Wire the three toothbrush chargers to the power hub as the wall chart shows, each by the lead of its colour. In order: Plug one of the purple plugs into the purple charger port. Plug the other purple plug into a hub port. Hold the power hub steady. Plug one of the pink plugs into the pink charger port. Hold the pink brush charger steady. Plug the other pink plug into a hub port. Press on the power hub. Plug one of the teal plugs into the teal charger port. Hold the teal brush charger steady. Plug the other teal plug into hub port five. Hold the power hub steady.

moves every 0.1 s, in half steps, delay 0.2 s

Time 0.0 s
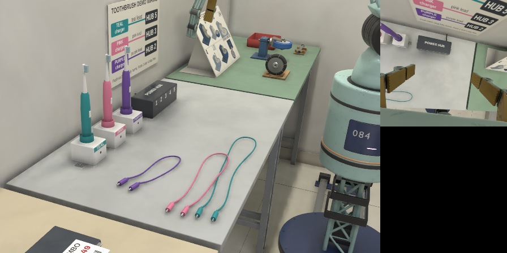C525 R515588652486597519533487593176e614425630

hold
R500504500
R500516500e500516500
R500530500e502532500
R502544500e500542500
R500550500e494544500
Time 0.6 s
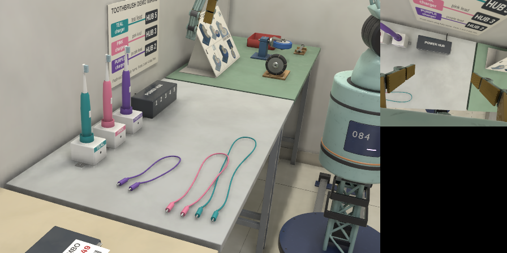C525 R515591652486597519533487593176e614429630

R500550500e494544500
R500544500e500542500
R500540500e502542500
R500542500e500542500
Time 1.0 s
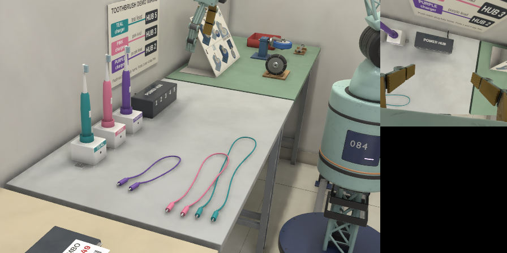C525 R515602652486597519533487593176e613438630

R500540500e500540500
R500538500e502538500
R500538500e502540500
R500538500e502540500
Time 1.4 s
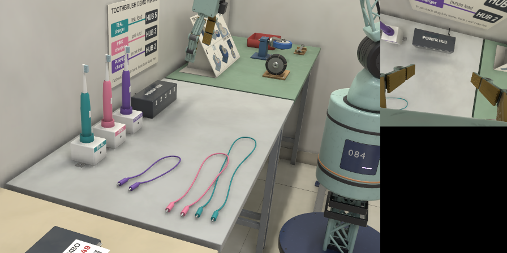C525 R515611652486597519533487593176e613447630

R500530500e508538500
R500514500e508524500
hold
R500500500
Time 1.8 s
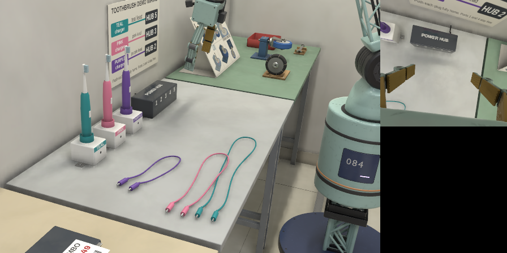C525 R515617652486597519533487593176e614455630

hold
hold
R497504490500502498460
R491506475500504498460
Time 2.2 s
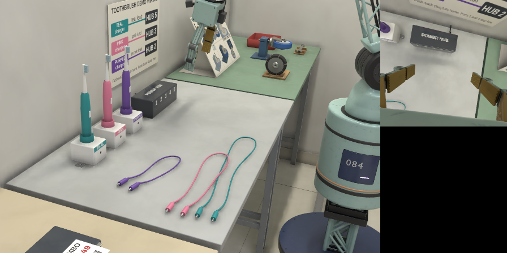C525 R515617652486597519533487593176e614454630

R483510451498508498460
R476512430494514496460
R465518408492528494460
R460524391488540493460
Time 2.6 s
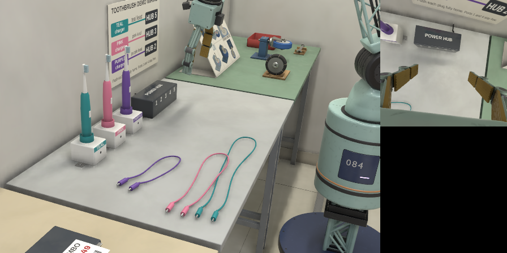C525 R512619642489598518539488591148e609456626

R459524379486546491460
R459524381484548491460
R457526379484548493460
R457526379482550495460
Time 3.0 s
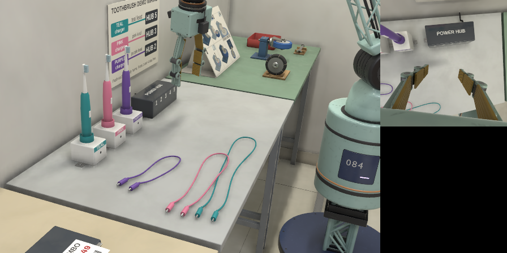C525 R504623617501599513567490574090e594464617

R457524379480550497460
R457524379480550499466
R457524379480550501500
R457524379480550501500
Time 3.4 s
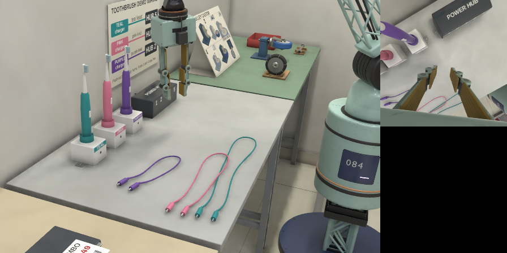C525 R495628591507600502589493544032e581473608

R457524381478550503500
R457524379478550505500
R457522381480552507500
R457524379480552507500
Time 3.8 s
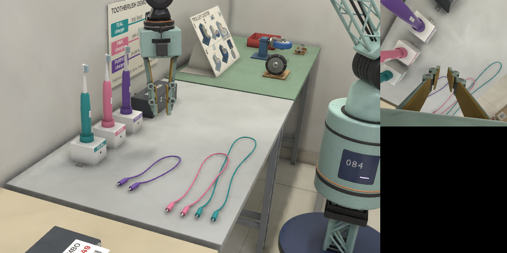C525 R485634565505599489600496508027e573480599

R457524381479550509500
R455524381481548509500
R457524383481548511500
R458528387481544511500
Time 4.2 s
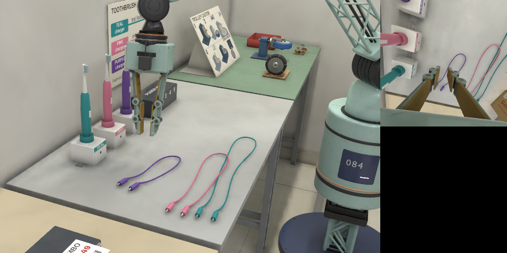C525 R476639539496598479596498471027e569486589

R464528404485532511500
R470528422489520509500
R481524449492512508500
R488514469494508506500
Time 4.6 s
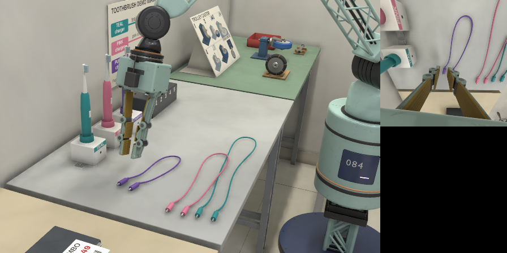C525 R469645518485596474586499448027e567493578

R493506490
R496502498
hold
R500498500498500502500
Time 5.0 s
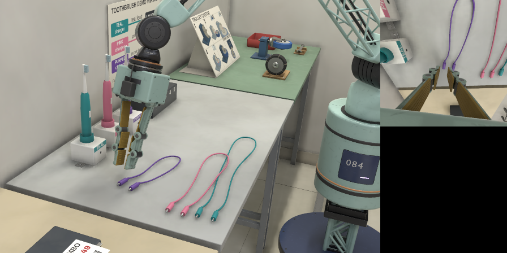C525 R467648513483595473584500445027e566494576

hold
hold
R500514500
R500526500
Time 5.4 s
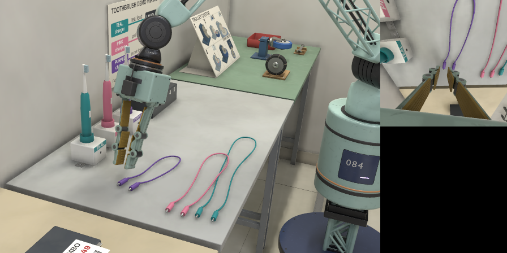C525 R467647513482594472584500445027e566494576

R500538500
R502538500
R502534500
R502526500
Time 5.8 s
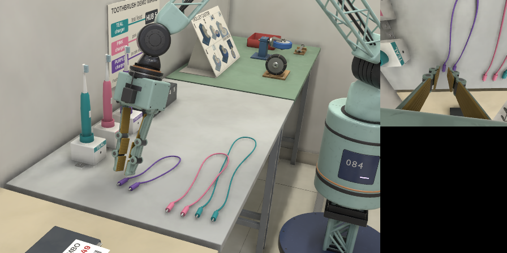C525 R467654513482594472584500445027e563497575

R500514500
R498508500500502500473
R500504500
R500504500
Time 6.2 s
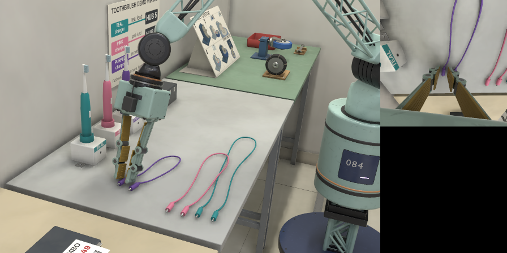C525 R468658513482594472583500445025e562499574

hold
hold
R500500500
R500494500
R500478502
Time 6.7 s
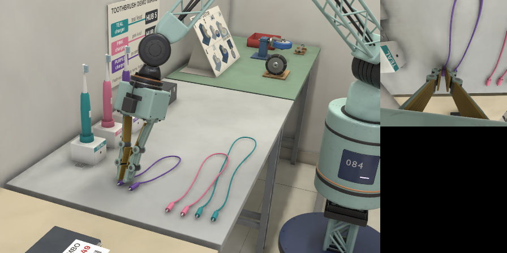C525 R468659513482594472583500445012e562499574

R502464506
R505458512
R507464514
R505478510
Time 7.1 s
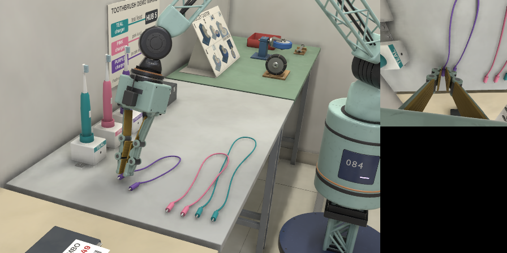C525 R468652515481594472583500445012e565495576

R502494504
hold
hold
R501496510502502502500
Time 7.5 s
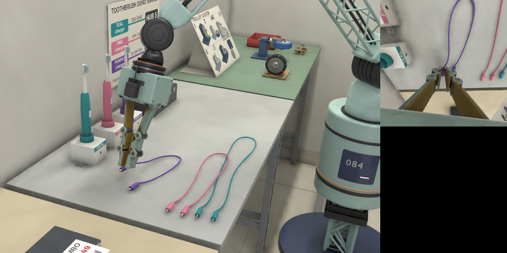C525 R469650516482594472583500445012e566494577

R507492522502506502500
R515482545504516500500
R520476565504528498500
R527476584504542498500
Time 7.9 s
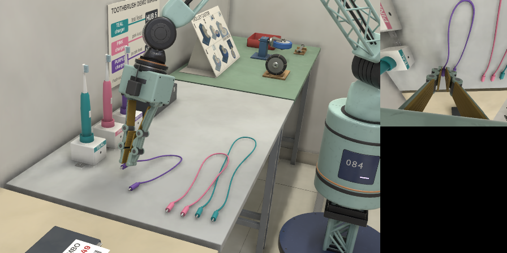C525 R470648521479594474580501440012e569490579

R530482596504552498500
R532490600504554498500
R530496600504552498500
R530504596502552496500
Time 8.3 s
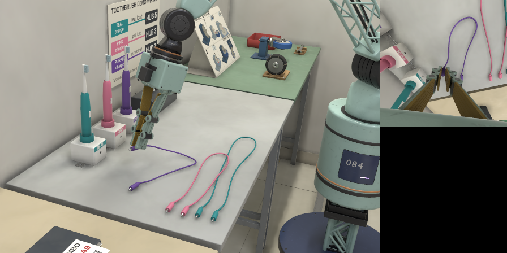C525 R476644541472594482554500416012e577480587

R530508596502552496500
R528510598502552496500
R526510598502552496500
R524512600502552494500
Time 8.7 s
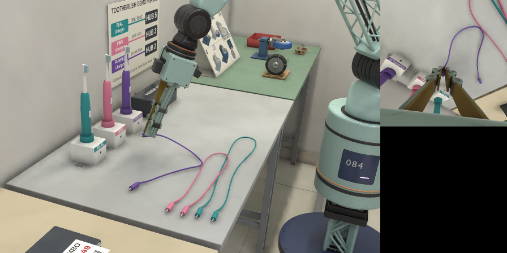C525 R482645562468594492519498402012e582475594

R516514599504554494500
R504520600504554496500
R483524583506544498500
R458526560506532500500
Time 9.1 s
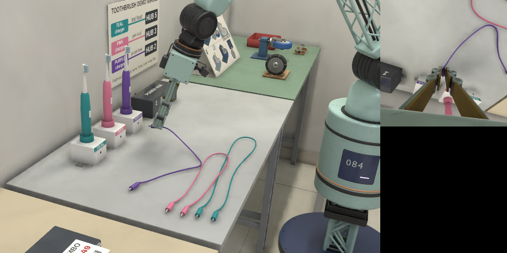C525 R486648583470595504480497402012e581474600

R456522533508520502500
R467516516506512504500
R482504507504504506500
hold
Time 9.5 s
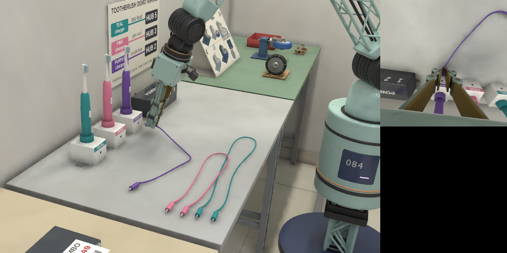C525 R479653592471595511463500407012e574479601

R498500500
hold
hold
R496500500
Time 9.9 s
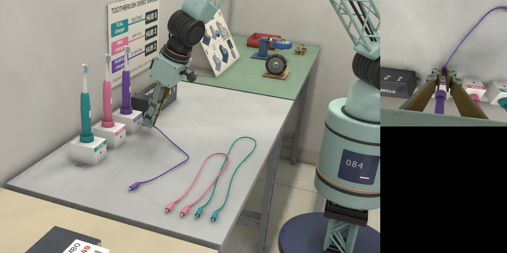C525 R478653592470595512463500407012e574480600

R492500502500502498500
R490500503
R490500503
R488500505
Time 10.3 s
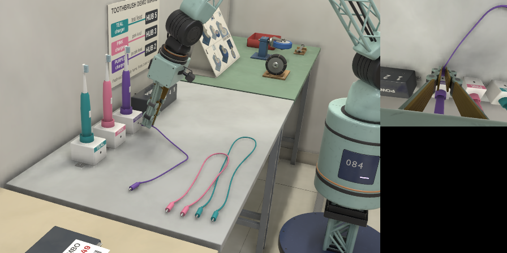C525 R476653593471595512463500407012e573480601

R488500505
R486500505
R482500507
R482500507
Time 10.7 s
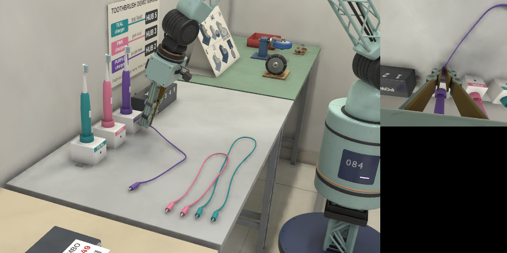C525 R474653593471595512463501407012e571481601

R480498507
hold
hold
R488500503
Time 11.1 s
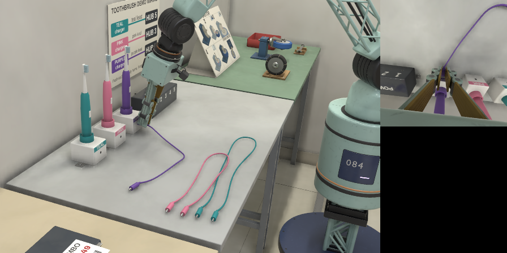C525 R473653594473596511463500407012e570482602

hold
hold
R492500504
R496500502
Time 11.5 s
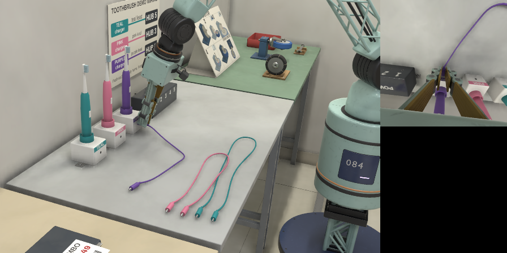C525 R473653594473596511463500407012e570482602

R500500500
R502500498
hold
hold
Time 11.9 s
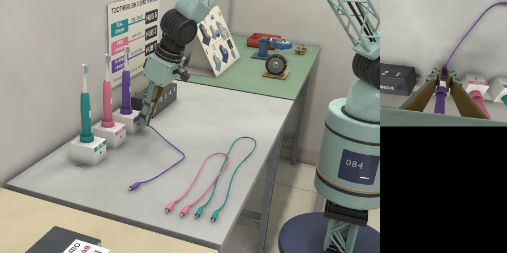C525 R473653594471595511463500407012e571482602

R496500502
R492500504498500496515
hold
hold
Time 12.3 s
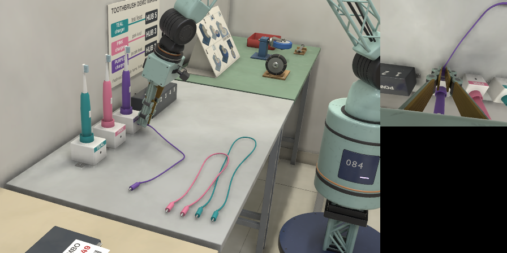C525 R473653594472595512463501407012e570482602

hold
hold
hold
R498498498
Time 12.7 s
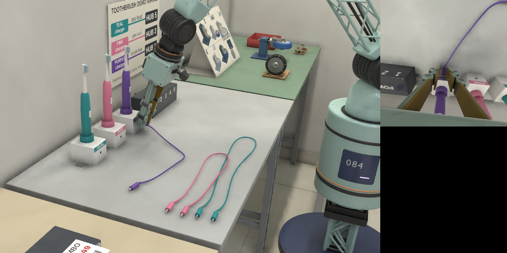C525 R472653594471595512463500407027e571482602

R500498498
R504494496
R508488494498500498500
R513478491498498498500
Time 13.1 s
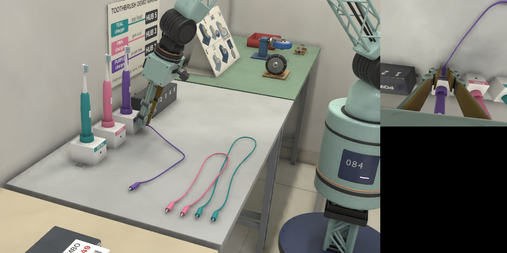C525 R473652594470595512463500407027e571481602

R513466477498494498500
R515456453498488500500
R509462418498470500500
R504476390498452500500
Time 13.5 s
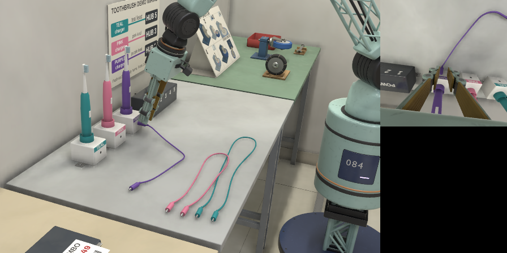C525 R475645588470595509467499406027e577477601

R499490380500444498500
R499496382500442500500
R499500382498440500500
R499502384498440502500
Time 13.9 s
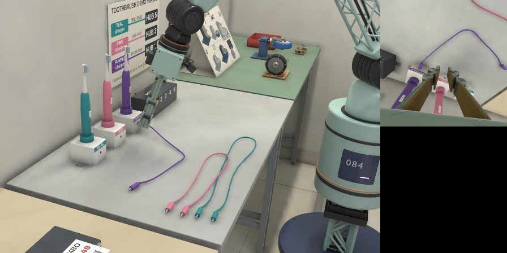C525 R476642564469595499505501400027e580477593

R499502384498440502500
R499502382498440502500
R499506382496440500500
R501510382496440500500
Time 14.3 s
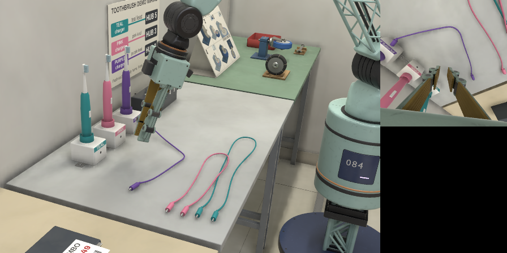C525 R476642539472595488548503412027e578480584

R499514388494444502500
R500520402492452502500
R498522424492466500500
R499518450492480500500
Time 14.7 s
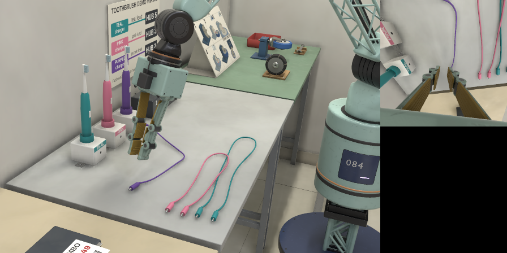C525 R476645515479595478578503438027e574487575

R500512470492490500500
hold
R500502498
hold
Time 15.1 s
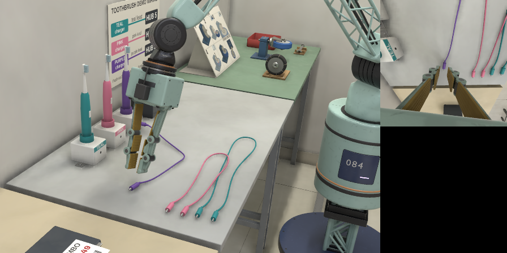C525 R476647508482595473584501446027e571491573

hold
R500514500
R500526500
R498538500
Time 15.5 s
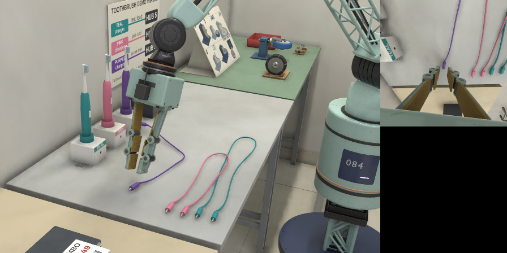C525 R476648508482594472584500446027e571491573

R500538500
R500536500
R500526500
R500514500
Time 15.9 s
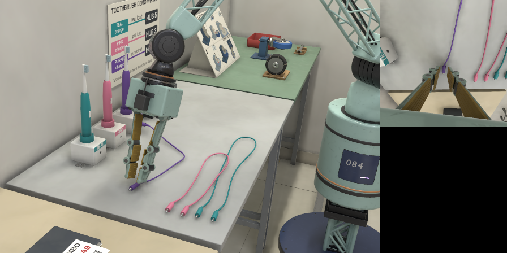C525 R476656508482594472584500446027e567495571

R502508500500500500473
hold
R500504500
hold
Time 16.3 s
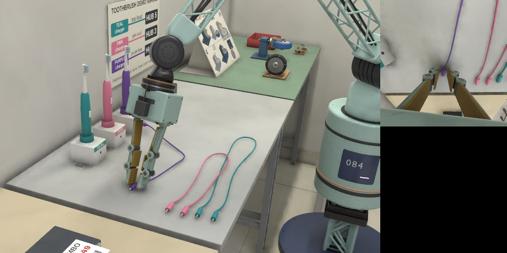C525 R476659508482594472584500446017e566496571

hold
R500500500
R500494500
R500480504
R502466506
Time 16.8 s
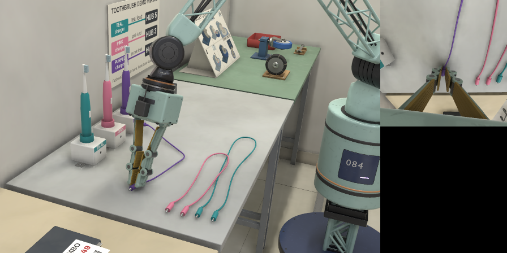C525 R476658508482594472584500446012e566496571

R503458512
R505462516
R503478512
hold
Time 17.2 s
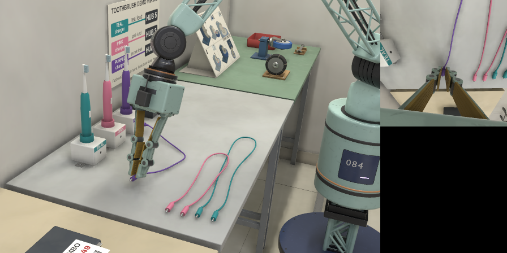C525 R477650510482594472584500446013e570491574

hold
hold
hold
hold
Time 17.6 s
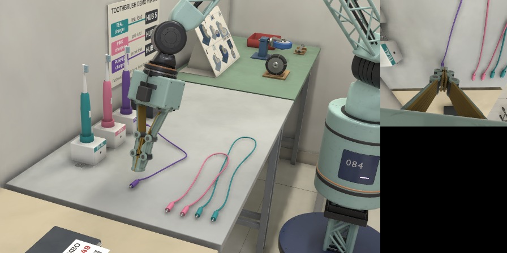C525 R477650511482594472584500446000e570491574

R496496500500494500527
R494490502500486500500
R492488504500484500500
R494490504500486500500
R494496500500490500500
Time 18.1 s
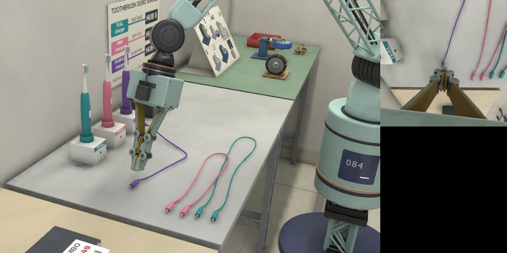C525 R476648511484594471587500451003e570491575

hold
hold
hold
hold
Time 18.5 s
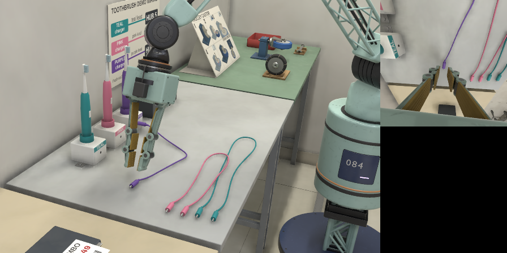C525 R475647511485594470590500457027e569492576

hold
R502512500
R502526502
R500536502
R500538500
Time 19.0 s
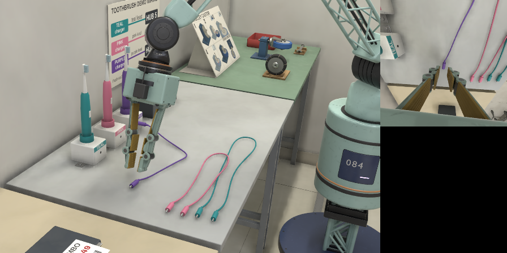C525 R475650511485594470590500456027e568493575

R500534500
R500526500
R500514500
R500508500500502500473
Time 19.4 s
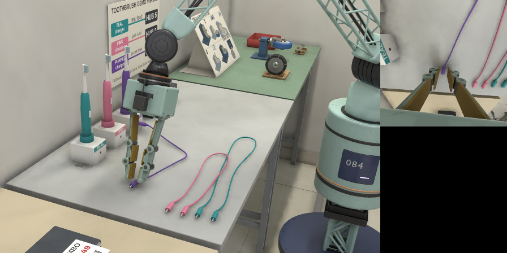C525 R475657511486594470590500457027e565496574

R500506500
R500504500500500500500
hold
hold
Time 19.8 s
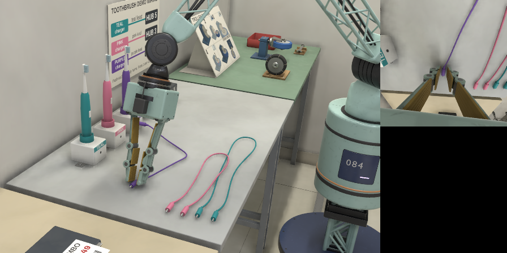C525 R475659511485594470590500456013e564497574

R500498500
R500494500
R502480504
R502466506
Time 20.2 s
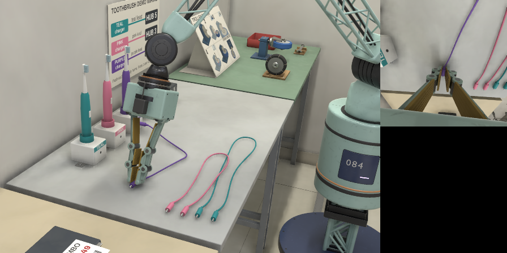C525 R475658511485594470590500456012e564497574

R505456512
R505462516
R503478512
hold
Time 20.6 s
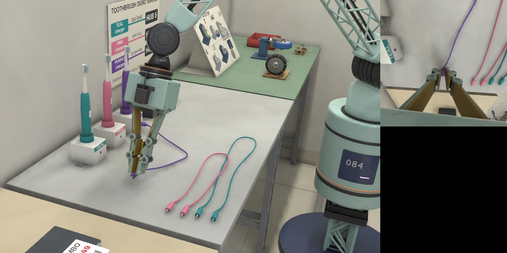C525 R476650514485594470590500456012e568492577

hold
R500500500
R502498502
R503496510500502500500
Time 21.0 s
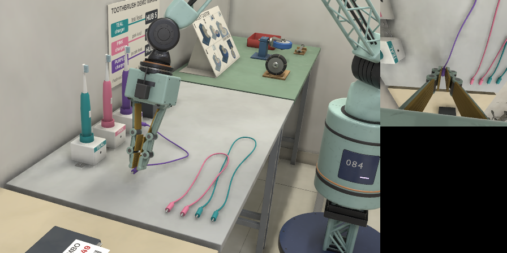C525 R476649514486594470590500456012e568491577

R505492520502504500500
R510486541504508500500
R516480561506516500500
R523478587504526500500
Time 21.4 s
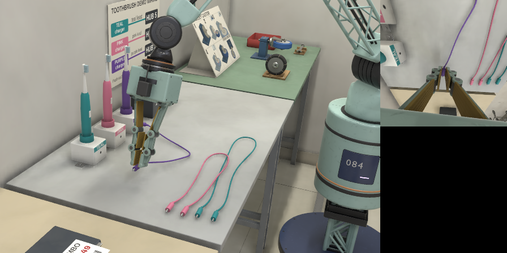C525 R477648519484595472588501453012e571488579

R528480604506536498500
R531488618506544498500
R533494622506546498500
R535500626506548498500
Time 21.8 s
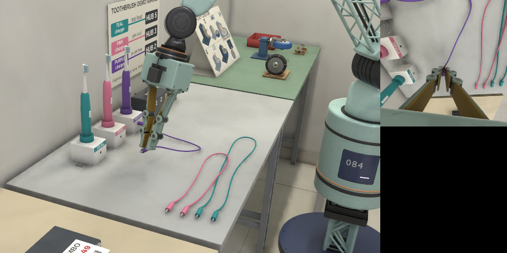C525 R483644541477595478574502432012e579479589

R535502624506548498500
R533504624504548500500
R533506624504546498500
R533508624502546498500
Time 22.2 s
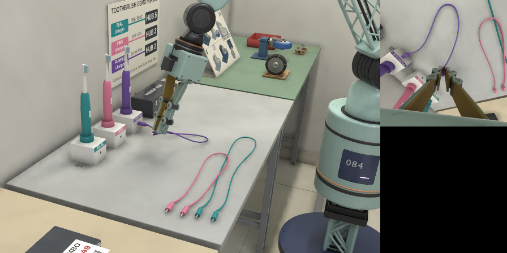C525 R490644568470594487545502411012e586471600

R533508626502548498500
R533508628500548498500
R531508628500546496500
R527510628502546494500
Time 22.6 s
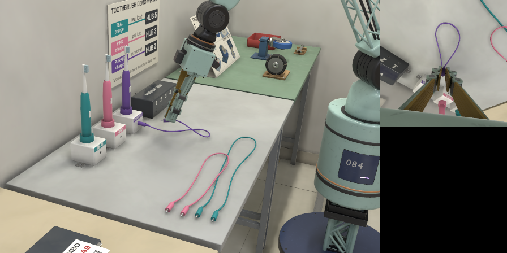C525 R497645595467594496513500401012e589467611

R523508628502546496500
R511512623504544496500
R499514614504540496500
R475518587506530498500
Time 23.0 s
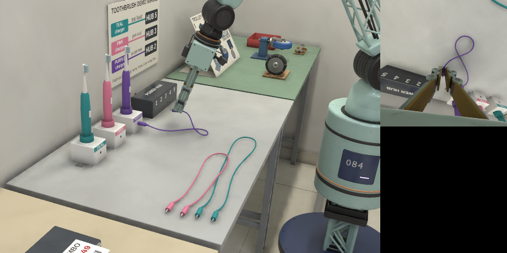C525 R502648622469595504480498402012e589467622

R459518558506518502500
R458516530506510502500
R469506516
R484500507
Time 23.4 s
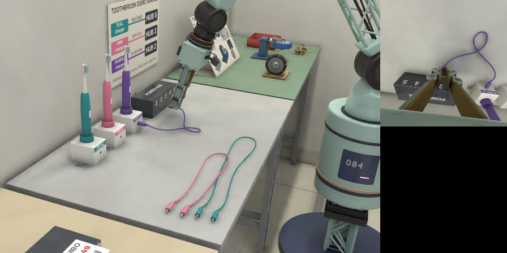C525 R496653635470595510465499406012e582471626

hold
hold
hold
R494500500
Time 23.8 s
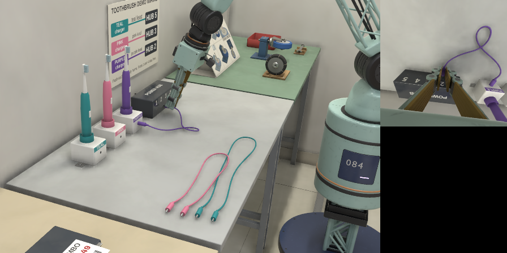C525 R494653636470595511465500406012e581472626

R492500502500502500500
R490500503
R490498505
R488500505
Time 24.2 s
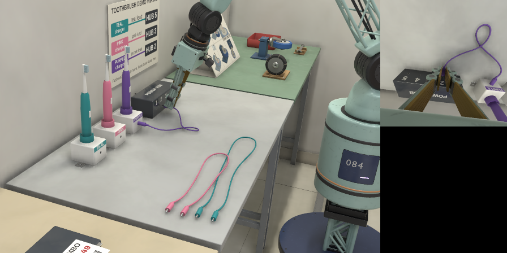C525 R493653637470595512464500407012e580472626

R486500505
R484500505
R482500507
R480500507
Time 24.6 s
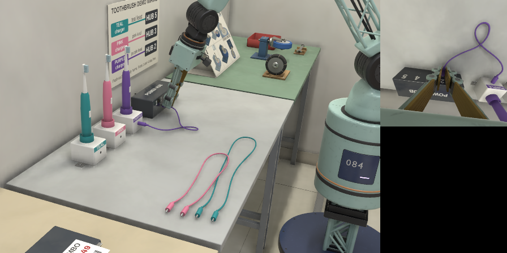C525 R491653637471595512464500407012e579473627

R480500507
hold
hold
R492498504
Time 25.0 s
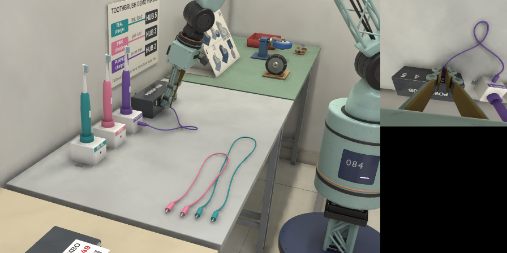C525 R490653638472595511464500407012e578474627

R496498502
R500500500
R502500498500500500500
hold
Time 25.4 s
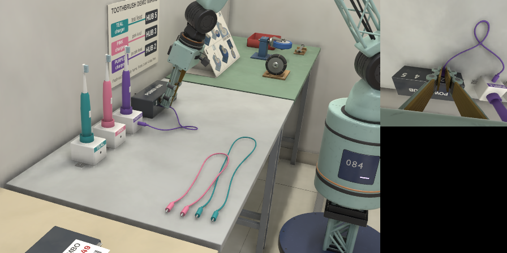C525 R490653638469594512464500407012e579473627

hold
R496500502
R492500504500500498515
hold
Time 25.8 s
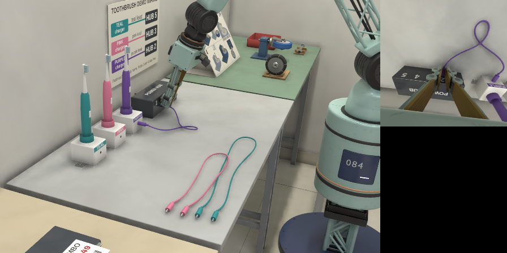C525 R490652638470595512464500407012e579473627

R492500504500500502500
hold
hold
hold
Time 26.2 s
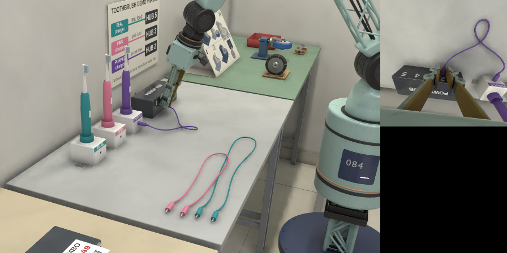C525 R489652638471595511464500407026e579473628

hold
R498500500
R500500498
R502498498
R504496496
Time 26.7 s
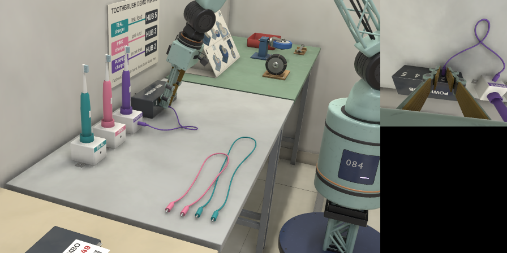C525 R489652638470595511464500407027e579473628

R510486495
R515474487500498500500
R516462459498494500500
R514460425498488500500
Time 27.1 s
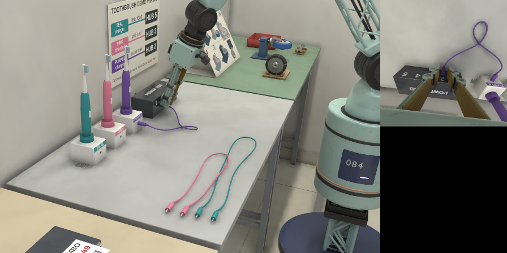C525 R491649637470595511465500406027e582471627

R512470395498478500500
R509482378500470498500
R506494370500464498500
R506496368498460498500
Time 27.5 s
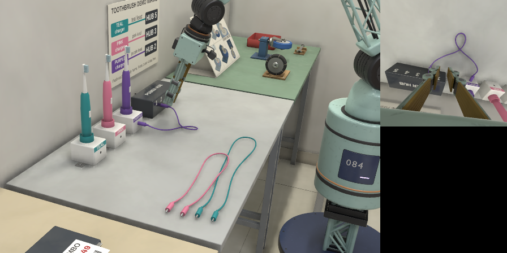C525 R494642616468595507479500402027e589467617

R508498368498456498500
R508500368498456498500
R506500368498456498500
R508502368496456500500
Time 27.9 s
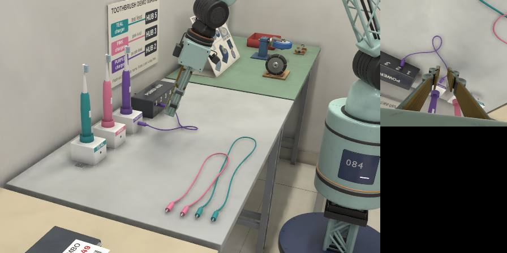C525 R495641588468595499509502400027e591467606

R508502366496456500500
R506502366496456500500
R506504366496456498500
R508502368496456498500
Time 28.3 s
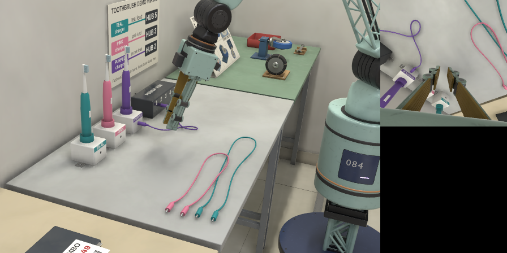C525 R496641560470595491540504408027e591469594

R508502368496454498500
R508504366496454498500
R506504366494456500500
R506506368494456500500
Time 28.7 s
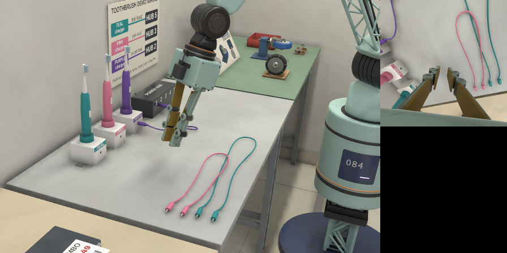C525 R498642532476596484567504426027e589474583

R506506370492456500500
R506510368492458500500
R505514378492464500500
R504518392490472499500
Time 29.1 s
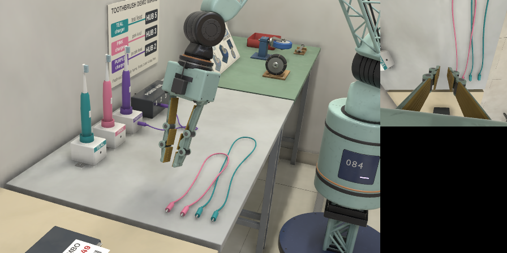C525 R499643504483596476587503451027e585481570

R503520422490482499500
R501516452492490500500
R501510478
R500504494494498500500
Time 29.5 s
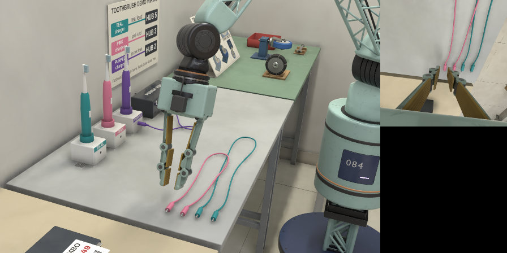C525 R500647487488595472593501464027e582487562

hold
hold
R498512498
R498526500
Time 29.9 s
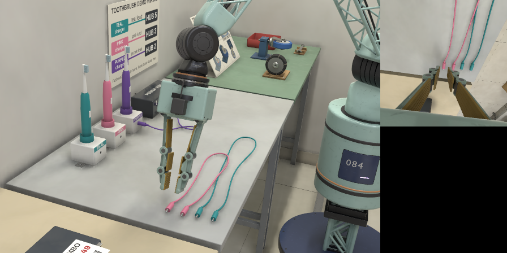C525 R500647486488595470594500465027e581488562

R498538500
R500540500
R500534500
R500526500
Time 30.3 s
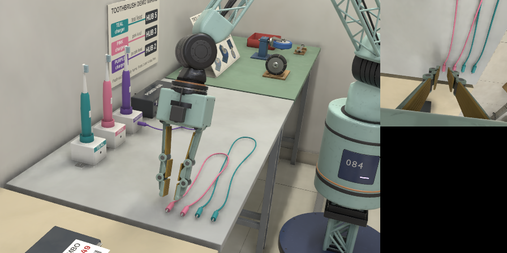C525 R500654486488594469594500465027e578491560

R502514500
R502510500500500500473
hold
R500504500
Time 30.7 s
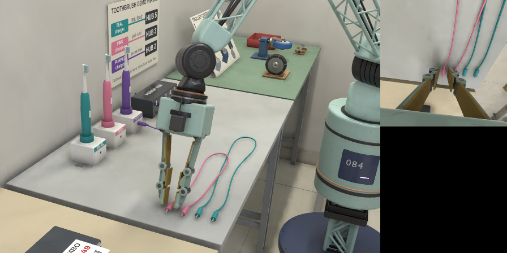C525 R500658486488594469594500465027e577493559

hold
hold
R500500500
R500494500
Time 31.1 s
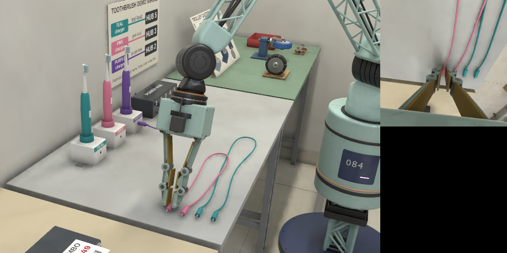C525 R500658486488594469594500465012e577493559

R498480504
R498464506
R497458512
R497462516
R497478512
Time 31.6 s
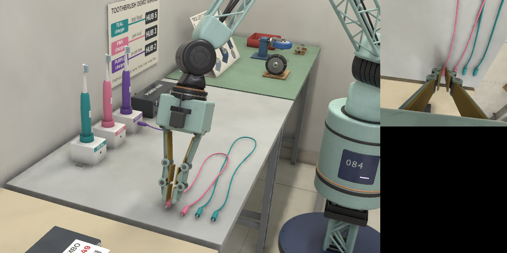C525 R500653487488594469594500465012e579490561

hold
hold
R495496514502504500500
R492488532502510502500
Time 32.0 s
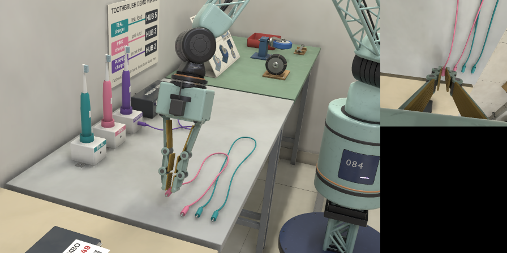C525 R499649489488594469594500465012e580488563

R485480555502524500500
R480476575502540500500
R475480589504550500500
R475484593504556500500
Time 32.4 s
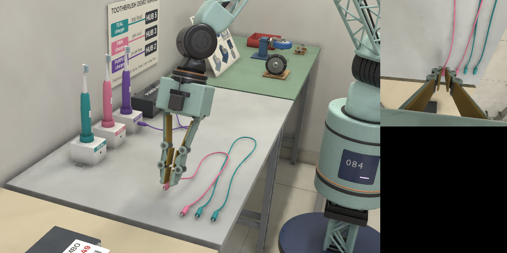C525 R497646498484595471588500452012e582484569

R475494593504556498500
R475498591502556498500
R473504593502556500500
R475508593502556498500
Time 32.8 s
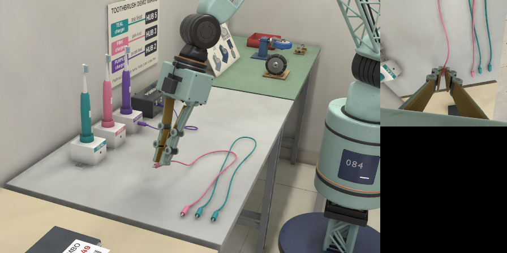C525 R491643517475595479562499422012e584479577

R475508593504556498500
R473510593504556498500
R469512590504558498500
R465514592504558498500
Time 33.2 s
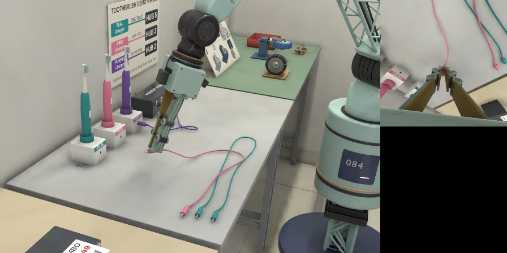C525 R486645537470595490525497403012e582478582

R459516590506560498500
R445522579506554502500
R434528560508544504500
R444524539508528506500
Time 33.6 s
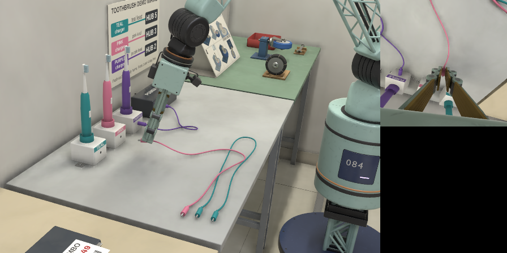C525 R477648557471596503482497402012e575482586

R461516520506514506500
R479506509504506506500
R490504501
hold
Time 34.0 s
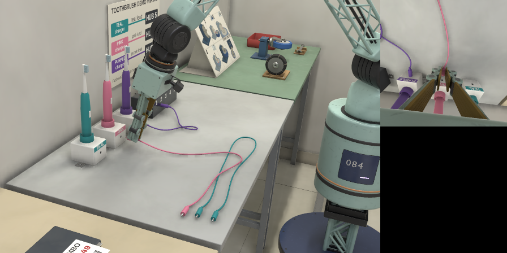C525 R467652564470595511464500407012e569488585

hold
R496500502
R492498504
R490500503
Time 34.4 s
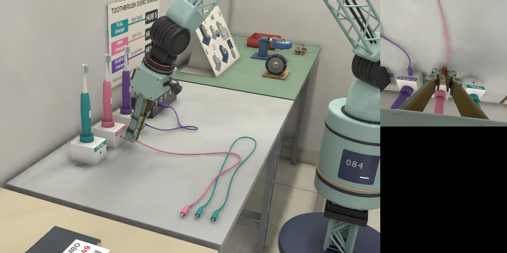C525 R466653564469594512464500407012e569488585

R490500503
R488500505
R488500505
R484500505
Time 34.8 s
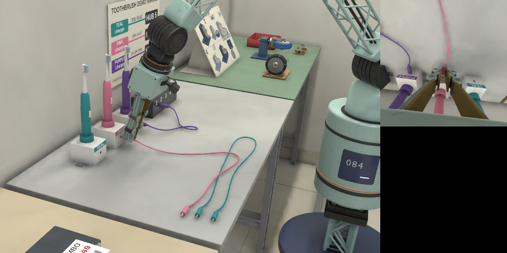C525 R464653565470595512464500407012e567489585

R482500507
R480500507
R484500507
hold
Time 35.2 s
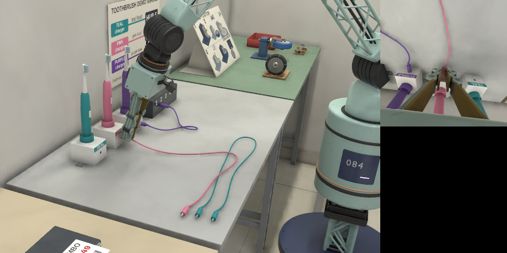C525 R462653566471595511464500407012e566490586

hold
hold
R492502502
R498502500
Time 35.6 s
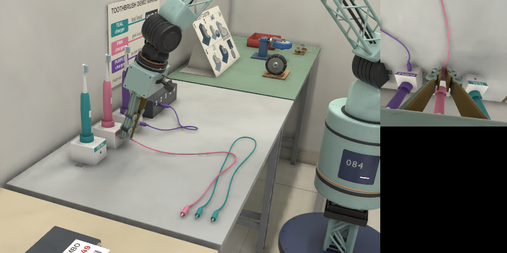C525 R462652566471595511464500407012e566490586

R500502500
R502502500
hold
hold
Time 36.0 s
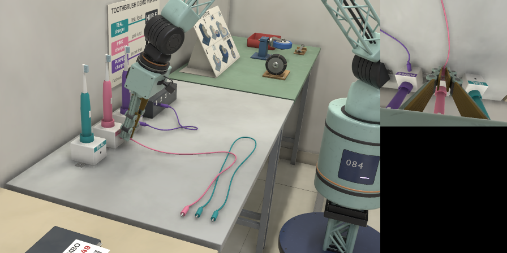C525 R462653566469594512464500407012e567489586

R496502502502502502500
R492500504502502498515
R490500503498500496500
hold
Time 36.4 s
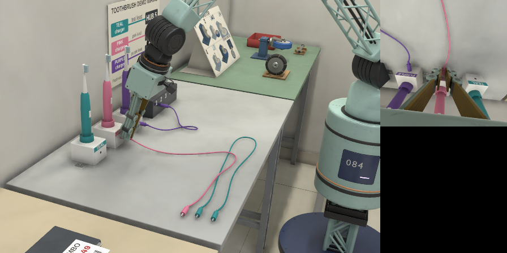C525 R462653566468594513464500407012e567490585

hold
hold
hold
hold
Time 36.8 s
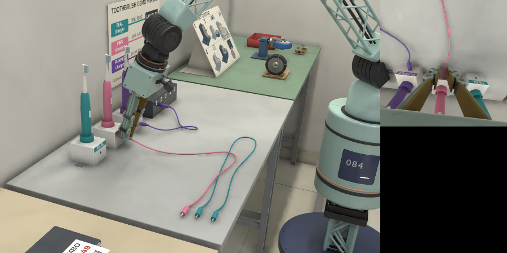C525 R462652566470595512464500407026e566490586

R498502500
hold
R500500498
R504498496
R508490496
R512482493498498498500
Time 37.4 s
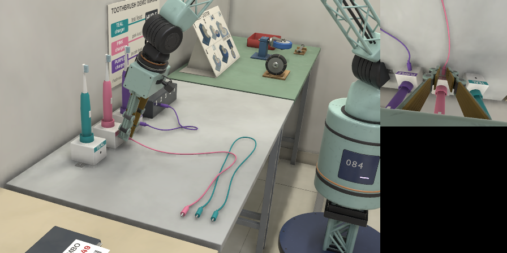C525 R462652566469595512464500407027e567489586

R521468479496494498500
R530458462496488498500
R544460434498474498500
R551476411500456496500
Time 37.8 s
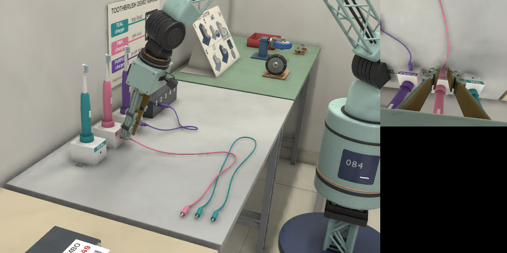C525 R465647563470595509467498406027e572485586

R556488395500444498500
R556492391498438498500
R558496393498436498500
R556498393498436500500
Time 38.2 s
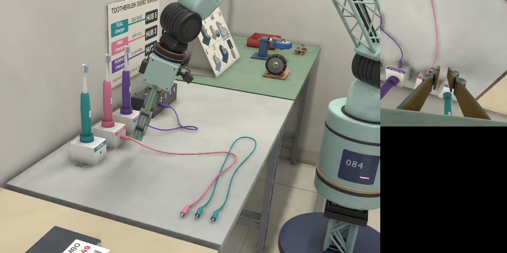C525 R477642543469595499500499400027e581480580

R556502395498438500500
R556502397498438498500
R554504395498438498500
R554504395498438498500
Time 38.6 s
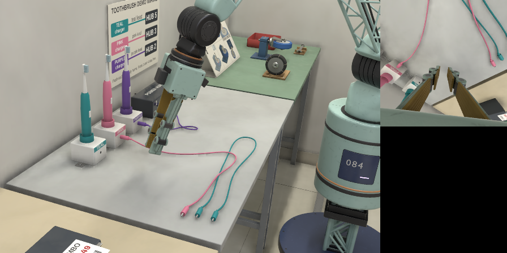C525 R489642521471595487545501411027e586479574

R554508395498438500500
R556510395496438498500
R550516407496446498500
R539520422494460498500
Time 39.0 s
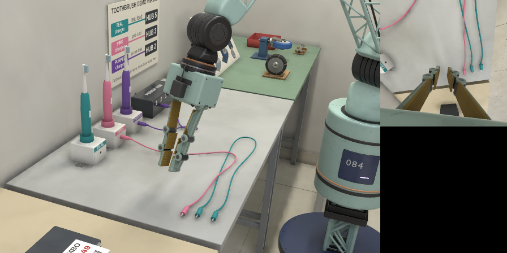C525 R501643498479595477580503440027e588481565

R529520446492474496500
R518516467492486496500
R507508484494494498500
R502504494
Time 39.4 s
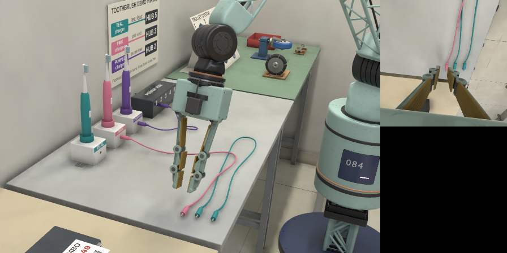C525 R509647484487595472593501463027e587485560

hold
hold
R498512500
R498526500
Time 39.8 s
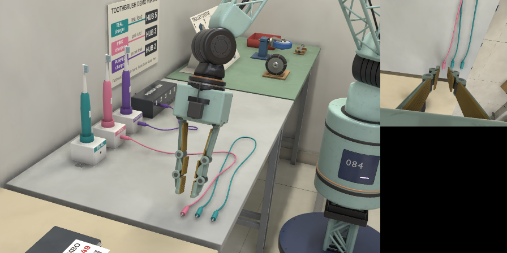C525 R510647482488595470593500464027e587485560

R498538500
R500538500
R500534500
R500524500
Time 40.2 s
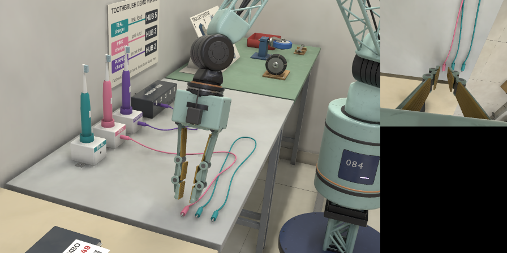C525 R509653482488595470593500464027e583489558

R500514500
R500508500500500500473
R500506500
hold
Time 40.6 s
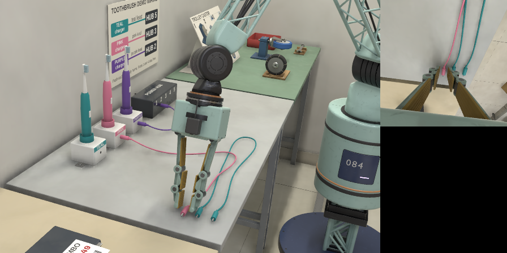C525 R509658482488595469593500464027e582490556

R500502500
hold
R500498500
R500494502
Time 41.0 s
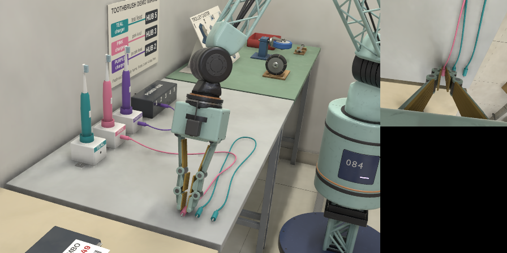C525 R509659482488595469593500464012e582491556

R500480504
R502466506
R501458512
R501462516
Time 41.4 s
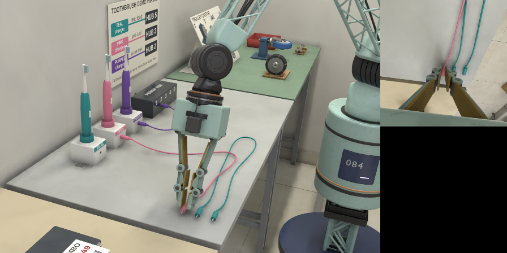C525 R509654483488594469593500464012e584488558

R501478512
R500494504
hold
hold
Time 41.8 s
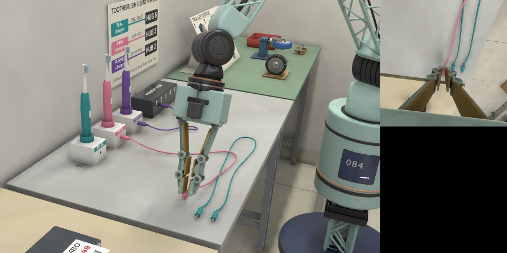C525 R509649486488594469593500464012e586485561

R501496512500502500500
R500490528502504502500
R501480554502510502500
R501476578504516500500
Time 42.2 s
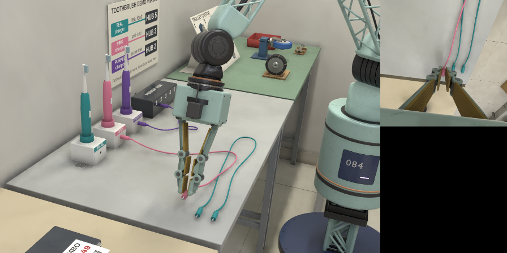C525 R509648488487595470593501463012e586484562

R502480606504524498500
R501484622506532498500
R500492630506538498500
R501496628506540498500
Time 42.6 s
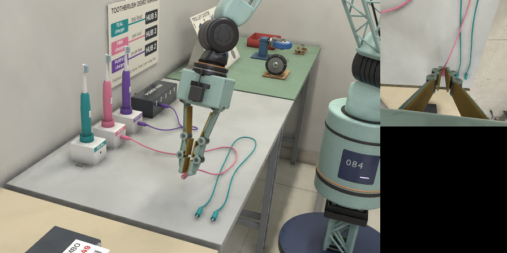C525 R509644510482595473585501447012e591475574

R501500628506540498500
R503502628506540500500
R502504630506540500500
R502506632504540498500
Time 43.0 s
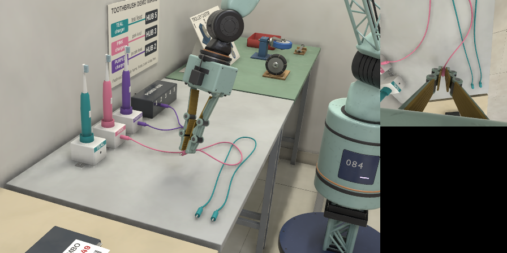C525 R510643537475595480566501425012e594469587

R502506630504540498500
R500506630504540498500
R502506630504540496500
R500506632504538496500
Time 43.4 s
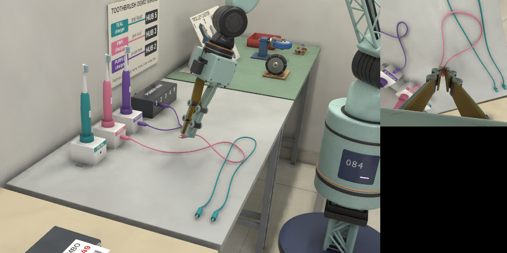C525 R510644565471595487541501409012e596465598

R500506632504540496500
R498504634504540496500
R496506632504540496500
R494506632504540496500
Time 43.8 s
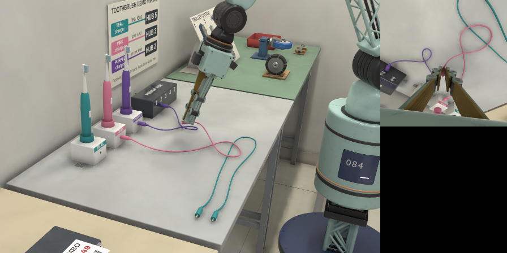C525 R510646593470595495514499401012e595464610

R492504632504540498500
R490504634504540498500
R486506631504540500500
R479510627506536500500
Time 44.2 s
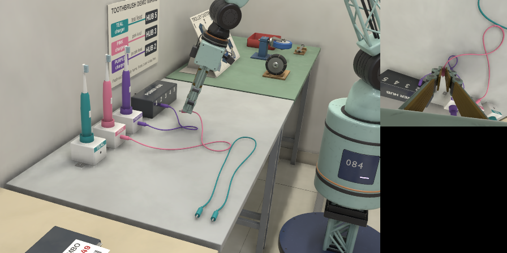C525 R509647621471596503485498401012e593464622

R462514604506526502500
R447518577506518502500
R453516545506510502500
R465508522506504504500
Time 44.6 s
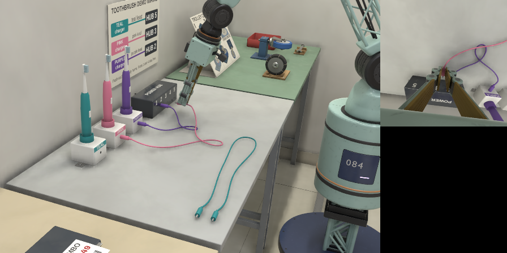C525 R502652643472596509466498406012e586469632

R479498509
hold
R496498502
hold
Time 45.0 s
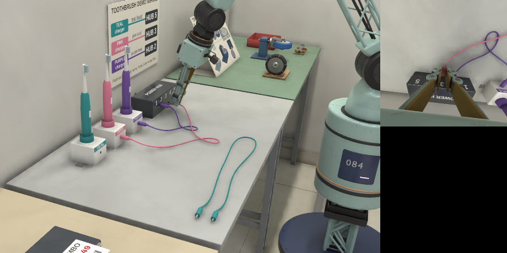C525 R498653646471595511464500407012e583471632

hold
R496500502500502498500
R492500504
R490502503498502498500
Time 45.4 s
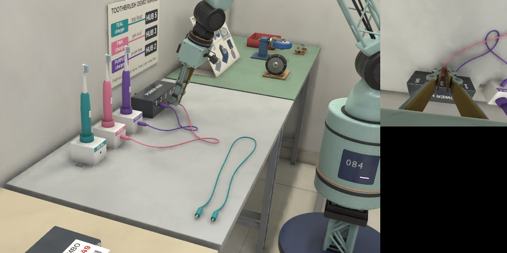C525 R497652646471595512463500407012e582471632

R490500503
R488500505
R488500505
R484500507
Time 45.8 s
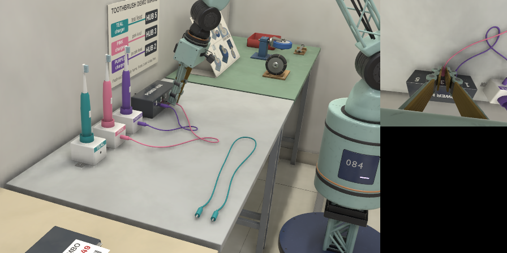C525 R495653647472595511463500407012e581472633

R482498507
R480498507
R480498507
hold
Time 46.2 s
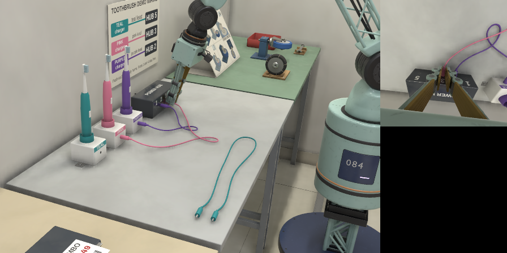C525 R493653648473596511463500407012e580473633

hold
R492500504
R496500502
R500500500
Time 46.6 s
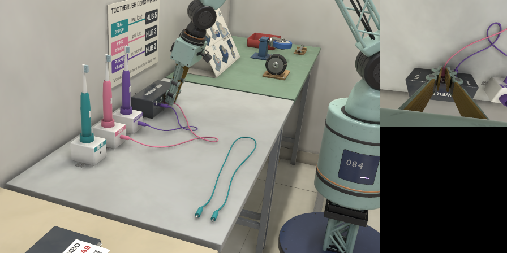C525 R493653648473596511463500407012e580473633

R500498500
hold
R502500500
hold
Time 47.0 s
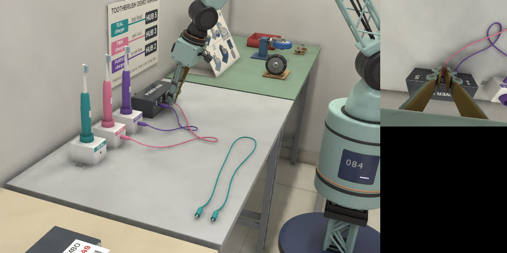C525 R493653648472595511463500407012e580472633

hold
R496500502
R492500506502500500515
R490500503
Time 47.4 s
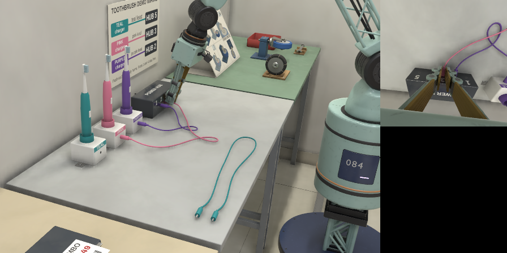C525 R493653648472595511463500407012e580472633

R492500504500500502500
hold
hold
hold
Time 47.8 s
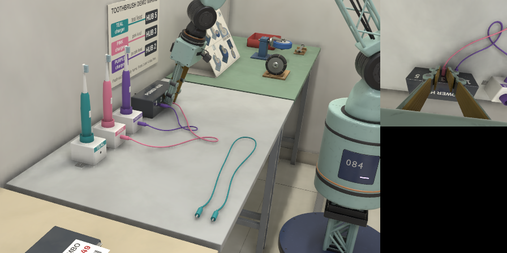C525 R493653648472595511463500407027e580473634

hold
R496500498
R498500498
R500498498
R504496496
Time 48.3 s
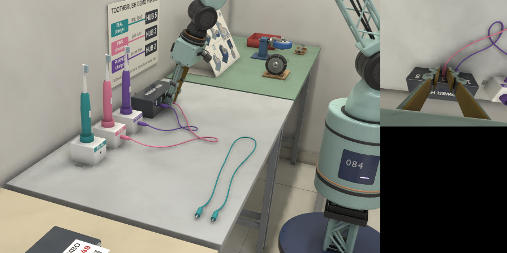C525 R493653648472595511463500407027e580473633

R508490496
R510482493500500502500
R513470479500498502500
R519462457500496500500
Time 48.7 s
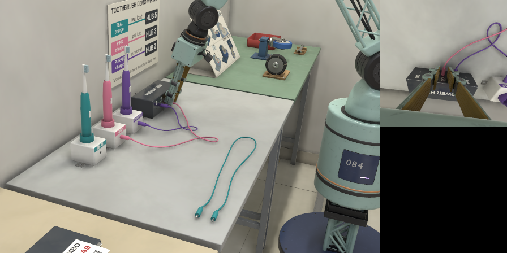C525 R494651647471595511463500407027e583471633

R518466425500488500500
R518478397498480498500
R517488379498472496500
R517492373498464496500
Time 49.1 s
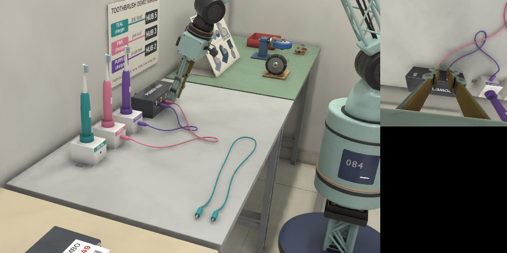C525 R497644635469595510469500405027e590466625

R518498369498460498500
R518500369498460498500
R520500369498458498500
R520500369496458498500
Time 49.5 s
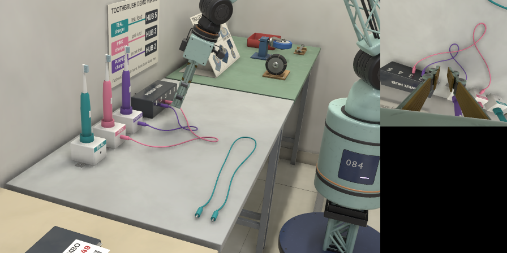C525 R501642608469595503494501400027e594464613

R518502369496458498500
R518502367496458498500
R518502367498458498500
R518502367496458500500
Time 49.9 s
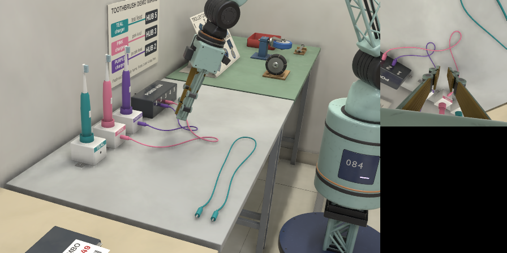C525 R505641581470595495524503403027e596465602

R518502367496456498500
R520502369496456498500
R518502367496458498500
R518502367494458498500
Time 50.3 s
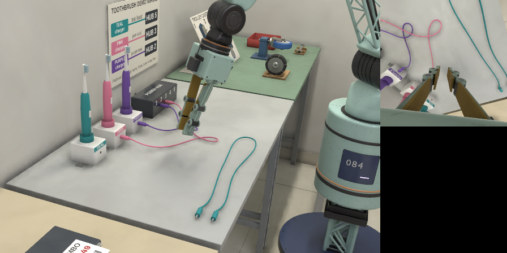C525 R508642553474596488553504415027e596467590

R518504367494458498500
R518504367494458500500
R518504367494456500500
R516506369492458498500
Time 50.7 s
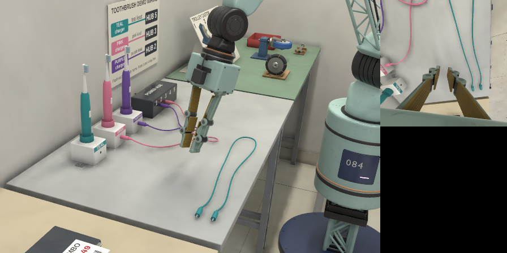C525 R512642525479596481576504435027e595471578

R515506375492462498500
R515510381492466500500
R514516399490474499500
R511520422490482499500
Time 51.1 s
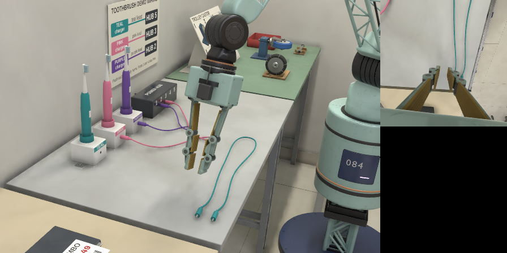C525 R516643498486596475591503459027e593478566

R507516450492490498500
R504512468492494498500
R501508486
hold
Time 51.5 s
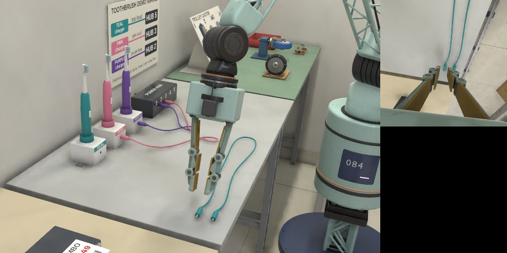C525 R518647483490595471595501470027e591482559

hold
R500500500
R500502498
R500512500
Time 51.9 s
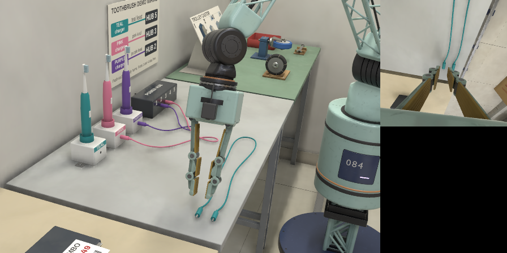C525 R518647482491595469596500470027e590483560

R500524500
R500536500
R500540500
R498534500
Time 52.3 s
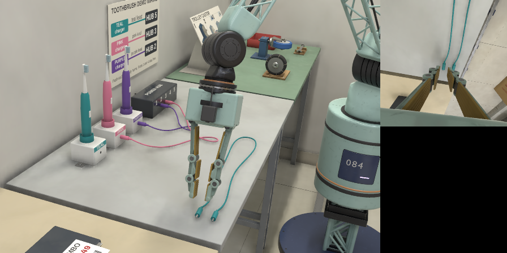C525 R518651482491595469596500470027e588485558

R500524500
R500514500
R500508500500502502473
R500504500
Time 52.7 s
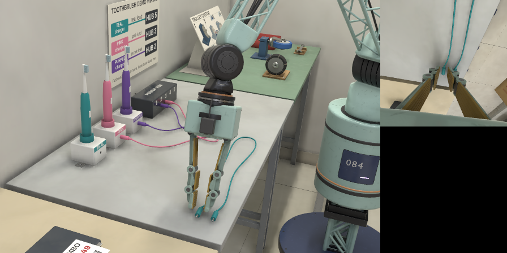C525 R518658482491595469596499470027e585488556

R500502500500500500500
R500502500
hold
R500498500
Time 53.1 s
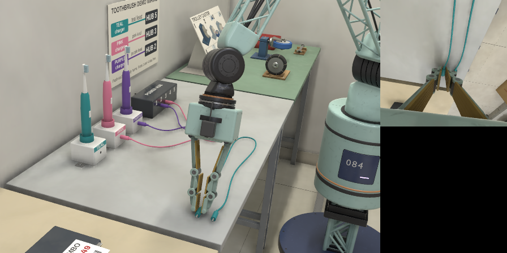C525 R518659482490595469595500470012e585488556

R500494500
R498480502
R496466504
R491458510
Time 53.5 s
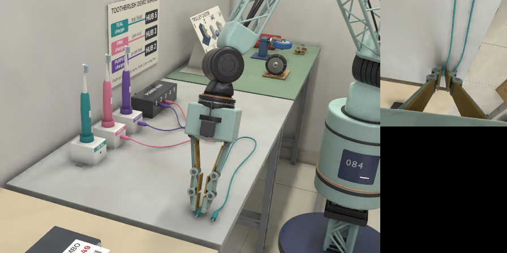C525 R518658482490595469595500470012e586487556

R489462511
R491478510
hold
hold
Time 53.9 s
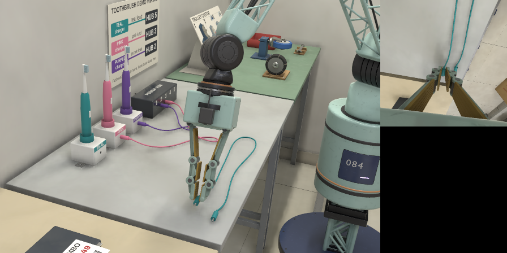C525 R516649484490594469595500470012e588484560

hold
R491494510502504500500
R479488523502510500500
R460480540502526500500
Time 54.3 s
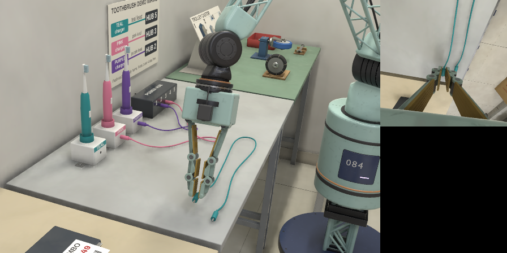C525 R516649484490595469595500470012e588483560

R447476553502542500500
R440480561502552500500
R438486563502554502500
R436492562502556502500
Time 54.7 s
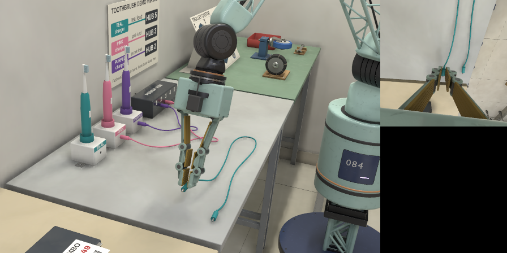C525 R506645494484595473586499449012e587481566

R438496563502558500500
R436504562502558500500
R436508562502558500500
R438508563502558500500
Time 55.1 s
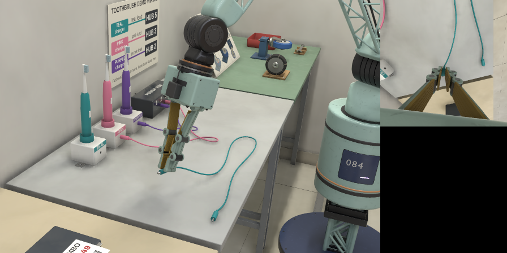C525 R493644507476595481557498418012e584482570

R436510562504558500500
R434512562504558500500
R430516562504562502500
R426518562506564504500
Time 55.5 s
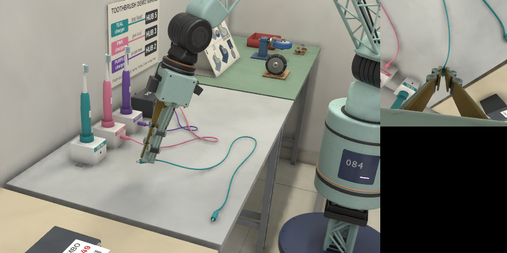C525 R479646520473596492518497402012e577486571

R423524554506556504500
R423526546506546506500
R440522531506530508500
R461516516506514508500
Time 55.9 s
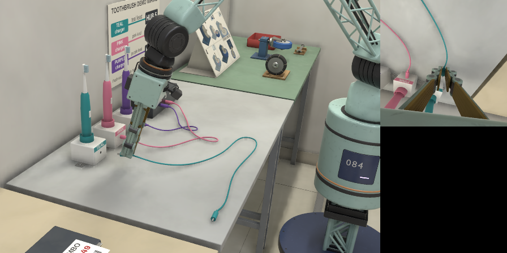C525 R463650533472596506475499403012e567496571

R482508505
R494504500502502504500
R500498498
hold
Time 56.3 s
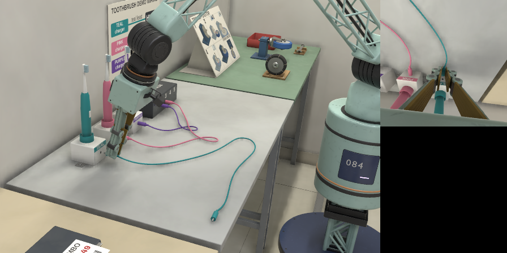C525 R456653536470595511465500406012e564500569

hold
R496500502
R492500504
R490500503498502498500
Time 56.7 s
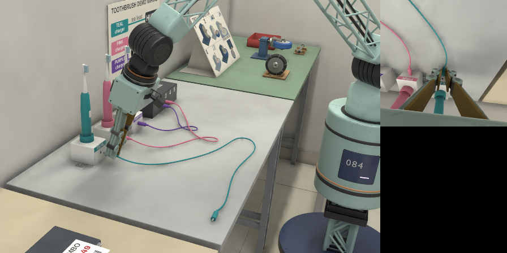C525 R456653536470595512464500407012e564500569

R490500503
R488500503500500500500
R486500505
R484500505
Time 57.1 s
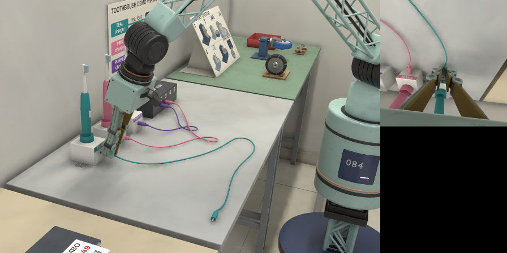C525 R454653537471595511464500407012e562501570

R482500507
R482500507
R482500507
R488500505
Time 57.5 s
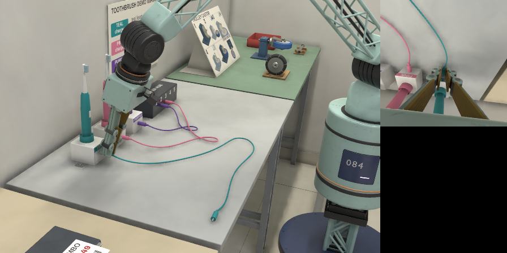C525 R452652538472595511464501407012e561502570

hold
hold
R492500502
R496500500
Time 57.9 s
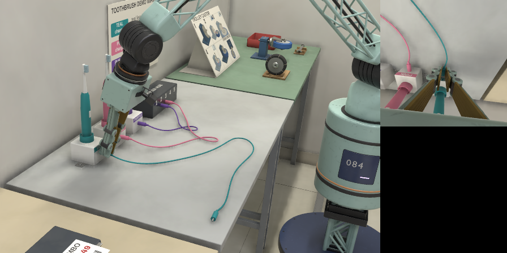C525 R452653538472595511464500407012e561502571

R500500500
R502500500
hold
hold
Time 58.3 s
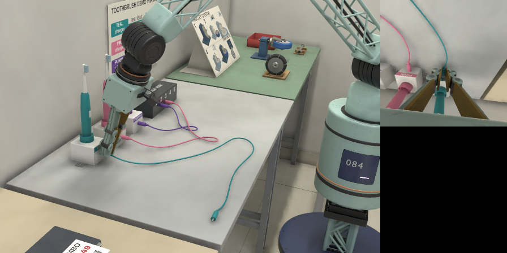C525 R452653538470595511464500407012e561501570

R496500504
R490500505500500500515
hold
hold
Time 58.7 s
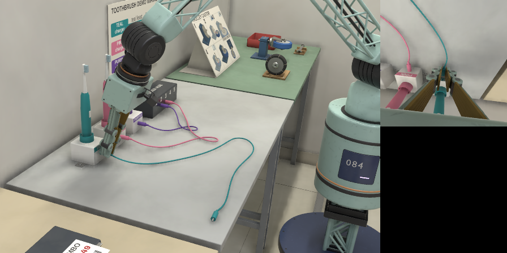C525 R452653538471595511464500407012e561502570

hold
hold
R498500500
R500500500
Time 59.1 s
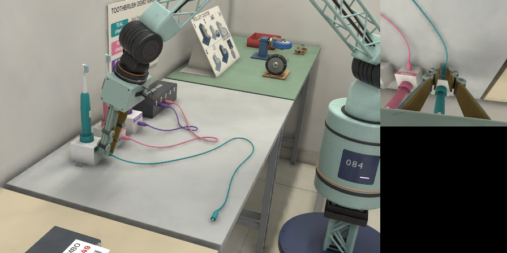C525 R451652538471595511464500407026e561502571

R502498498
R504496496
R508488494
R514480493498498500500
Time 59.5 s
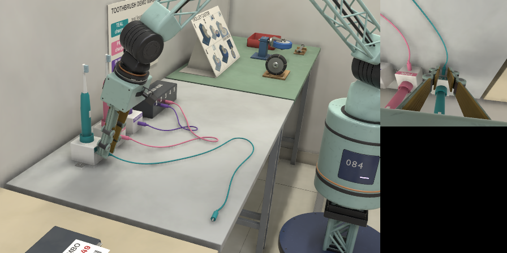C525 R451652538471595511464500407027e561501571

R529466484498494500500
R548458471498488498500
R569460448498470498500
R584476433498452496500
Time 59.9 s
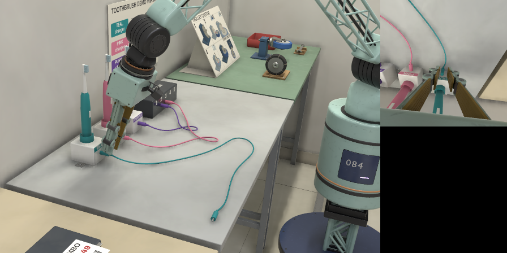C525 R458645534470595508469499405027e567495571

R592488427500440496500
R592494427500436496500
R590496427498436496500
R588498427498436498500
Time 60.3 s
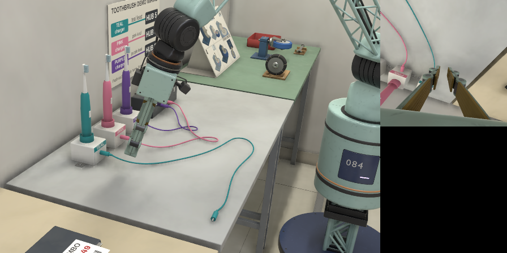C525 R477642519469595497510500400027e580485569

R586500431498438498500
R586502431498440498500
R584502433498440498500
R586504431500440498500
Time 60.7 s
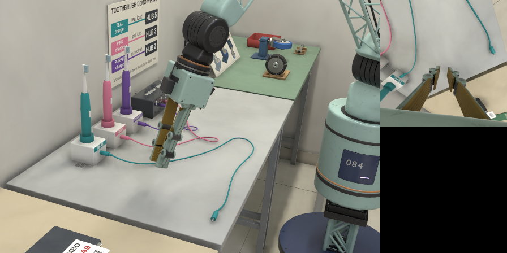C525 R495642504473595484553501415027e589480567

R584508433500440498500
R586510431498440496500
R582512435498446496500
R571518442496456496500
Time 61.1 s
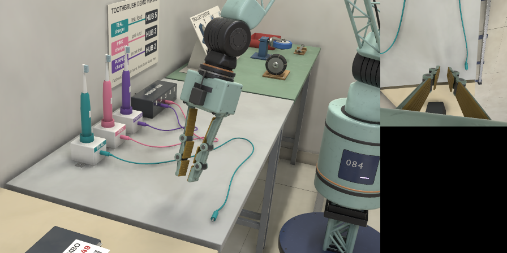C525 R514643490481595475584503446027e594478563

R555522455496466496500
R536518470496480496500
R521512481496492496500
R508506492496496496500
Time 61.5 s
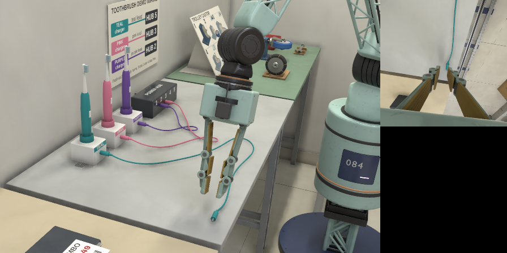C525 R526647480488595471595502469027e596480558

hold
hold
hold
R498512500
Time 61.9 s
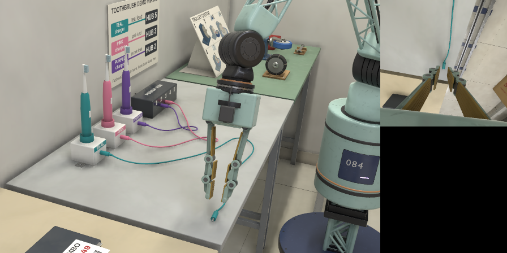C525 R528647479490595469596500470027e596480558

R498526500
R500536500
R500538500
R500534500
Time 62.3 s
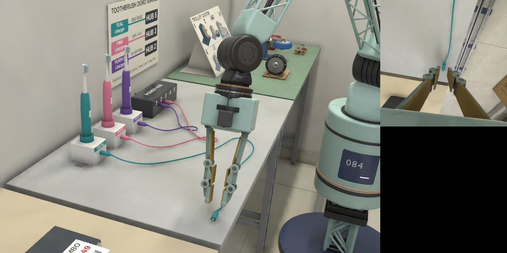C525 R527652479491595469596500470027e593483556

R500528500
R500512502
R500508502500500500473
hold
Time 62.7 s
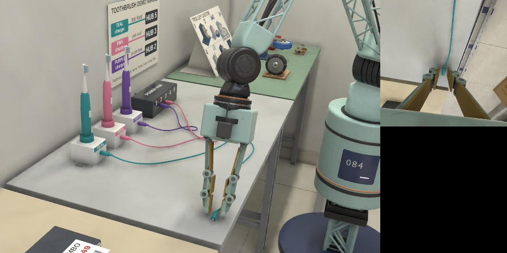C525 R527658479491595469596500470027e591486554

R500504500
hold
hold
R500500500
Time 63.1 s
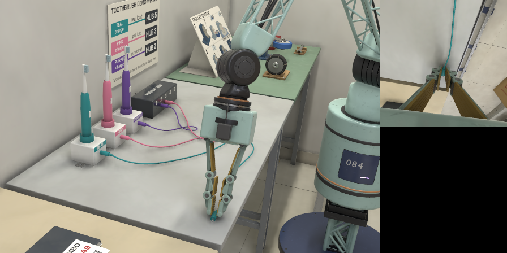C525 R527658479491595469596500470012e590486554

R500496500
R500480502
R502464506
R501458514
R499464516
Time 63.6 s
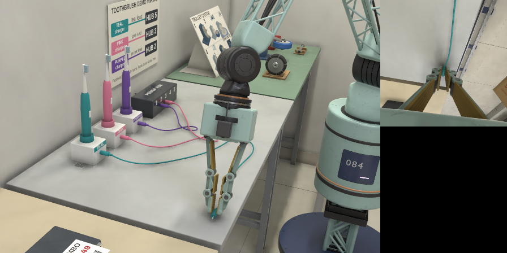C525 R527654480491595469596500470012e592484555

R499478512
hold
hold
hold
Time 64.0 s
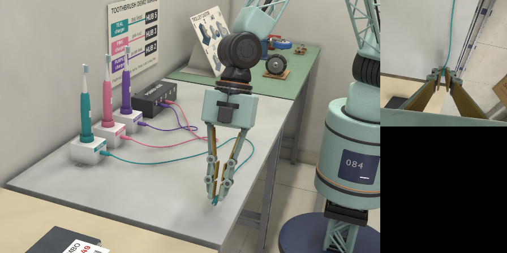C525 R527649482491595469596500470012e594480559

R499496510500502502500
R499492524502504502500
R497482546502508502500
R496480568504512500500
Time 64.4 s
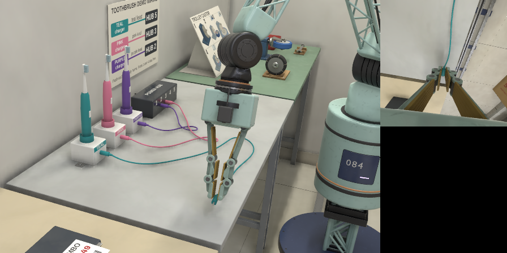C525 R527648484489595470595501469012e595479560

R496478596506518500500
R493484614508526500500
R493490624508532502500
R492496630508534502500
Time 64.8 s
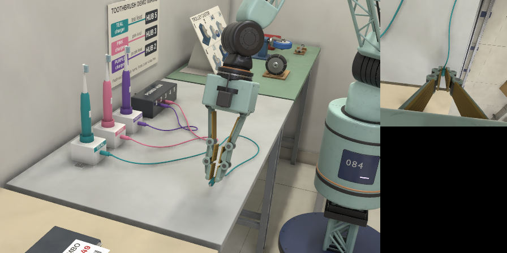C525 R526644503485595473590502456012e599472571

R494500632508536500500
R494500632506536500500
R494502630506536500500
R494504630506538500500
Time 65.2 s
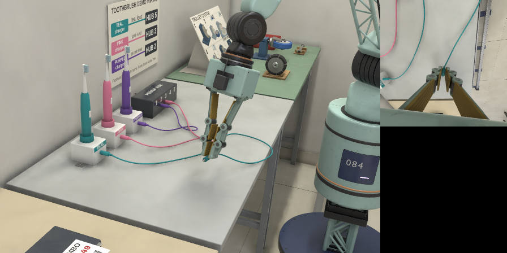C525 R524643531477595479576504435012e602466584

R494506630506538498500
R494504632506536496500
R494504634506536496500
R492506632508536496500
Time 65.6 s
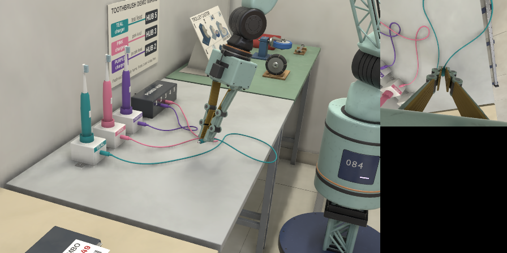C525 R523644559473595486556504417012e603462595

R492506632508534496500
R492502632506536496500
R490502632506536496500
R490502632508536498500
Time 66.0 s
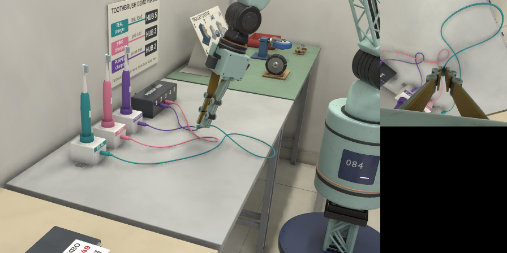C525 R522645587473596494532504405012e601461607

R488502632508538498500
R488500632508536500500
R488500634506536500500
R486500633506536502500
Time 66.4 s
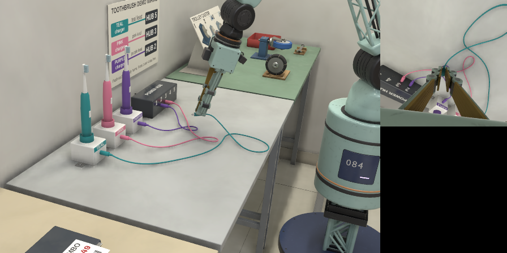C525 R520647615473596503506504400012e599461618

R484502631506536502500
R480502629508536502500
R475504627508534504500
R467506618508530504500
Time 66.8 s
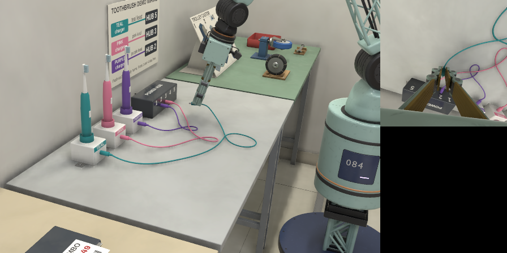C525 R517648643474596510480505402012e595463631

R456510594508520504500
R450512563508512504500
R454510537
R467504518
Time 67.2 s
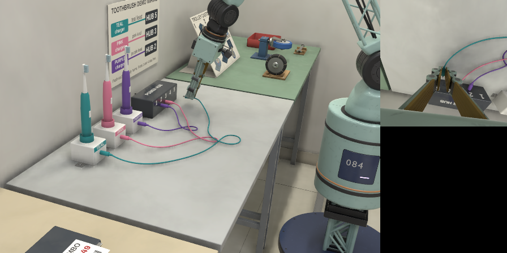C525 R509652663473595516465506406012e588468640

R480498507
hold
R496498502500502502500
hold
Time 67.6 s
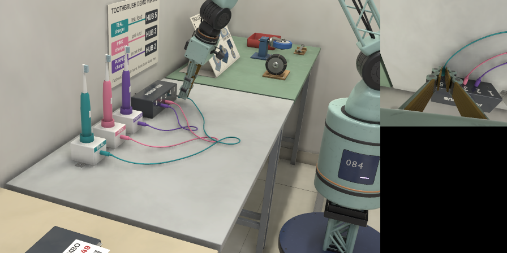C525 R505653665473594518464508407012e585470640

hold
R498500502
R494500502
R490500503
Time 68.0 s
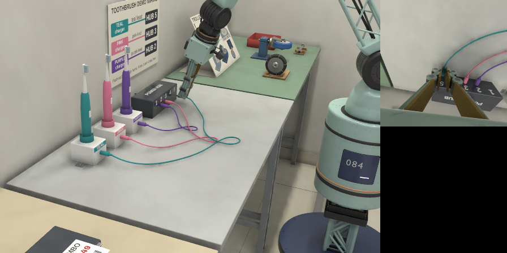C525 R505653665472594518463507407012e585470641

R488500503
R488500505
R488500505
R484500507
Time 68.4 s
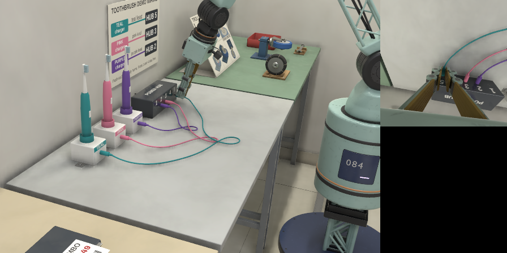C525 R503653666473594518463507407012e584471641

R482498507
R479496509
R477496509
R477496509
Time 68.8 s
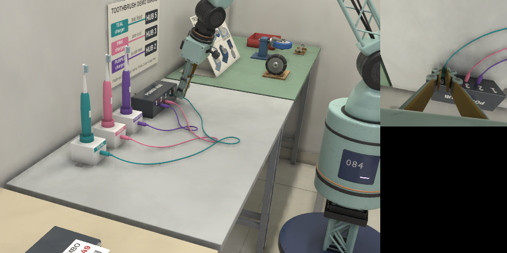C525 R502653666474595518463507407012e583471641

hold
hold
hold
R480494507
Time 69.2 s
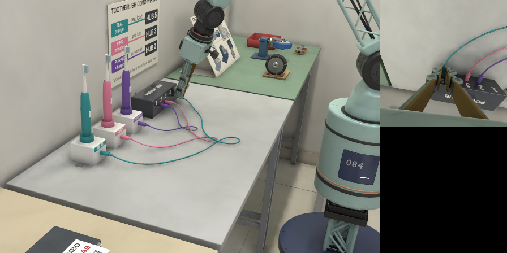C525 R501653667474595518463507407011e582472642

R475494509
hold
hold
hold
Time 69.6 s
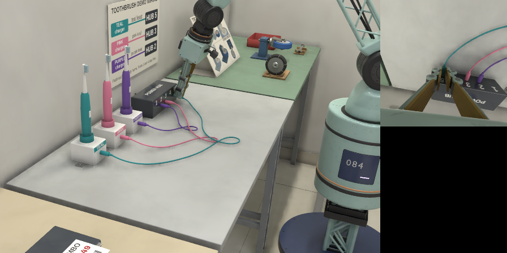C525 R500653667473595517464507407012e582472642

R502496500
R516496495
R525498491
R525504491
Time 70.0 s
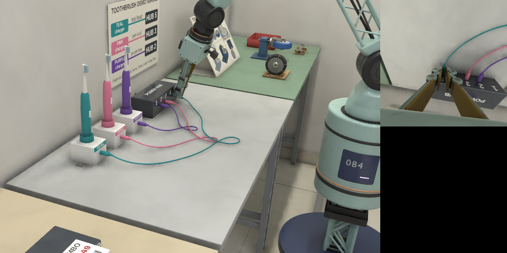C525 R501652667471594518464507407012e584471641

R516506493
R512502495
R506502498
hold
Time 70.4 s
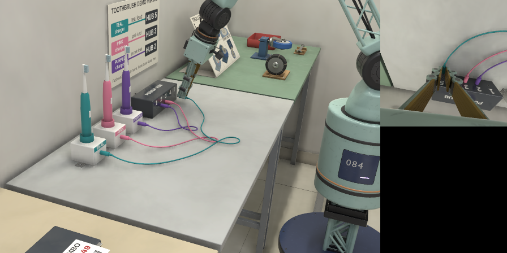C525 R505653665472594518463507407011e585470640

hold
hold
R506492496500504500500
R516482493498510502500
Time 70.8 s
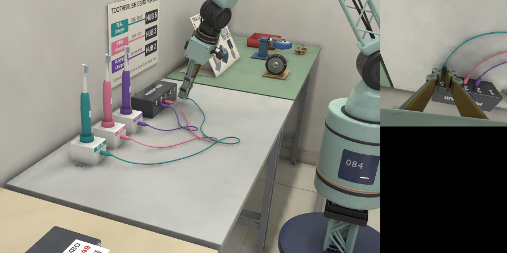C525 R505653665472594518463507407011e585470641

R539474482496520504500
R558480475494528504500
R560506473492528502500
R551536479492524498500
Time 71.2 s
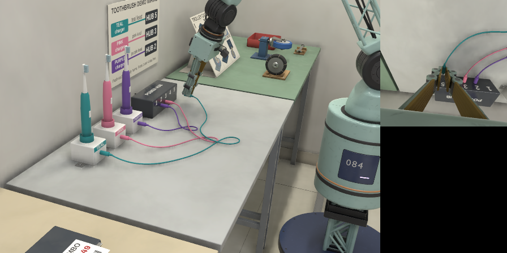C525 R512648662472594519450503413011e593465638

R531546488494514496500
R514538495496504496500
R504528498496500496500
R500520500498500498515
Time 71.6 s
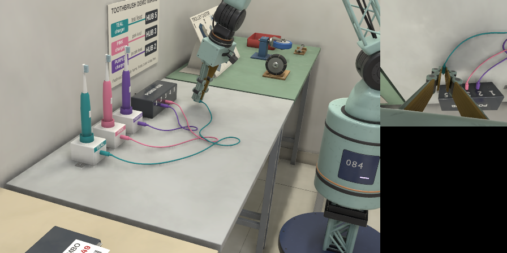C525 R519655659475595519441500419011e589467637

R502510500
R500506500
hold
R500498502
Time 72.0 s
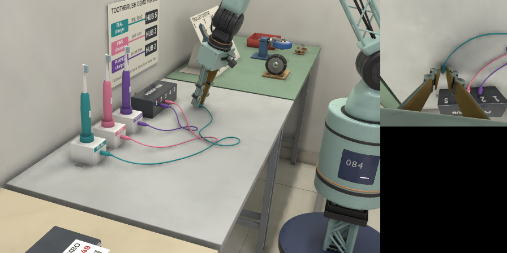C525 R519658659476595518441500419027e586469638

R500492500
R500484500
R500470500
R500456502
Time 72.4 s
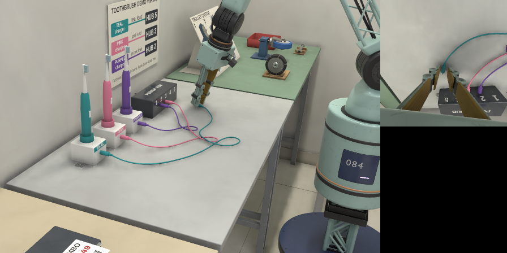C525 R519656659476595518441500419027e588468637

R500456500
R500466498
R500482498500500500500
R500494500
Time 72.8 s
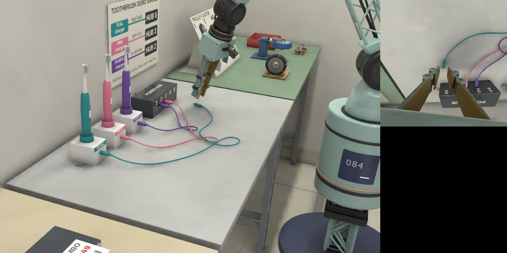C525 R519647659476595518441500419027e596463636

hold
hold
R504514498
R508528496498502500500
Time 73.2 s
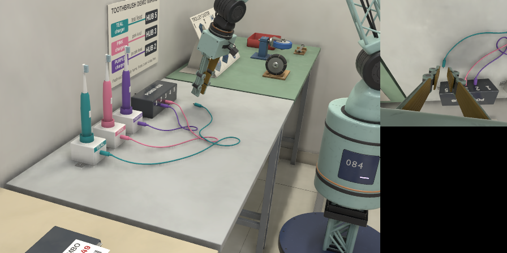C525 R519646659476595518441500419027e597463636

R508538494
R508540496500502498500
R504538496
R502528498
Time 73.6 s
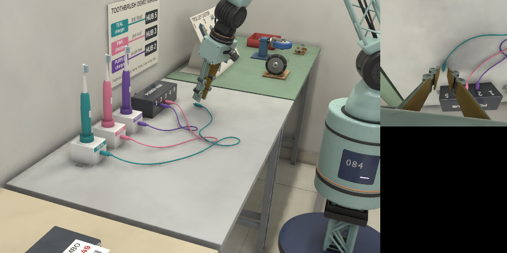C525 R521654658476596518440500420027e591466637

R502516500
R500510500500500500473
R500506500
R500502500
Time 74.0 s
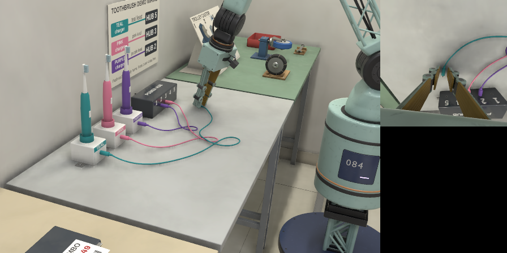C525 R521658658477596518440500420027e586469637

hold
hold
R500498500
R500494500
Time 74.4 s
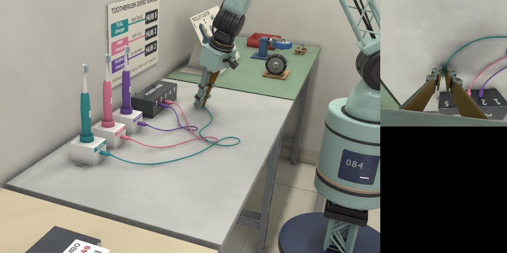C525 R521659658477596518440500420012e586469637

R502480502
R506466504
R512460507
R514464509
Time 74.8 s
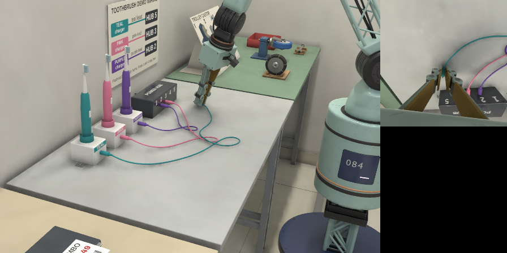C525 R522654658477596518440500420012e590466637

R510480507
hold
hold
R500500500500500500500
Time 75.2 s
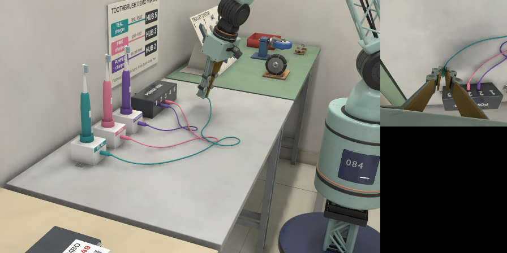C525 R524649660477596518440500420012e596463637

hold
hold
R496498500
R490496501500498500500
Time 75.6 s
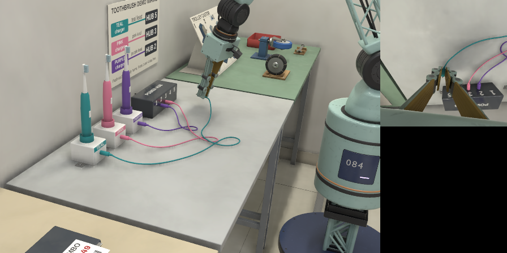C525 R524649660477596518440500420012e596463637

R482494503500492500500
R474494506500486500500
R463500510500482500500
R453506515500478500500
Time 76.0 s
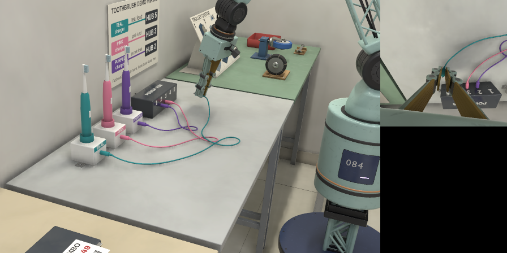C525 R520648660476596516445500417012e595463638

R451512517500476500500
R455514517500476500500
R461512516500482502500
R471510512500490502500
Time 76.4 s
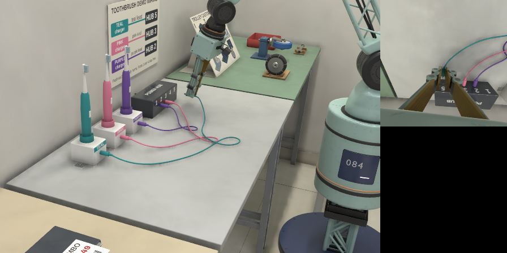C525 R510651663475596512460501408012e589467642

R479506509500494502500
R488504505
R496500504500500502500
R498500502500500504500
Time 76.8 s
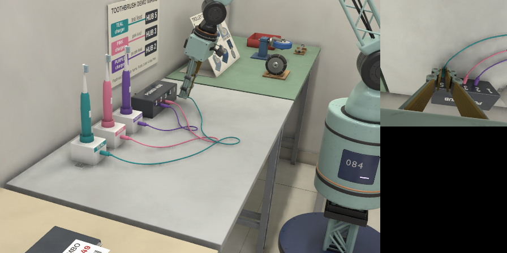C525 R505653665475596510465501406012e586470644

hold
R500500498500500500500
hold
hold
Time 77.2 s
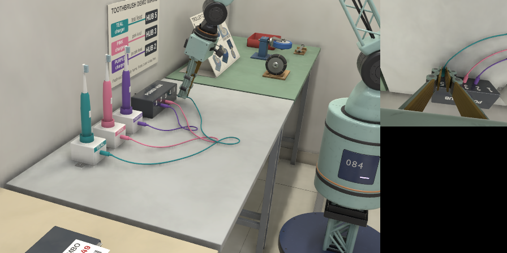C525 R505653666473596510465500406012e586470645

R498500502498500498500
R494500504498500496500
R492500504
R490500503
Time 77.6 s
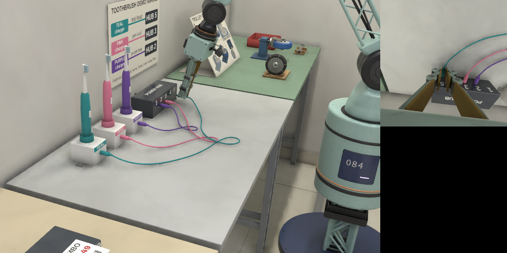C525 R505653666475596509464500407012e585470645

R488500503
R486502505
R486500505
R484500507
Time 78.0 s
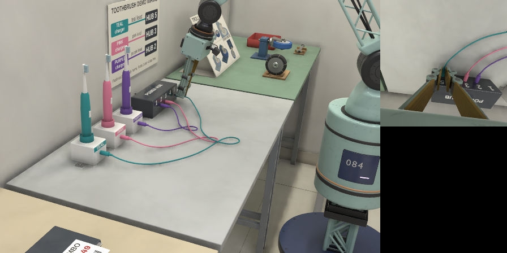C525 R502653666476597509464500407012e584471645

R482500507
R479500509
hold
hold
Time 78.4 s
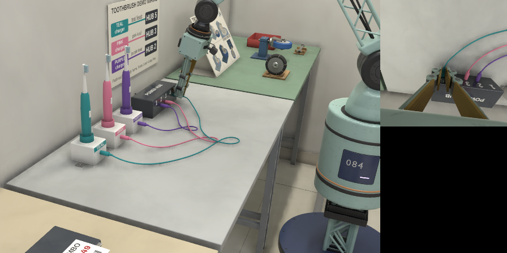C525 R501653667477597509465500406012e583472646

R492500504
R496498502
R500498500
hold
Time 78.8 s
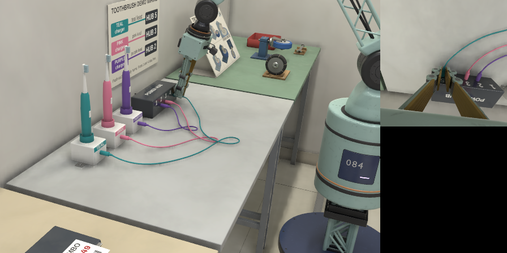C525 R501653667476597509464500407012e583472646

R502500500
hold
hold
R496500502
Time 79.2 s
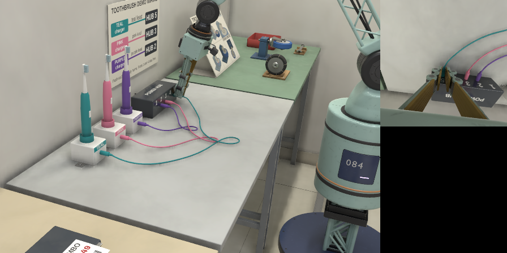C525 R501653667475596509465500407012e584471646

R490500503500500500515
hold
hold
R492500504
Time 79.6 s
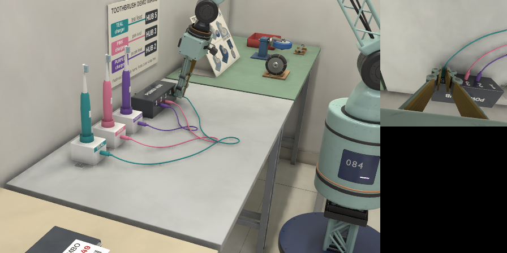C525 R501653667476597509464500407012e583472646

hold
hold
hold
R500500500
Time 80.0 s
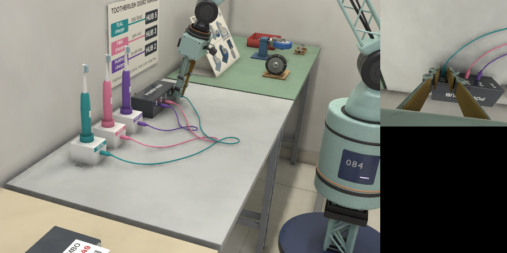C525 R500653667475596510465500406027e583472646

hold
R504498498
R506494498
R510486497
R514476495500500500540
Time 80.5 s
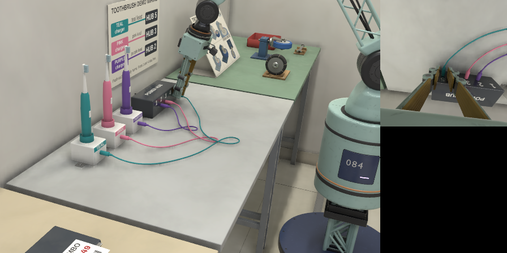C525 R501652667475596510464500407027e584471646

R527456490500500500540
R539434484500500498540
R560418475500500498540
R574416472500500498540
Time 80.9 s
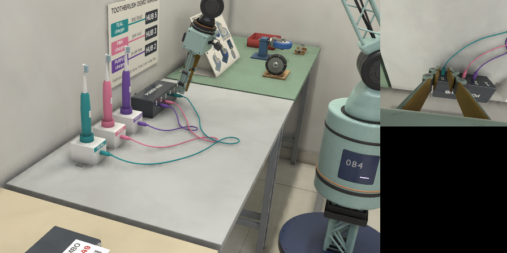C525 R506643665474596510464500407036e594465643

R574422472500500498540
R561436478498500498540
R543458482498500496531
R527474490
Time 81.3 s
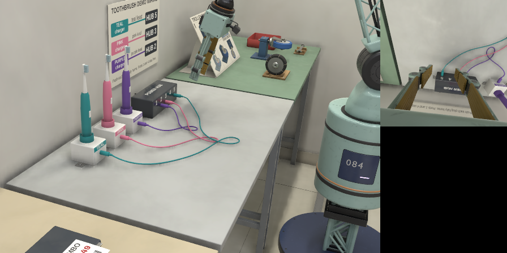C525 R521626659473596510464500407093e617454637

hold
R502498500
hold
R502500500
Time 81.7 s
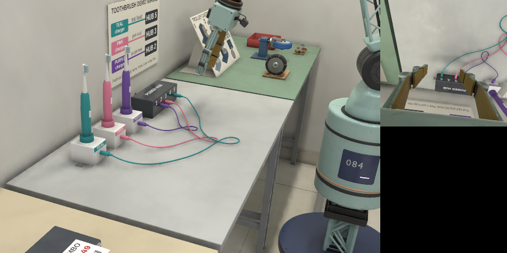C525 R524623658475596510464500407110e622452636

hold
hold
hold
hold
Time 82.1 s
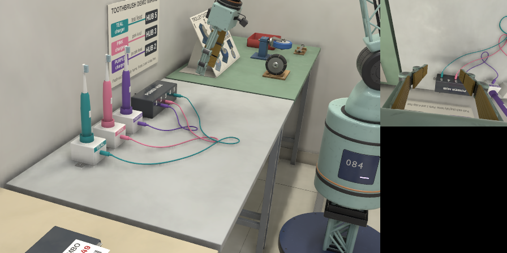C525 R525623658475596510464500407110e621452636

hold
hold
hold
hold
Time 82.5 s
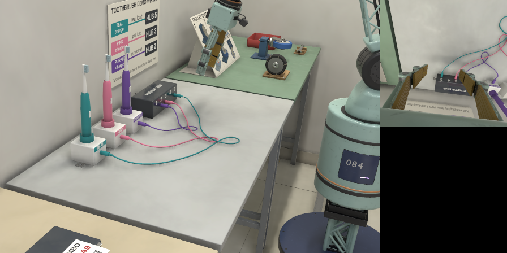C525 R525623658475596510464500407110e621452636

done
